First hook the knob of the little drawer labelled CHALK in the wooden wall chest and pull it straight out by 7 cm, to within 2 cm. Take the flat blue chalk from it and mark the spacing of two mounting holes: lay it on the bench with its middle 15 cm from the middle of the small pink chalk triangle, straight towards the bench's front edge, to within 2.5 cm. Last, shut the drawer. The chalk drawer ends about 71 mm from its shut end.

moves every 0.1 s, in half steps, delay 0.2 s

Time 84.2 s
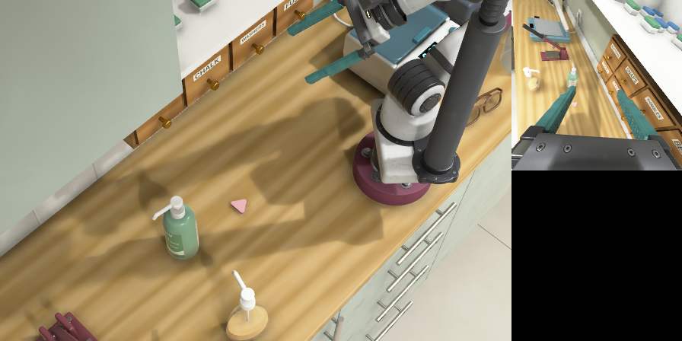C558 R520756467418557489469474592080

hold
R498502500504498501500
R496504501512494500500
R494508503526486499500
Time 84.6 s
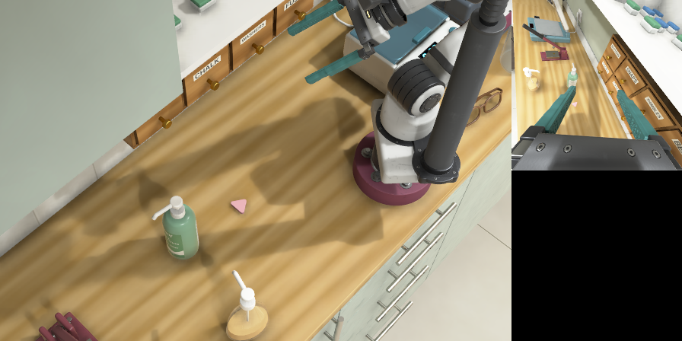C558 R519756467418557489468472590080

R491512504541476500500
R487518507555468500500
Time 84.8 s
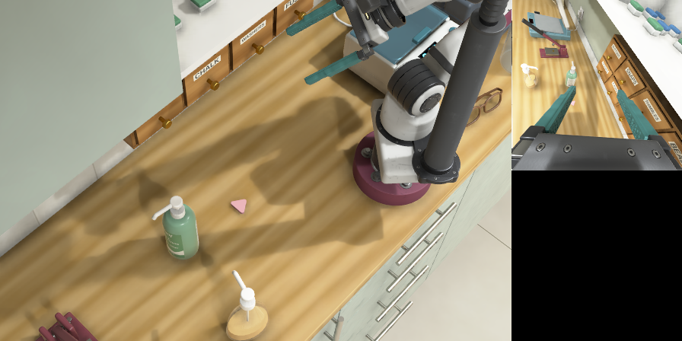C558 R519756468419558490464465587080

R483522507567462499500
R481524508571458497500
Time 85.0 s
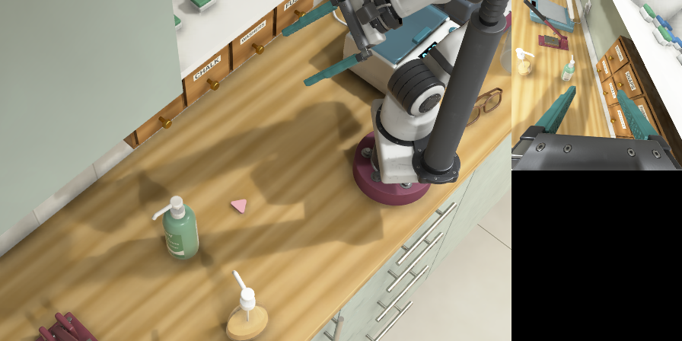C558 R518758468420559492455449573080

R481526508572456494500
R481526510572454494500
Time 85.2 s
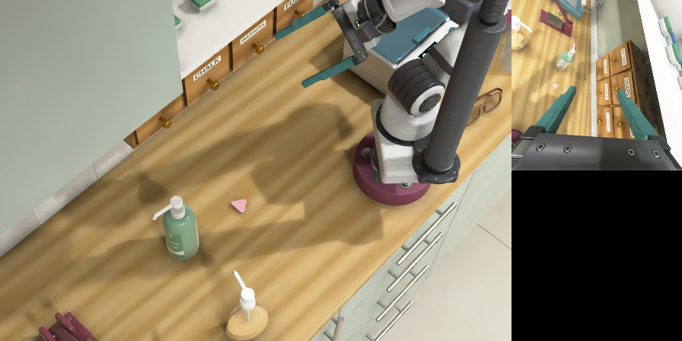C558 R515761469421562496445433549080

R481524510570452493495
R481524510569452491500
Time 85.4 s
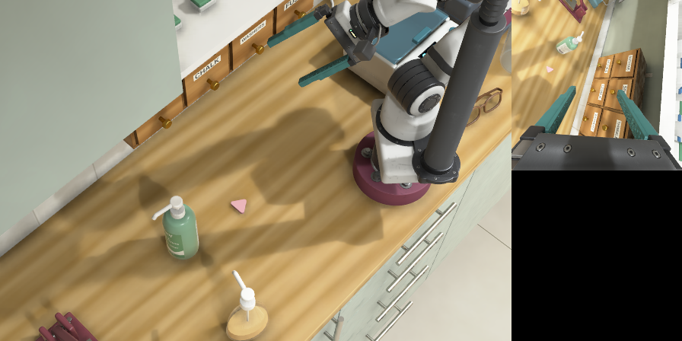C558 R513765470423564501436424511080

R481524508569452489491
R483524507567452487500
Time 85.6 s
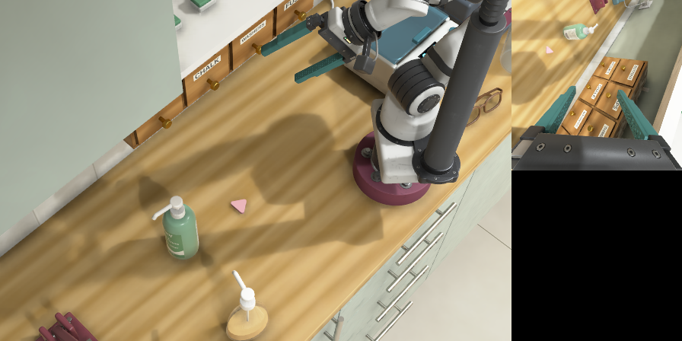C558 R511767471425566503434426487075

R483522509567450487497
R481524510566450485500
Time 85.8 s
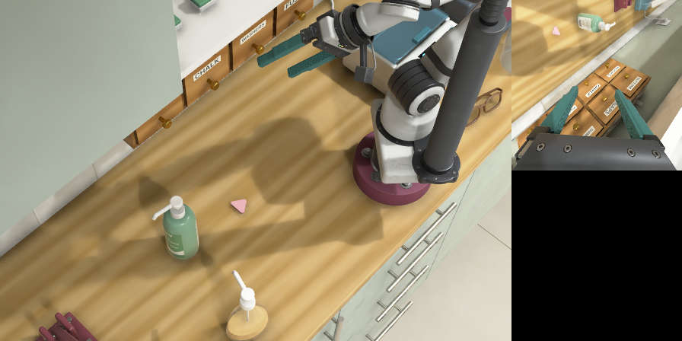C558 R509769472427568507436436457071

R481524508566450483496
R481524508564448484500
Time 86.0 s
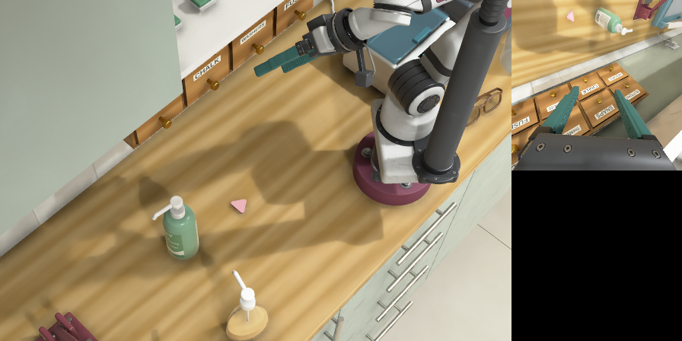C558 R507772473429570511444454432068

R481522510564446482496
R483522509563448480500
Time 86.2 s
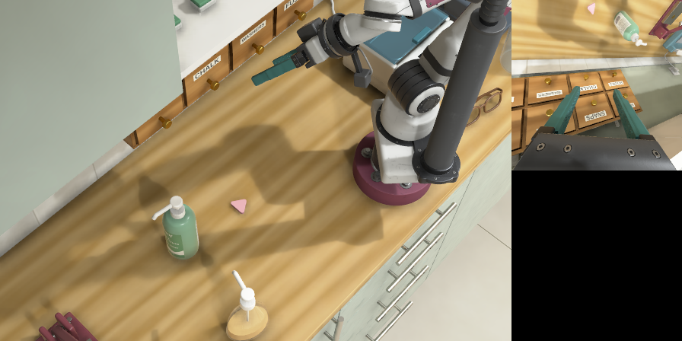C558 R505775474432572515461482410060

R483522509561448478496
R481524510561446476500
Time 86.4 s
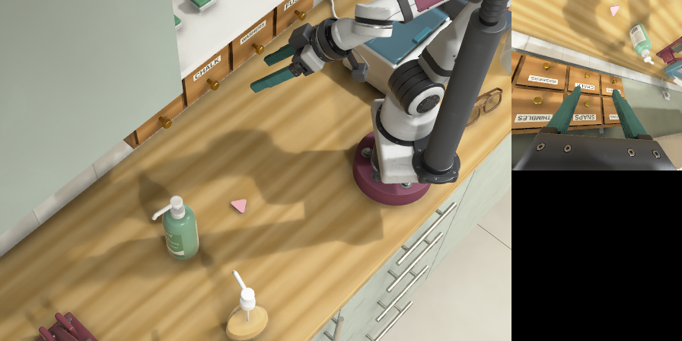C558 R503777475434573518475501403060

R481524510561446476496
R481522510559444476500
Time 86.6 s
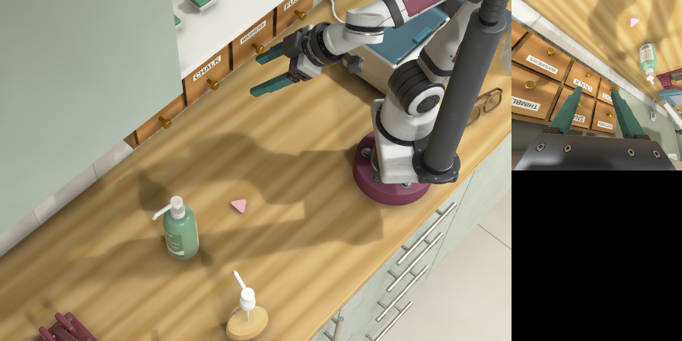C558 R501780476436574522496525403056

R481522510558444475497
R483522509557446471500
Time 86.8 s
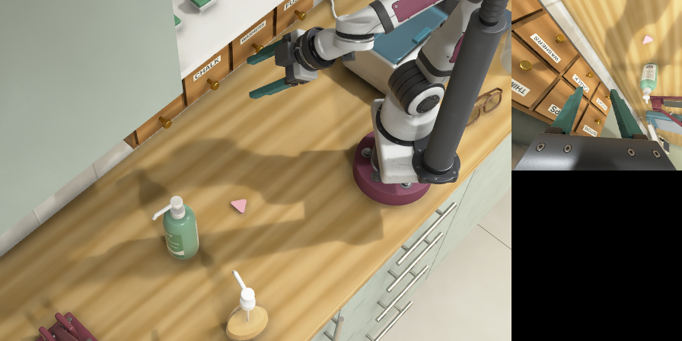C558 R499783477438574526524549416049

R483522509557444471496
R481522510555444469500
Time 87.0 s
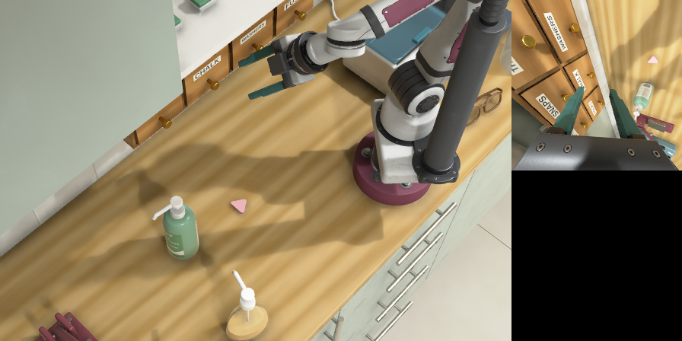C558 R497785478441575529541559430049

R481522510553444469496
R480522512553444467500
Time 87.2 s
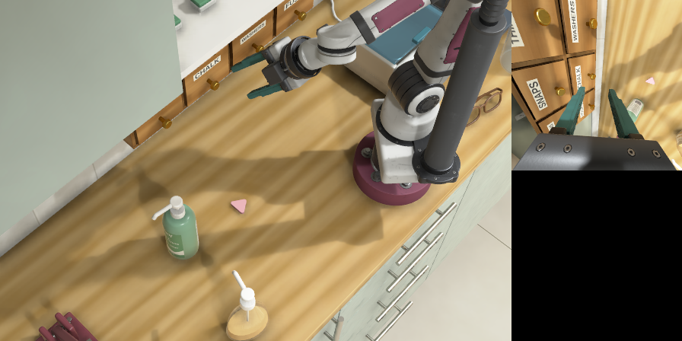C558 R495787479443575532561565455045

R480524512552444465496
R480524512552442465500
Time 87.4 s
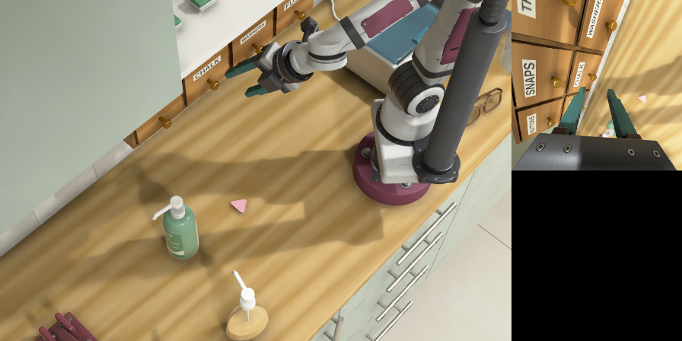C558 R492790480446576536578561489037

R478524514550442464500
R476526515550444462500
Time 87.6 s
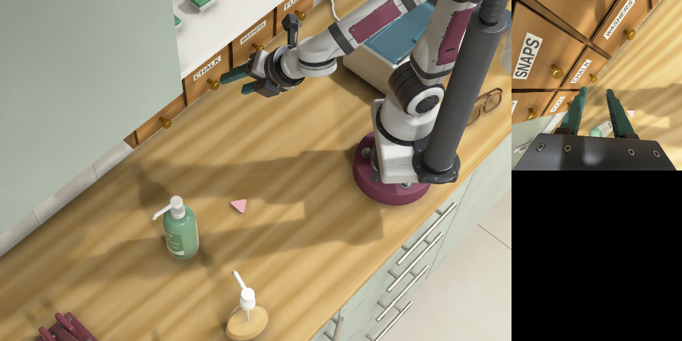C558 R491793481447575539584553512037

R477526517550444462500
R475528519544446465500
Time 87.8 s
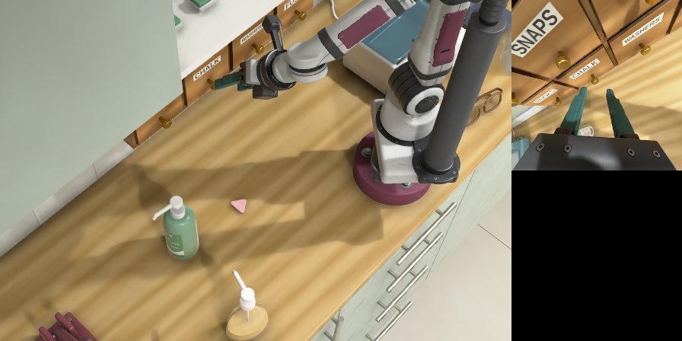C558 R488795483450575542585536538037

R472528522535454471500
R476524523524470479500
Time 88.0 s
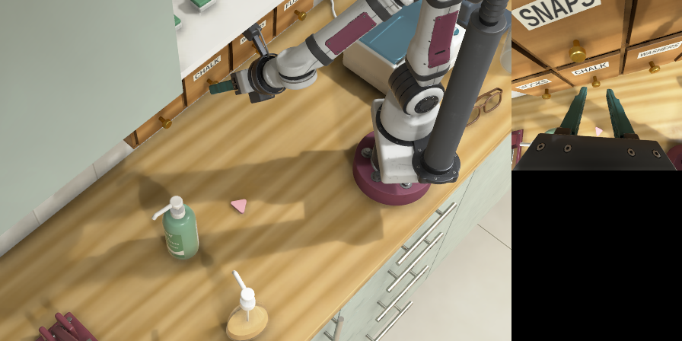C558 R484799486451575545576512563037

R481518520512484489463
R488512511506494497500
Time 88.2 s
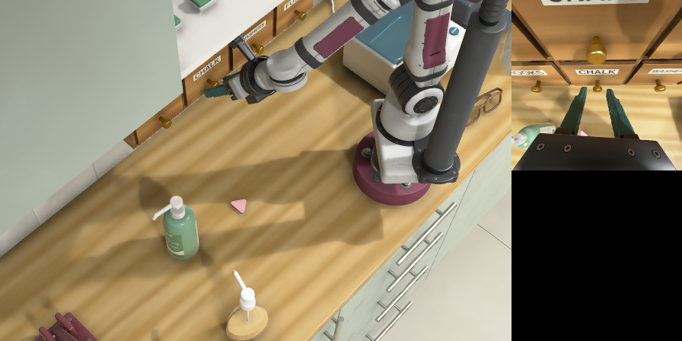C558 R482801488452575546571503570037

R497504505502498500500
hold
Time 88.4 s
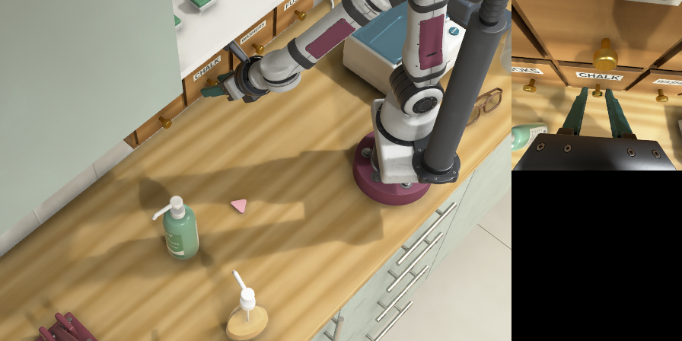C558 R481803489452574547570500572020

hold
hold
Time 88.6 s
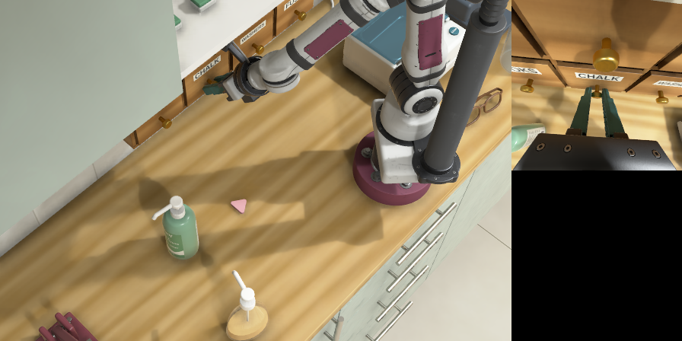C558 R481803489452574547569499572019

R505500493
R513500485
R523500473
R532500465
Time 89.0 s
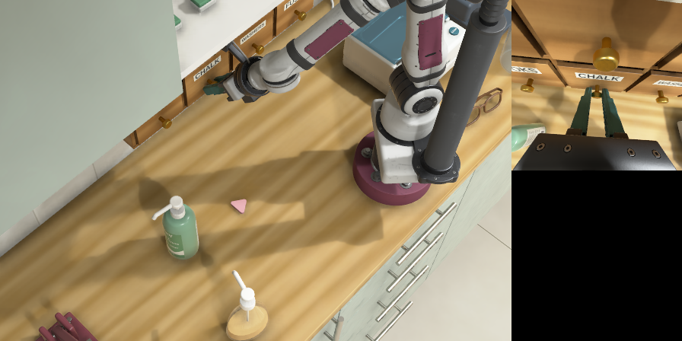C558 R483803488452574547569499572019

R536500463
R537500460
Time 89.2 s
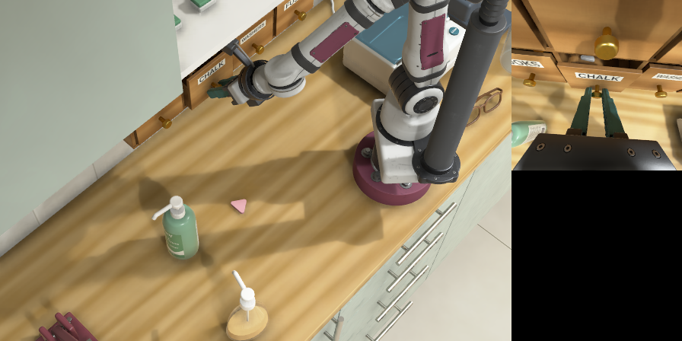C558 R485803485452574547569499572019

R537500460
R536500463
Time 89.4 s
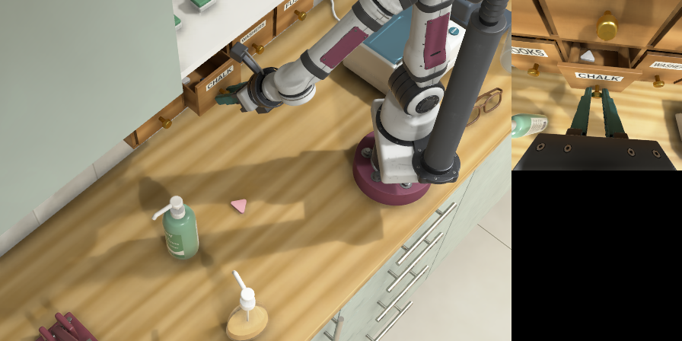C558 R489803482452574547570499572019

R527500470
R519500480
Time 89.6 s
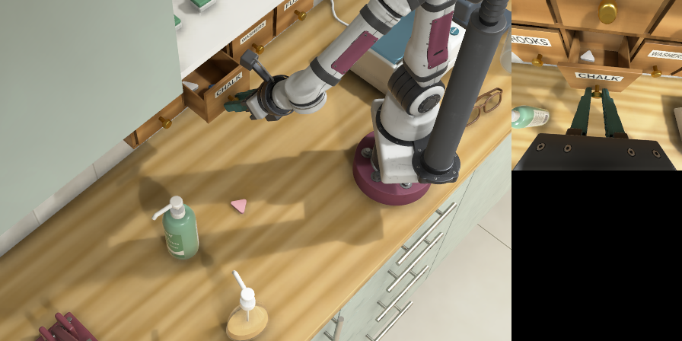C558 R493803478452574547570499572019

R510500488
hold
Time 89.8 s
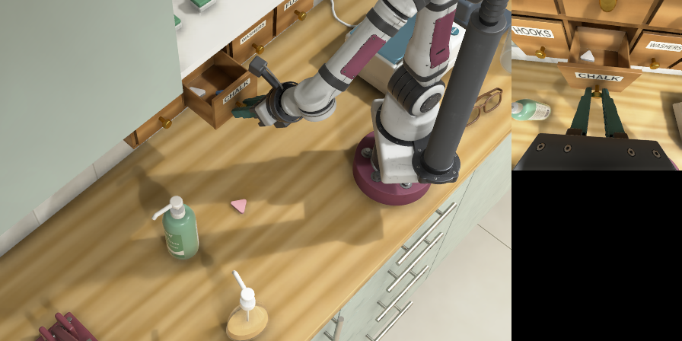C558 R496803474452574547570499572019

hold
hold
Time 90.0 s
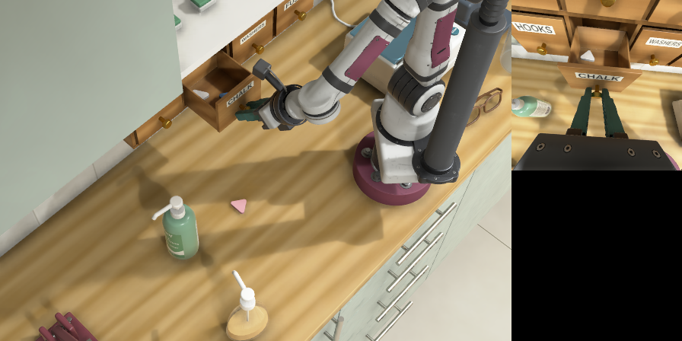C558 R497803474452574547570499572019

R498500500498500500517
hold
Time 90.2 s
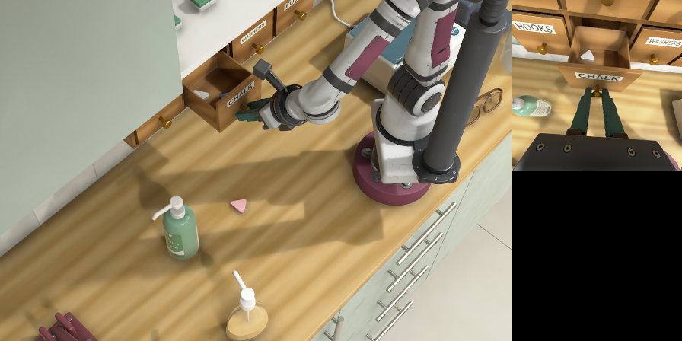C558 R497803474452574547570499572019

hold
R500500498
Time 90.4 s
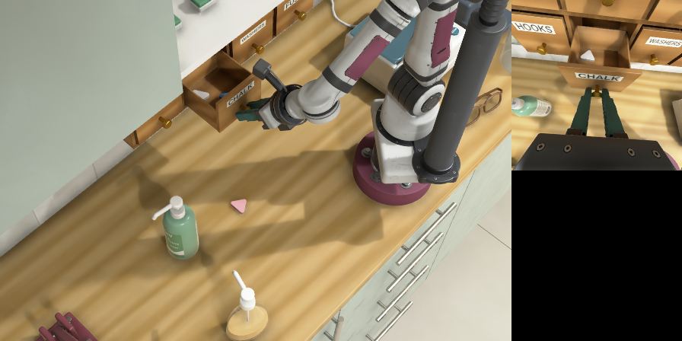C558 R497803474452574547570499572019

hold
hold
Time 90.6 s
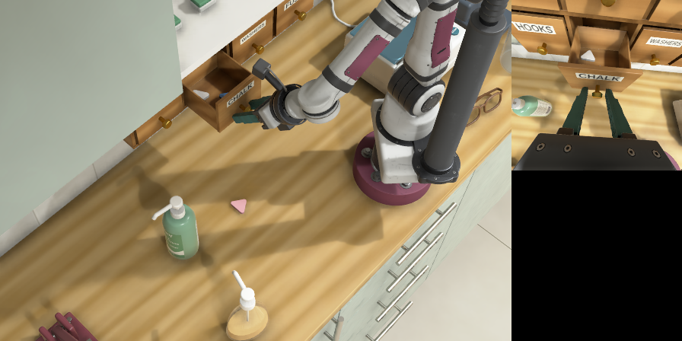C558 R497803474452574546570500572036

R502494500500500502500
R506486497503500504500
R507472495503500506503
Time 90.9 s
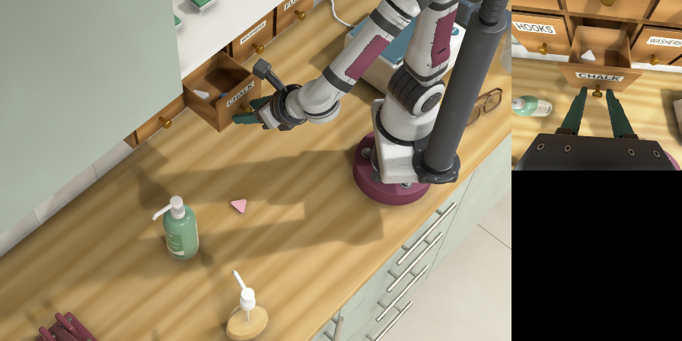C558 R497803474452574546570500572036

R507454495504500509500
R504442497506500511508
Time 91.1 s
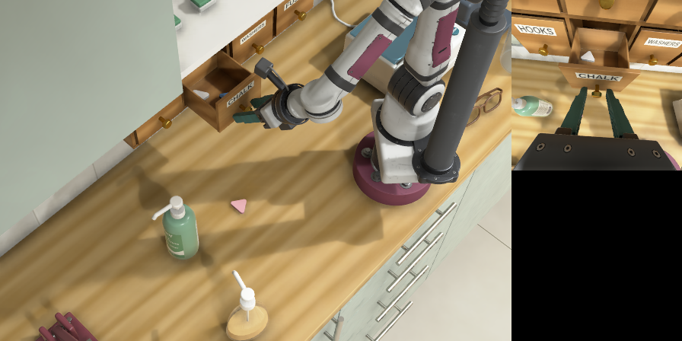C558 R498800473450573547569501572036

R497440505511500512500
R489446514514500511505
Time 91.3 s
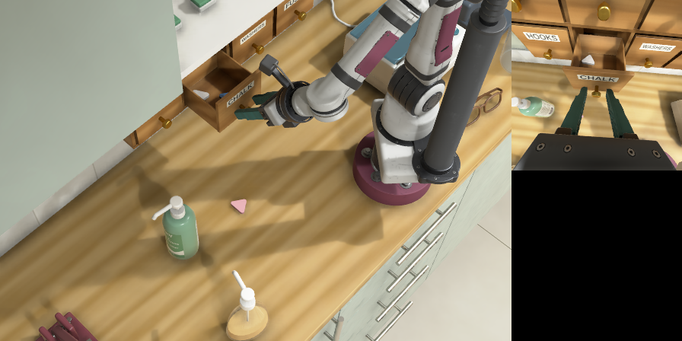C558 R498795473448570548569502572043

R480454522514498510500
R473470528512498508503
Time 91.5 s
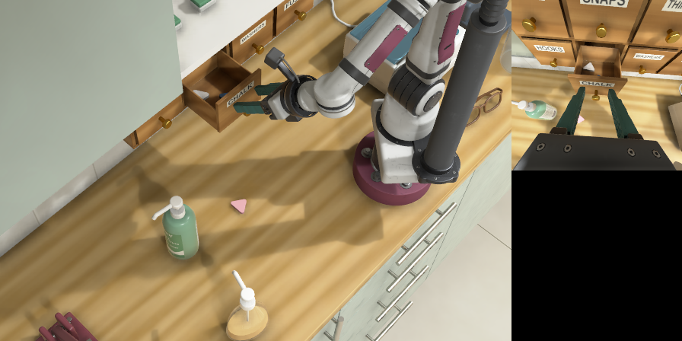C558 R498789474444566551569502572048

R467492531507500505500
R465514531500502500500
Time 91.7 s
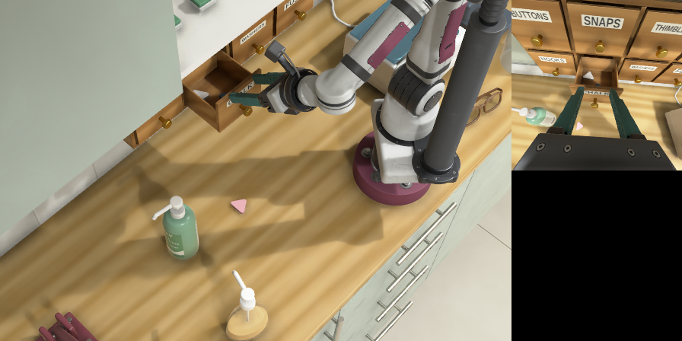C558 R494784477442561554568501573052

R469530528495502493500
R477534521492500491500
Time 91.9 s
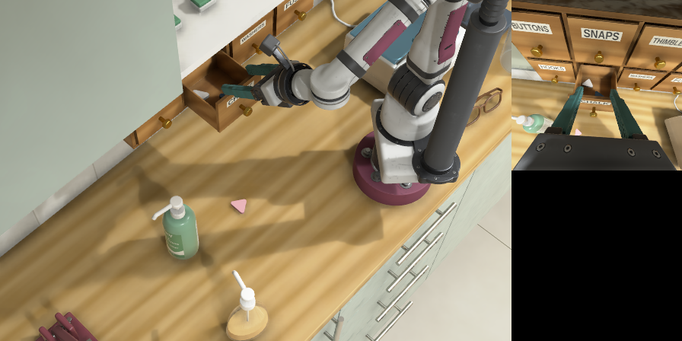C558 R491784480442560554569501573052

R486526513493500493500
R493516505495500495500
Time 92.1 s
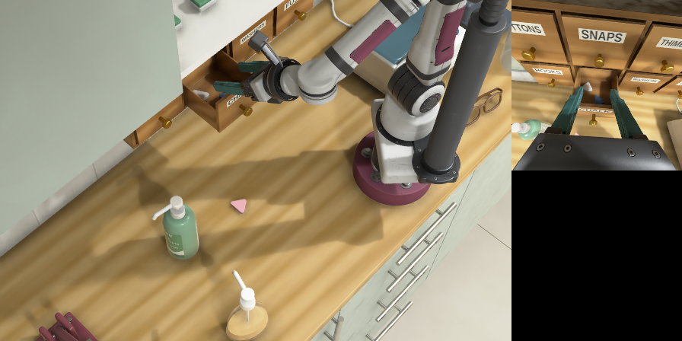C558 R488789483445565553569500572052

hold
hold
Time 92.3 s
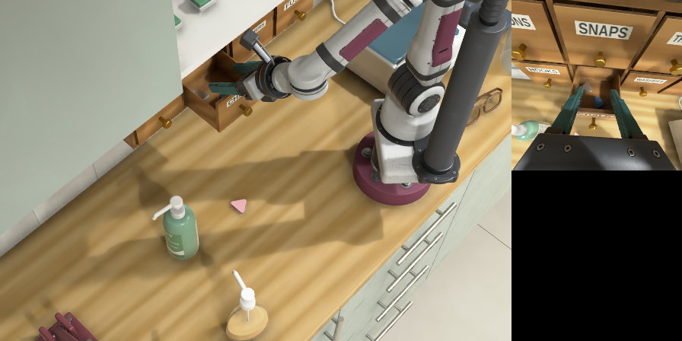C558 R487790484446567551569500572052

R500500500
hold
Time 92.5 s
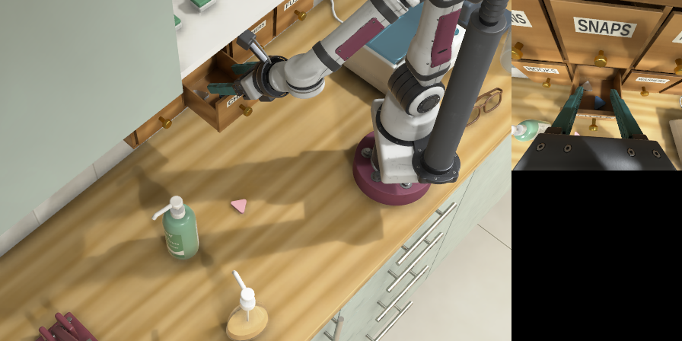C558 R487791484446567551569500572052

R498502502
R498506502497500496500
R497512507492500491495
R496520511488500488500
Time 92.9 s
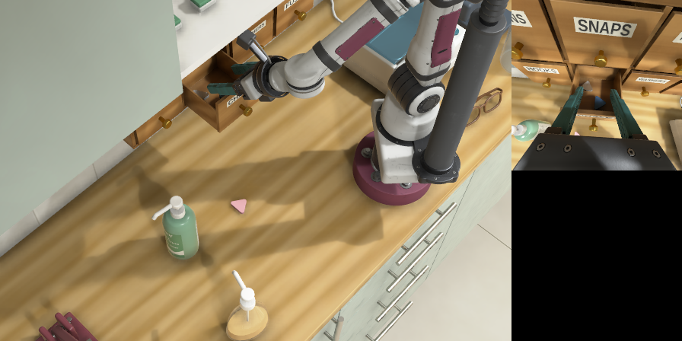C558 R487791484447568551569500572052

R496530513485502485500
R497536515482502481495
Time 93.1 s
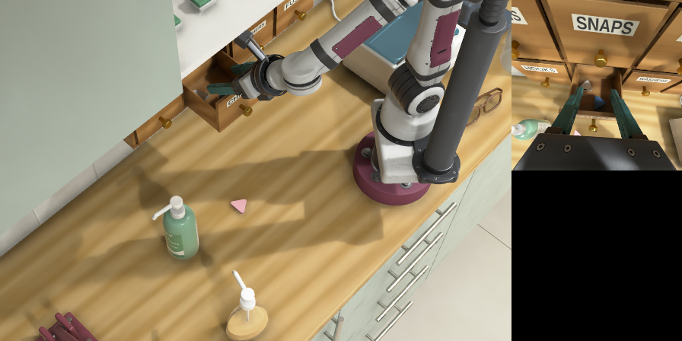C558 R486793485449571548569500572051

R498538513482500479500
R502540508479498477495
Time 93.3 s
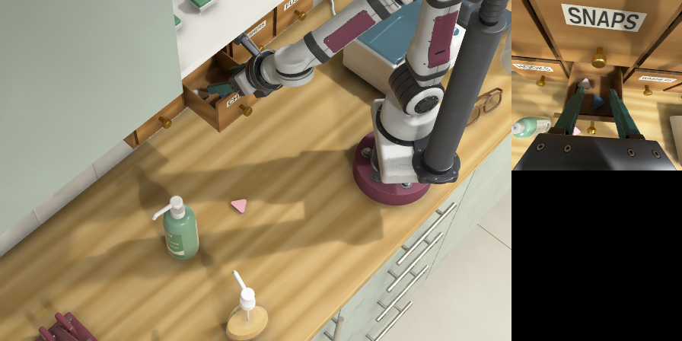C558 R486796486454577544570500572042

R507536503480500479500
R510528498481500483500
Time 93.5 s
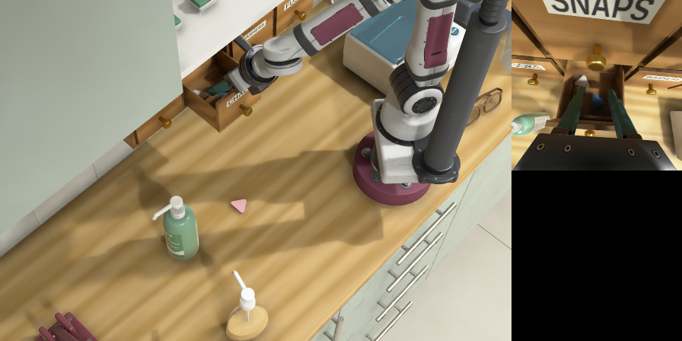C558 R486801488461584538569499572037

R511520496485500487500
R507512497492500491500
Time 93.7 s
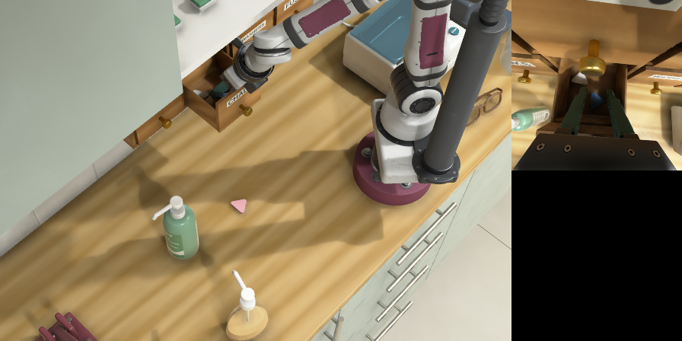C558 R487805488469590530569500572037

R506506497495500495500
hold
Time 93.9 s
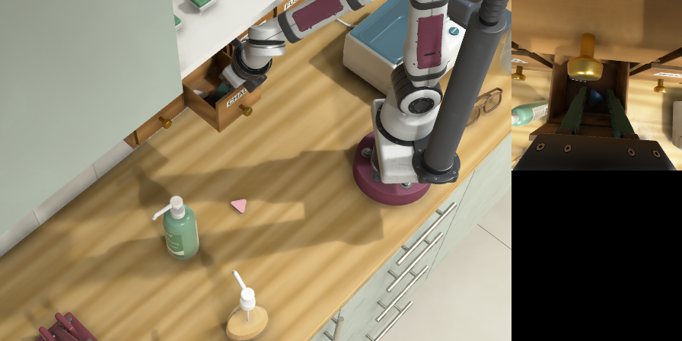C558 R488806487472592527569500572037

R500500500500500500500
hold
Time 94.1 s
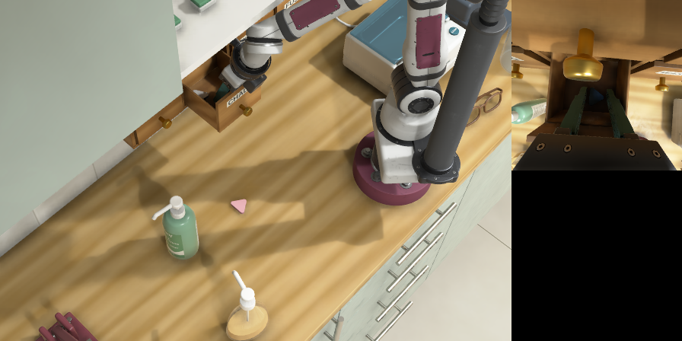C558 R488807487473593526569500572037

R500500500500500500495
hold
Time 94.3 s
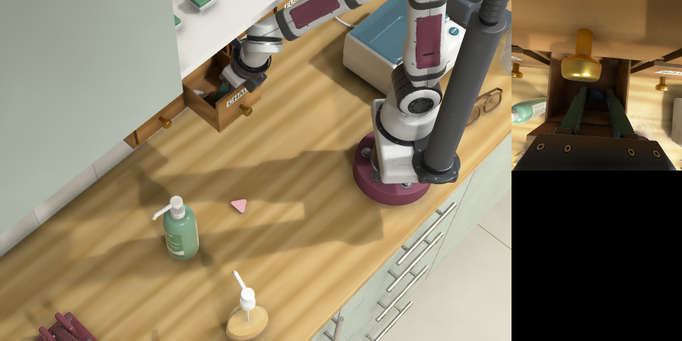C558 R488807487473593526569500572037

hold
R500500500500500500495
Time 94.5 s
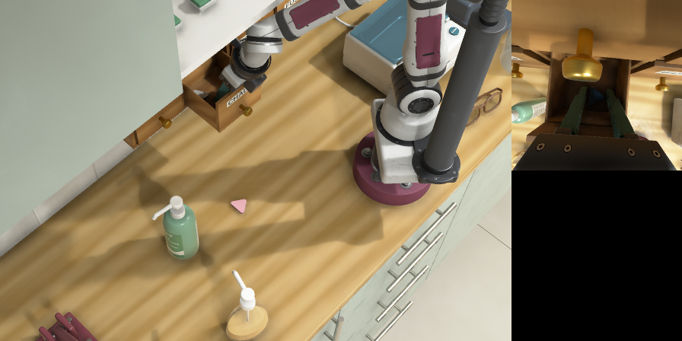C558 R488807487473593526569500572032

hold
R500500500500500500495
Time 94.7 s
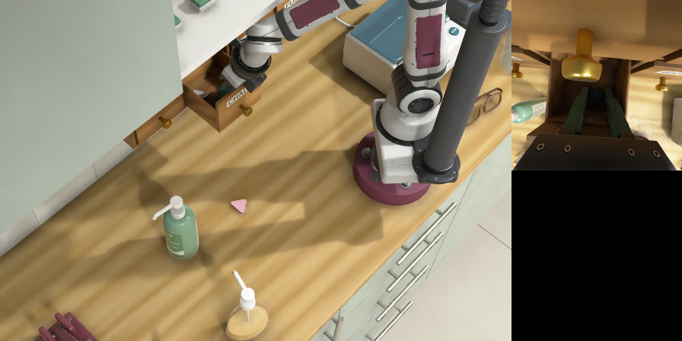C558 R488807487473593526569500572028

hold
hold
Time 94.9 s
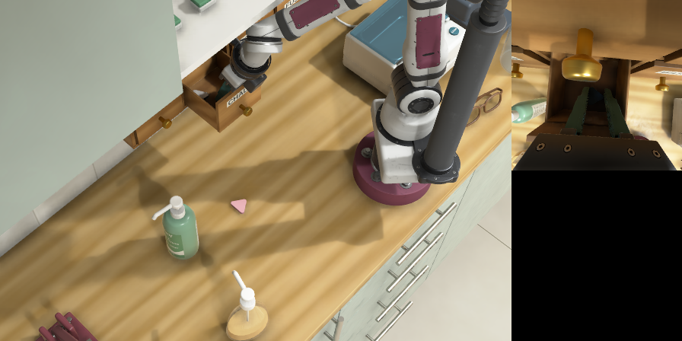C558 R488807487473593526569500572028

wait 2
R496496501503500504500
R492490502505500507500
R486480503511500512500
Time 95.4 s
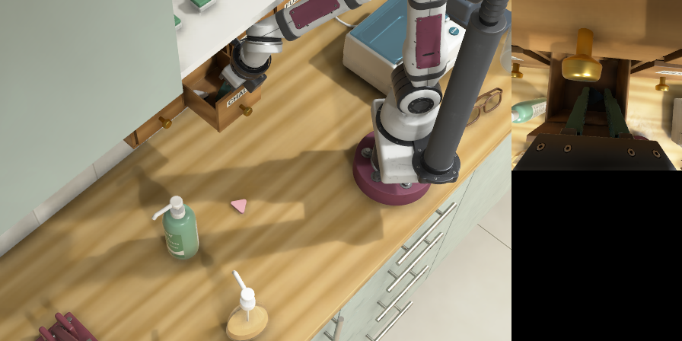C558 R488807487473593526569500572028

R482472501516498519500
R482464499521496524500
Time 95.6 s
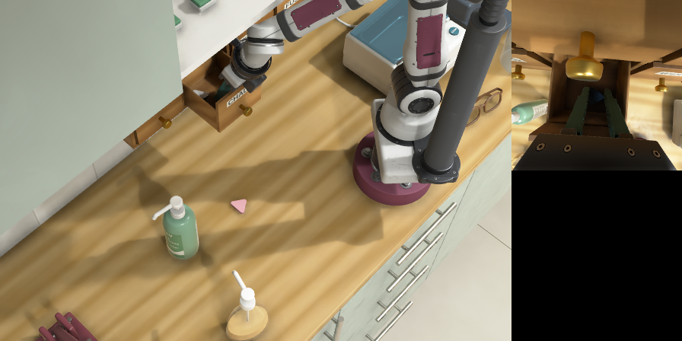C558 R487805487470591529569501572028

R481460496523494526500
R484456491525494526500
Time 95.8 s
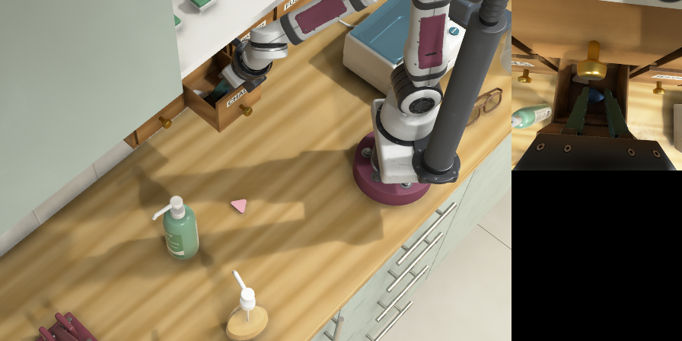C558 R485802487462586534569501573028

R491454485525494526500
R496450478524494528500
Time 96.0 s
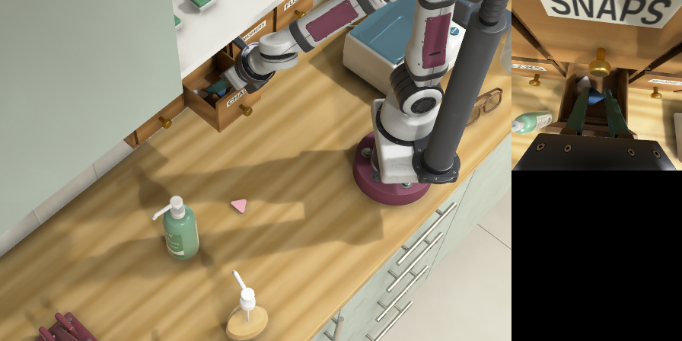C558 R483797487453578541567501574028

R501450473522494528500
R508450466515496528500
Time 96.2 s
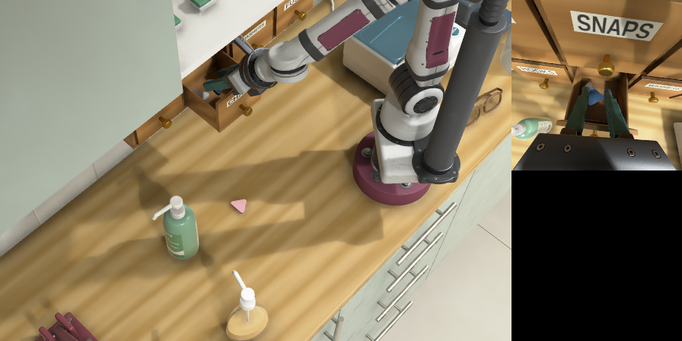C558 R482792485445569547565501576028

R512454459509500525500
R520470455501500516500
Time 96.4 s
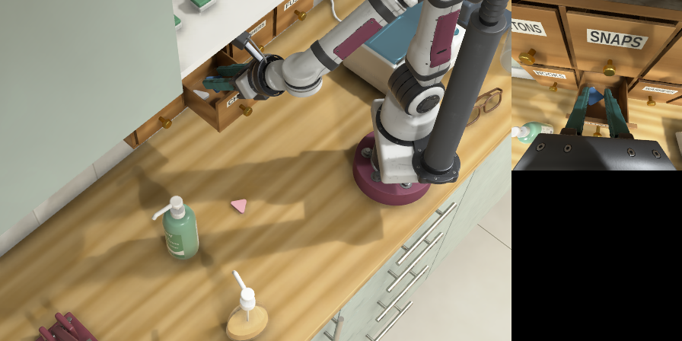C558 R483786481437559550563502577028

R525488452495498507500
R529510450493496495500
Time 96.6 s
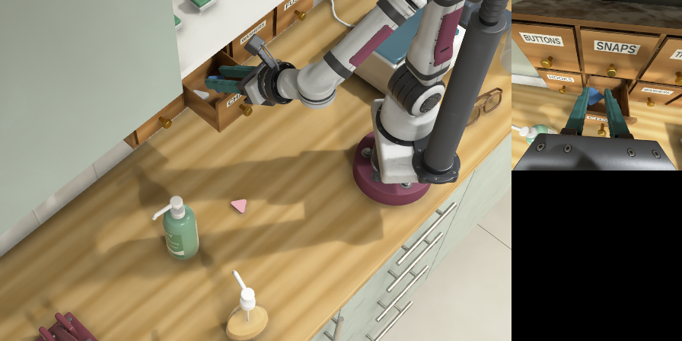C558 R485782477432552551563506578028

R533532447491494485500
R538552444492490477500
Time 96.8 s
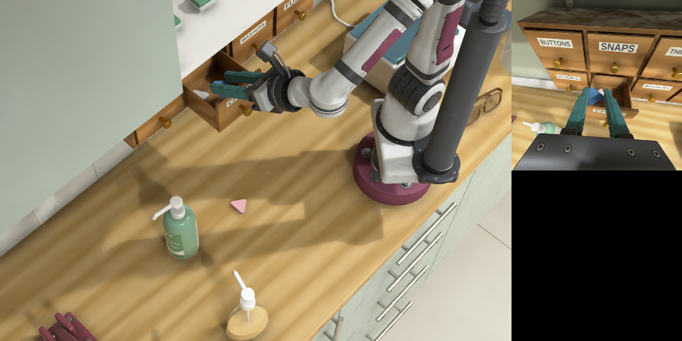C558 R488781471430552549562509578028

R543566439490486471500
R546576434490482467500
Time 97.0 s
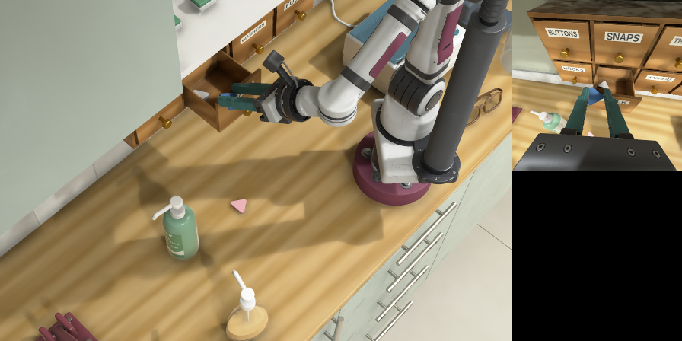C558 R491785465432557546560507580028

R548584432490480467500
R546588434490478467500
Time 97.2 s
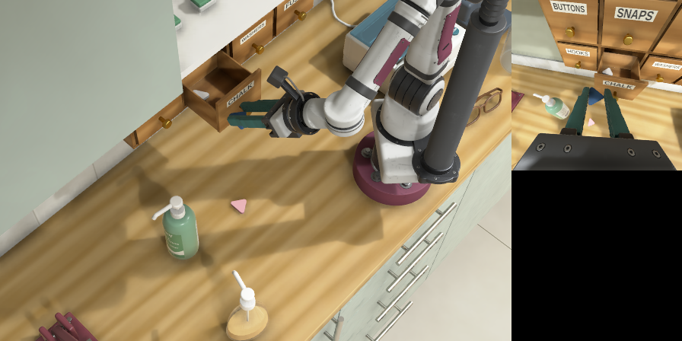C558 R496792459436565541556504583028

R545592438488478468500
R546594440488478470500
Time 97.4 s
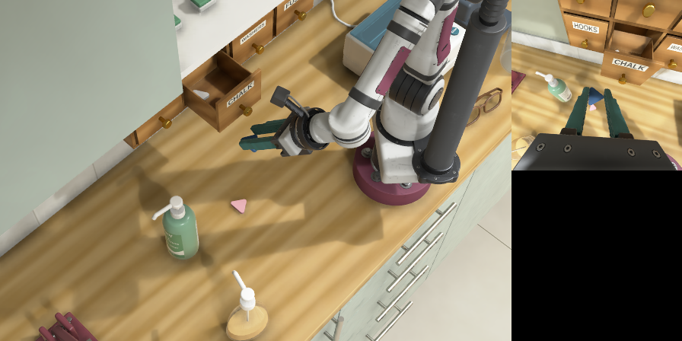C558 R502803450442574533548499588028

R544596443489480474500
R541598447489480476500
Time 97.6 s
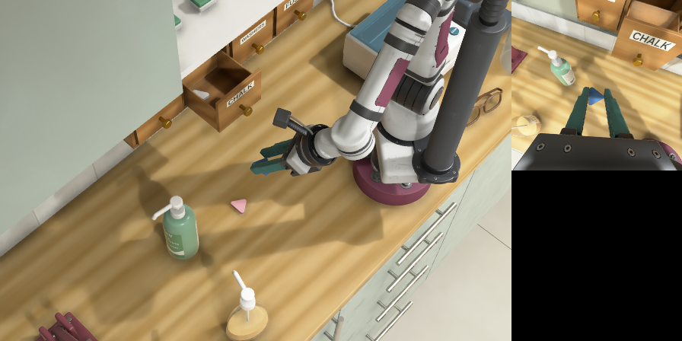C558 R506811445446580527543498590028

R538600454488482478500
R535602461488484480500
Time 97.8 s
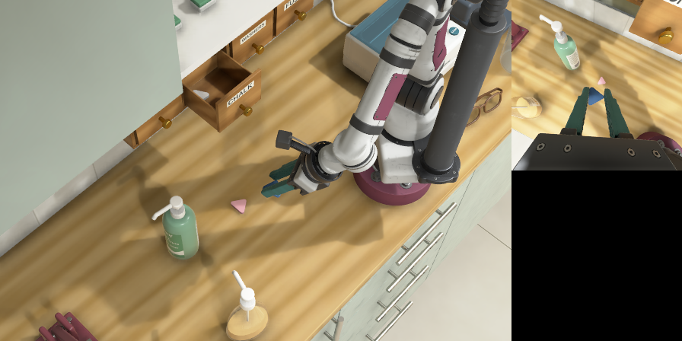C558 R510821439451584521536498593028

R530602468491488483500
R524594479493492487500
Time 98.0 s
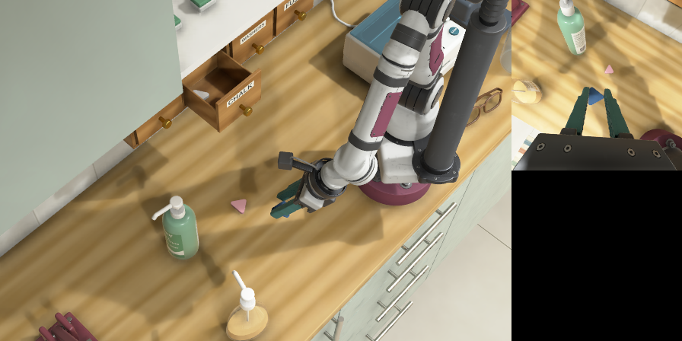C558 R515835433457589514529499596028

R520580488494494489500
R513558493497496493500
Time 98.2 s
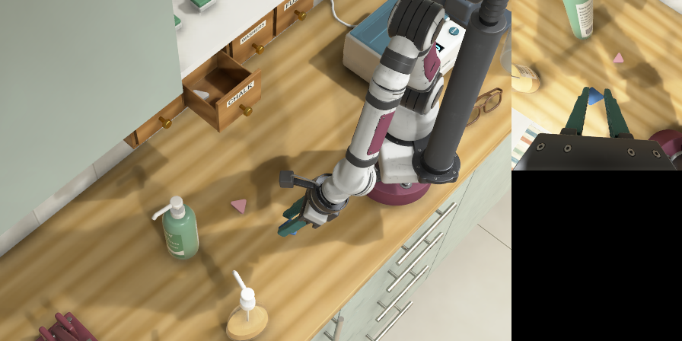C558 R517843431460591512526499596028

R508536498
R504518499
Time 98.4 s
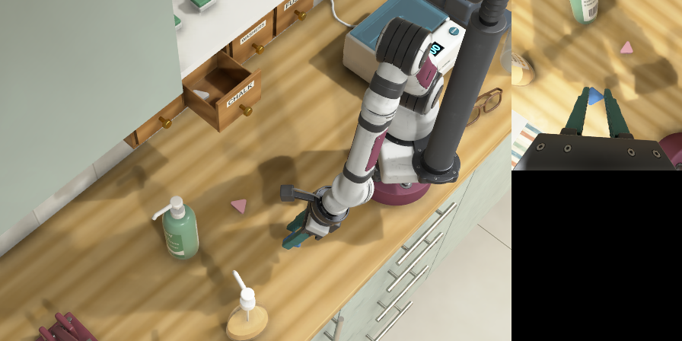C558 R519852430463592510524500597028

hold
hold
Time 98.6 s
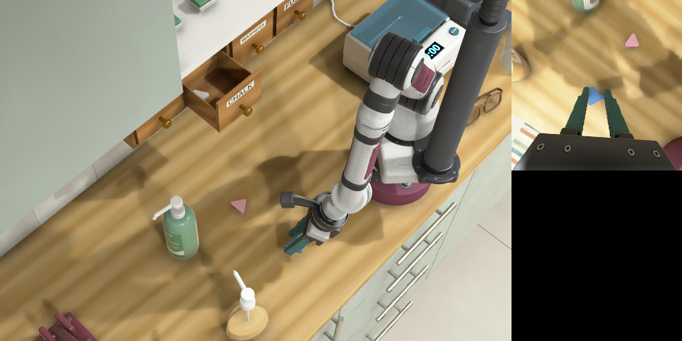C558 R520854430463592509524500597028

hold
R500506500
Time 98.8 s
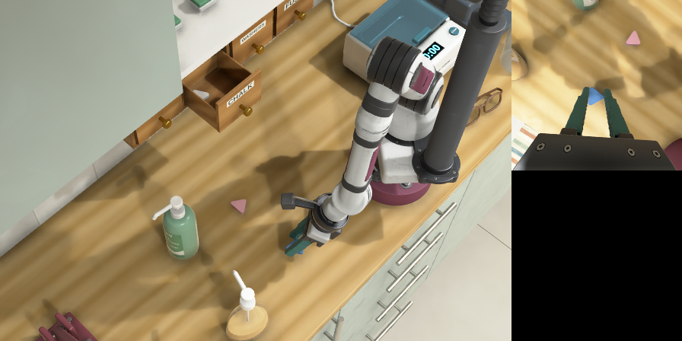C558 R520854430463592509524500597028

R500512500500500498500
R500518500
R500520500
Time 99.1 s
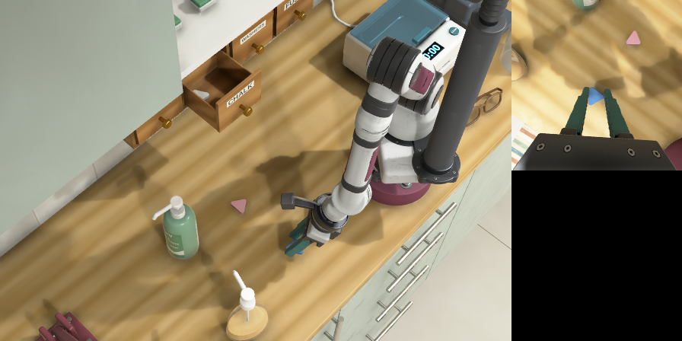C558 R520855430464593509524500597028

R500518500
R500514500500500500516
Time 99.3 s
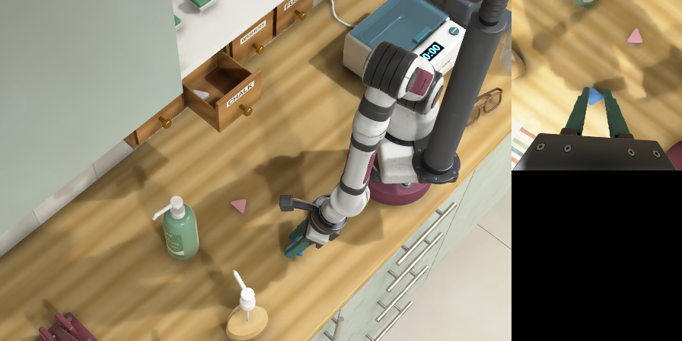C558 R520857430464593509524500597028

R500508500
hold
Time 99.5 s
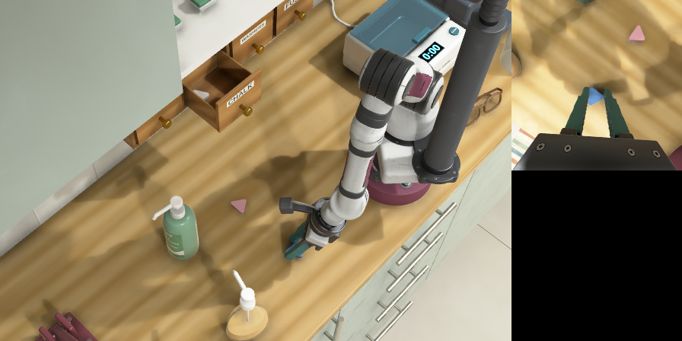C558 R520859430464593509524500597028

hold
hold
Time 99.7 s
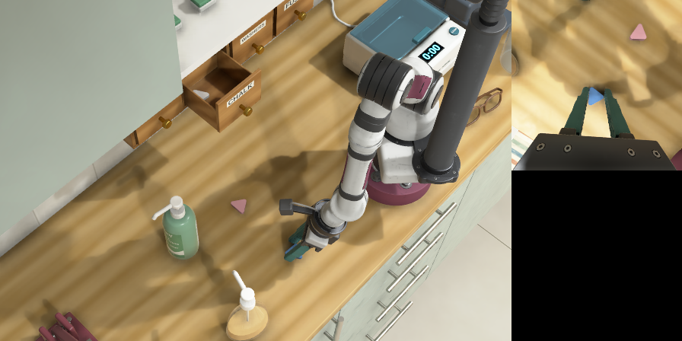C558 R520859430464593509524500597043

hold
R498488500
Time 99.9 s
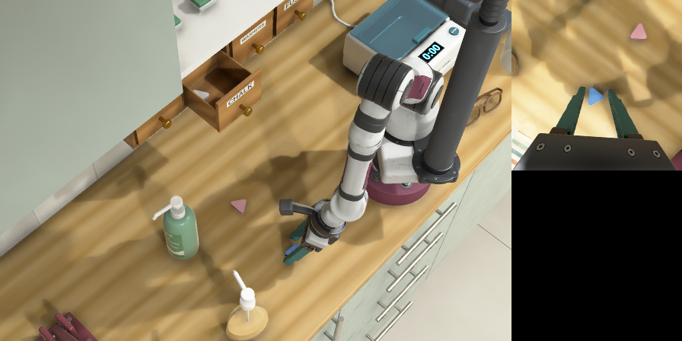C558 R520860430464593509524500597044

R496474501500500502500
R493452505501504504500
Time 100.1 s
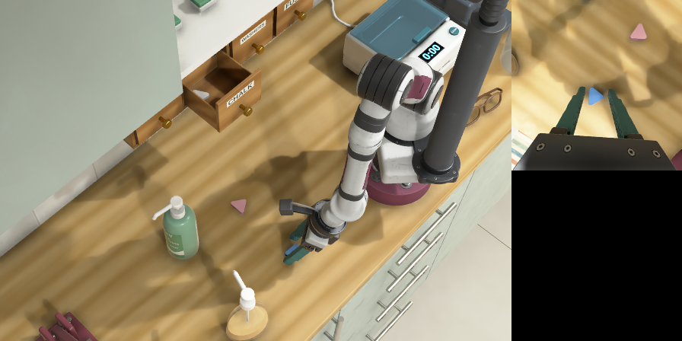C558 R519858430464593509524500597044

R489430514503506506500
R483414528506512509500
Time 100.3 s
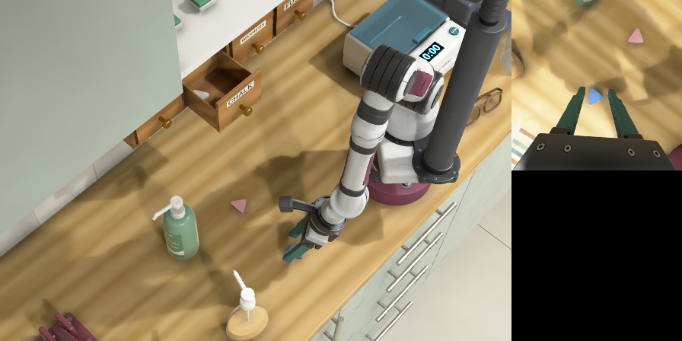C558 R519854430463592510525500597044

R480406543506518511500
R476404556509524513500
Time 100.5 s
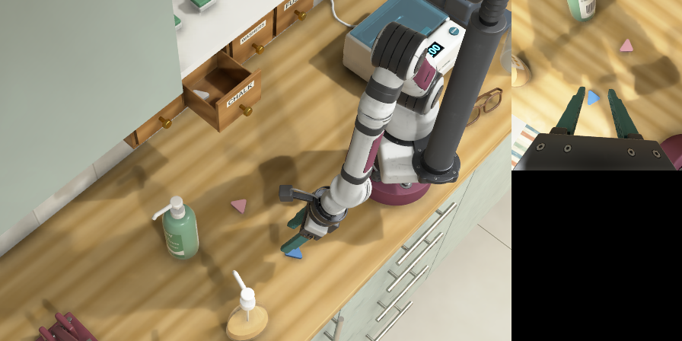C558 R517844433460591512529500596044

R474408564511528514500
R473412570513530514500
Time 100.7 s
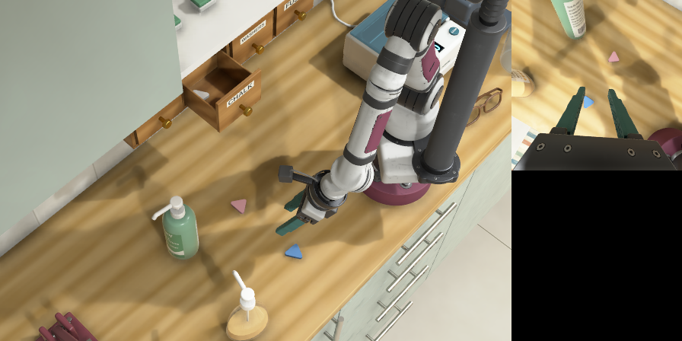C558 R514834439458589518536499593044

R472414575513530516500
R470416577512530518500
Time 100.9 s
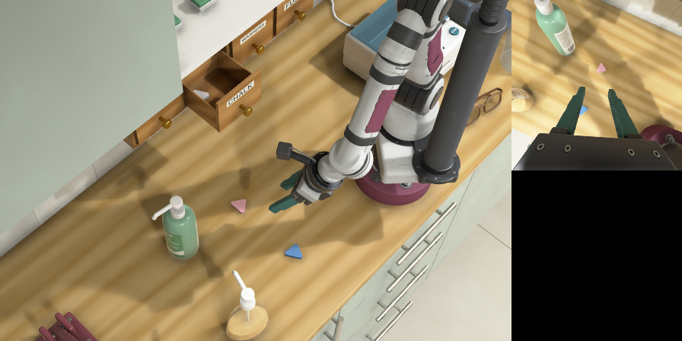C558 R512824446456586525546498589044

R466418580512530518500
R461428581512528518500
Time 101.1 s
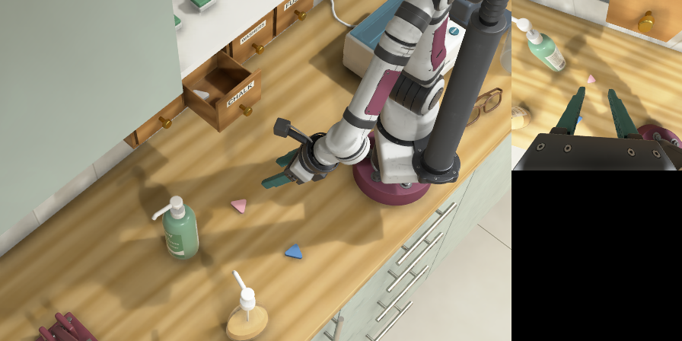C558 R508813456454582535558498582044

R458438579509524517500
R458458567509516513500
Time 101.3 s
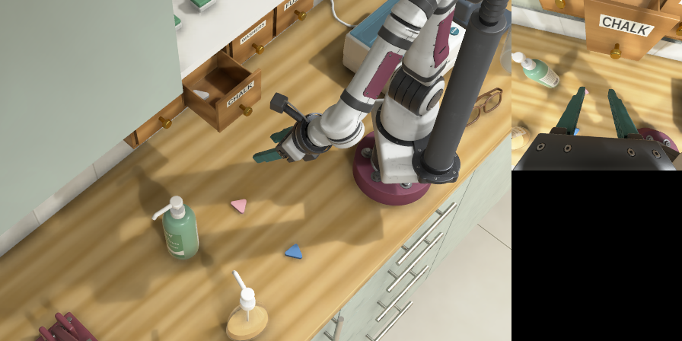C558 R504807463453579540564499577044

R461478552
R467490539
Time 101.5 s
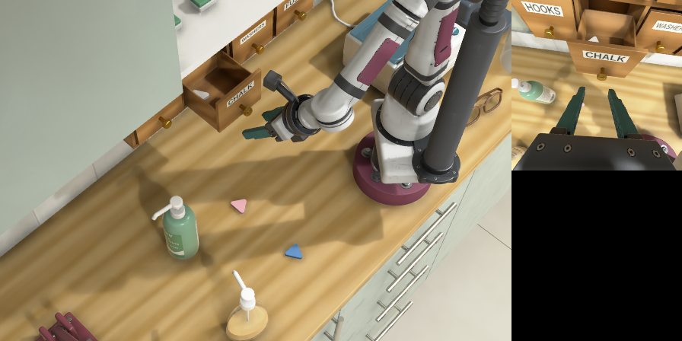C558 R500803470452576544568500573044

R470496532503502504500
R464498535
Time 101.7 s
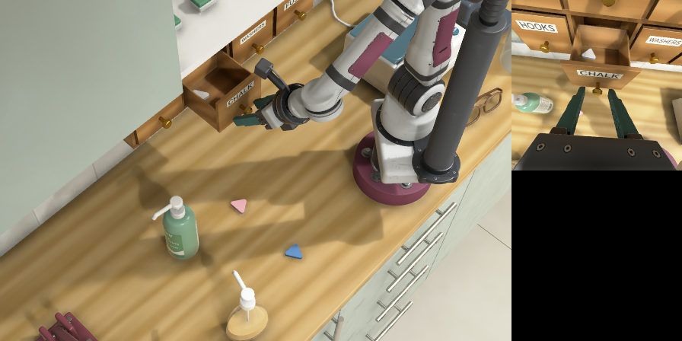C558 R496802475452575546569500572044

R457498541
R453498544
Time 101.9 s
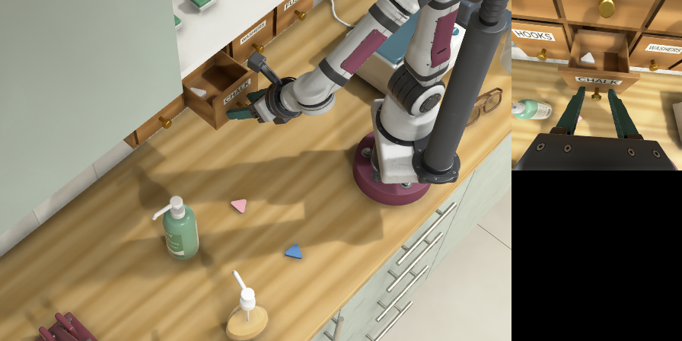C558 R493802478452575546569500572044

R454500546
R462500538
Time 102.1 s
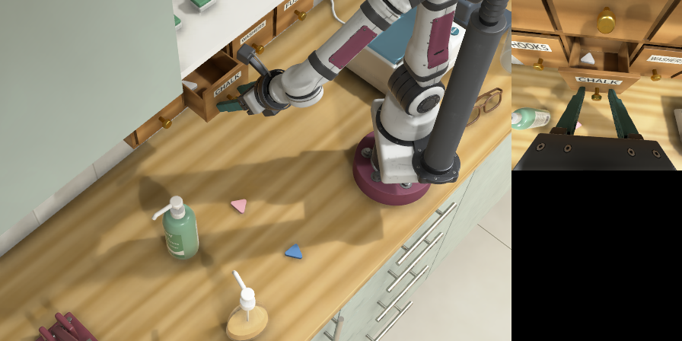C558 R488802483452575546569500572044

R472498526
R479498518
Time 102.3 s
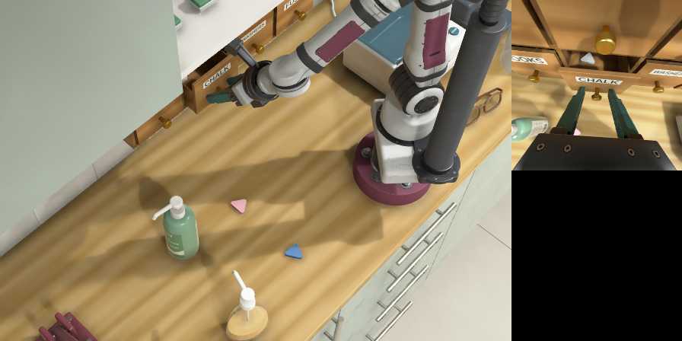C558 R483802488452575546570500572044

R487498515
R493500507
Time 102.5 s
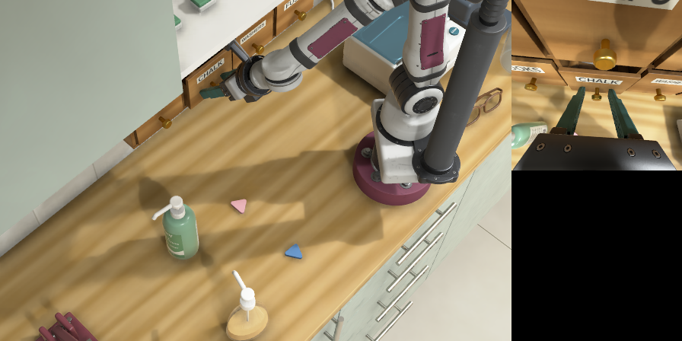C558 R481802489452574546569500572044

R496500503
hold
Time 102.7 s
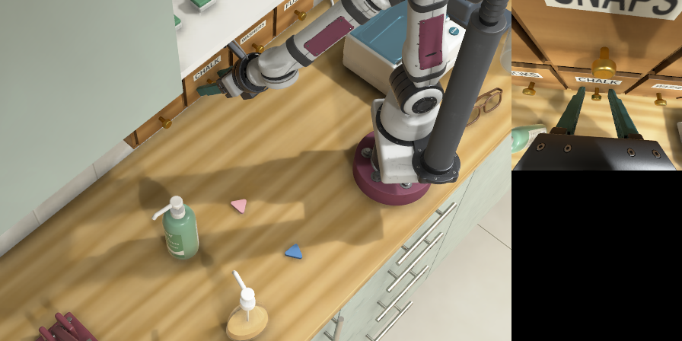C558 R481801490452574546570500572044

hold
R503498495
R512496488
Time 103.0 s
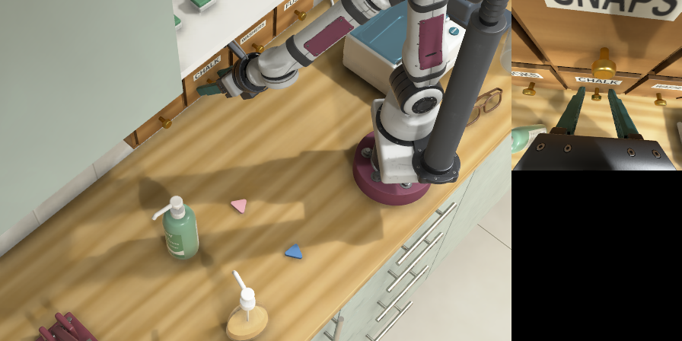C558 R481801490452574546569500572044

R524492477
R534490467
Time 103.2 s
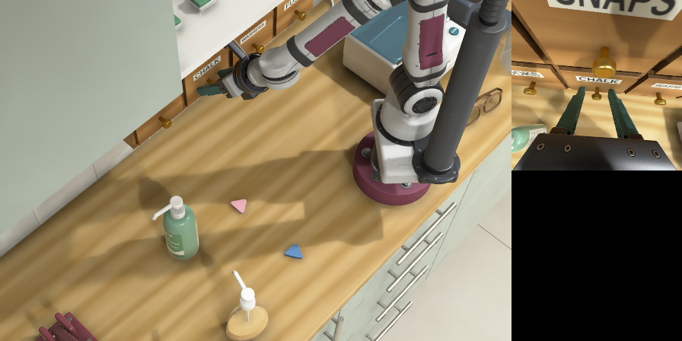C558 R482801489452574547569500572044

R541488459
R539488462
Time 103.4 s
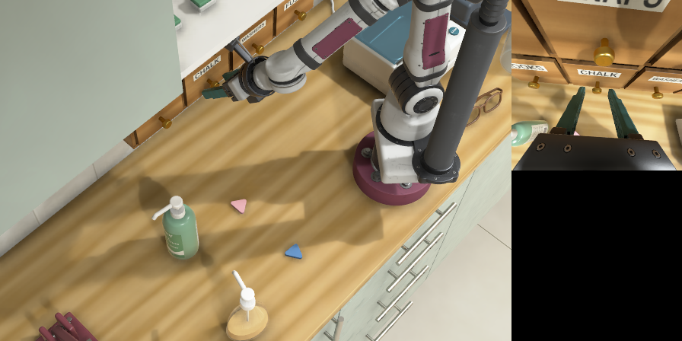C558 R486799484451574547569500572044

R531492472
R519496482
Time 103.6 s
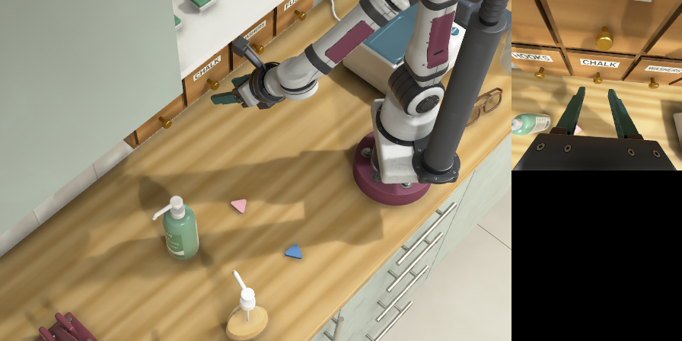C558 R490798480451574547569500572044

R509498492
R504500497
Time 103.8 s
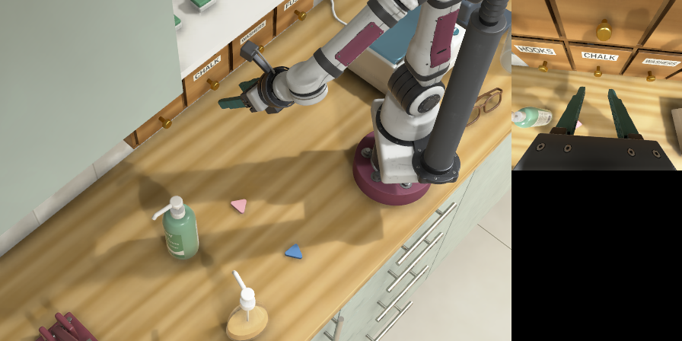C558 R492798479451574547569500572044

hold
hold
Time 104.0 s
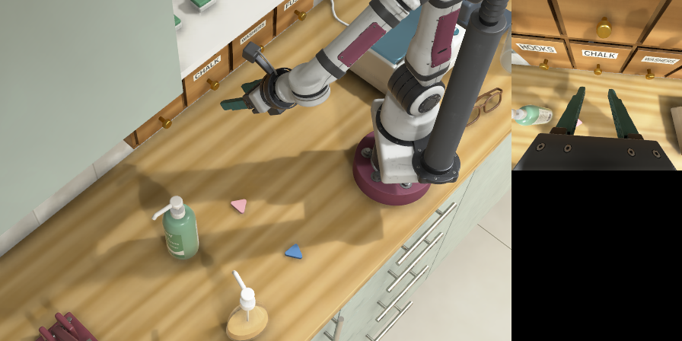C558 R492798479451574547569500572044

hold
hold
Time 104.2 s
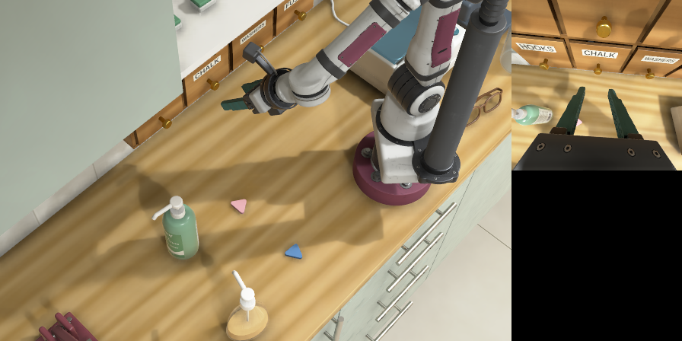C558 R492798479452574547569500572044

hold
hold
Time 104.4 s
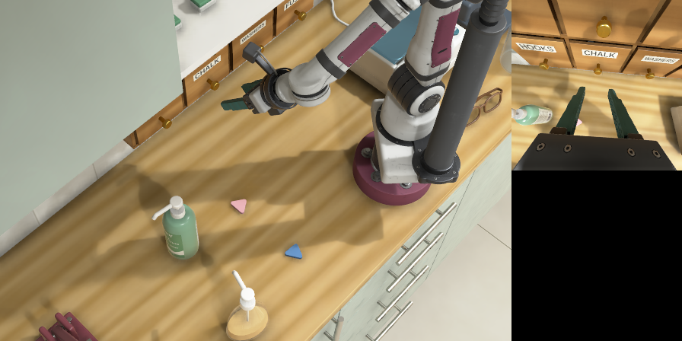C558 R492798479452574547569500572044

hold
hold
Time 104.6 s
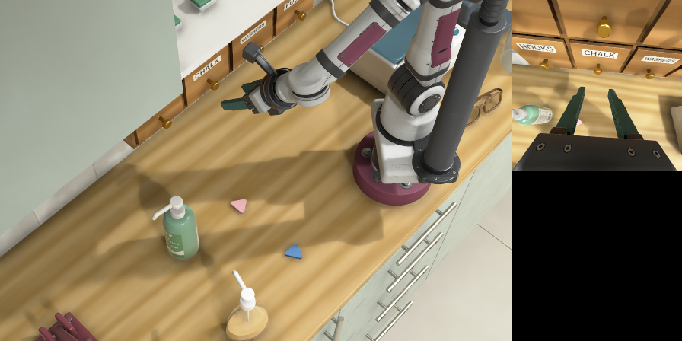C558 R492798479452574547569500572044

hold
hold
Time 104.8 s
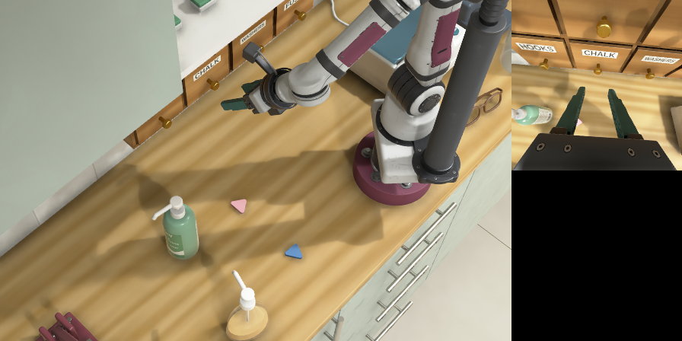C558 R492798479452574547569500572044

done
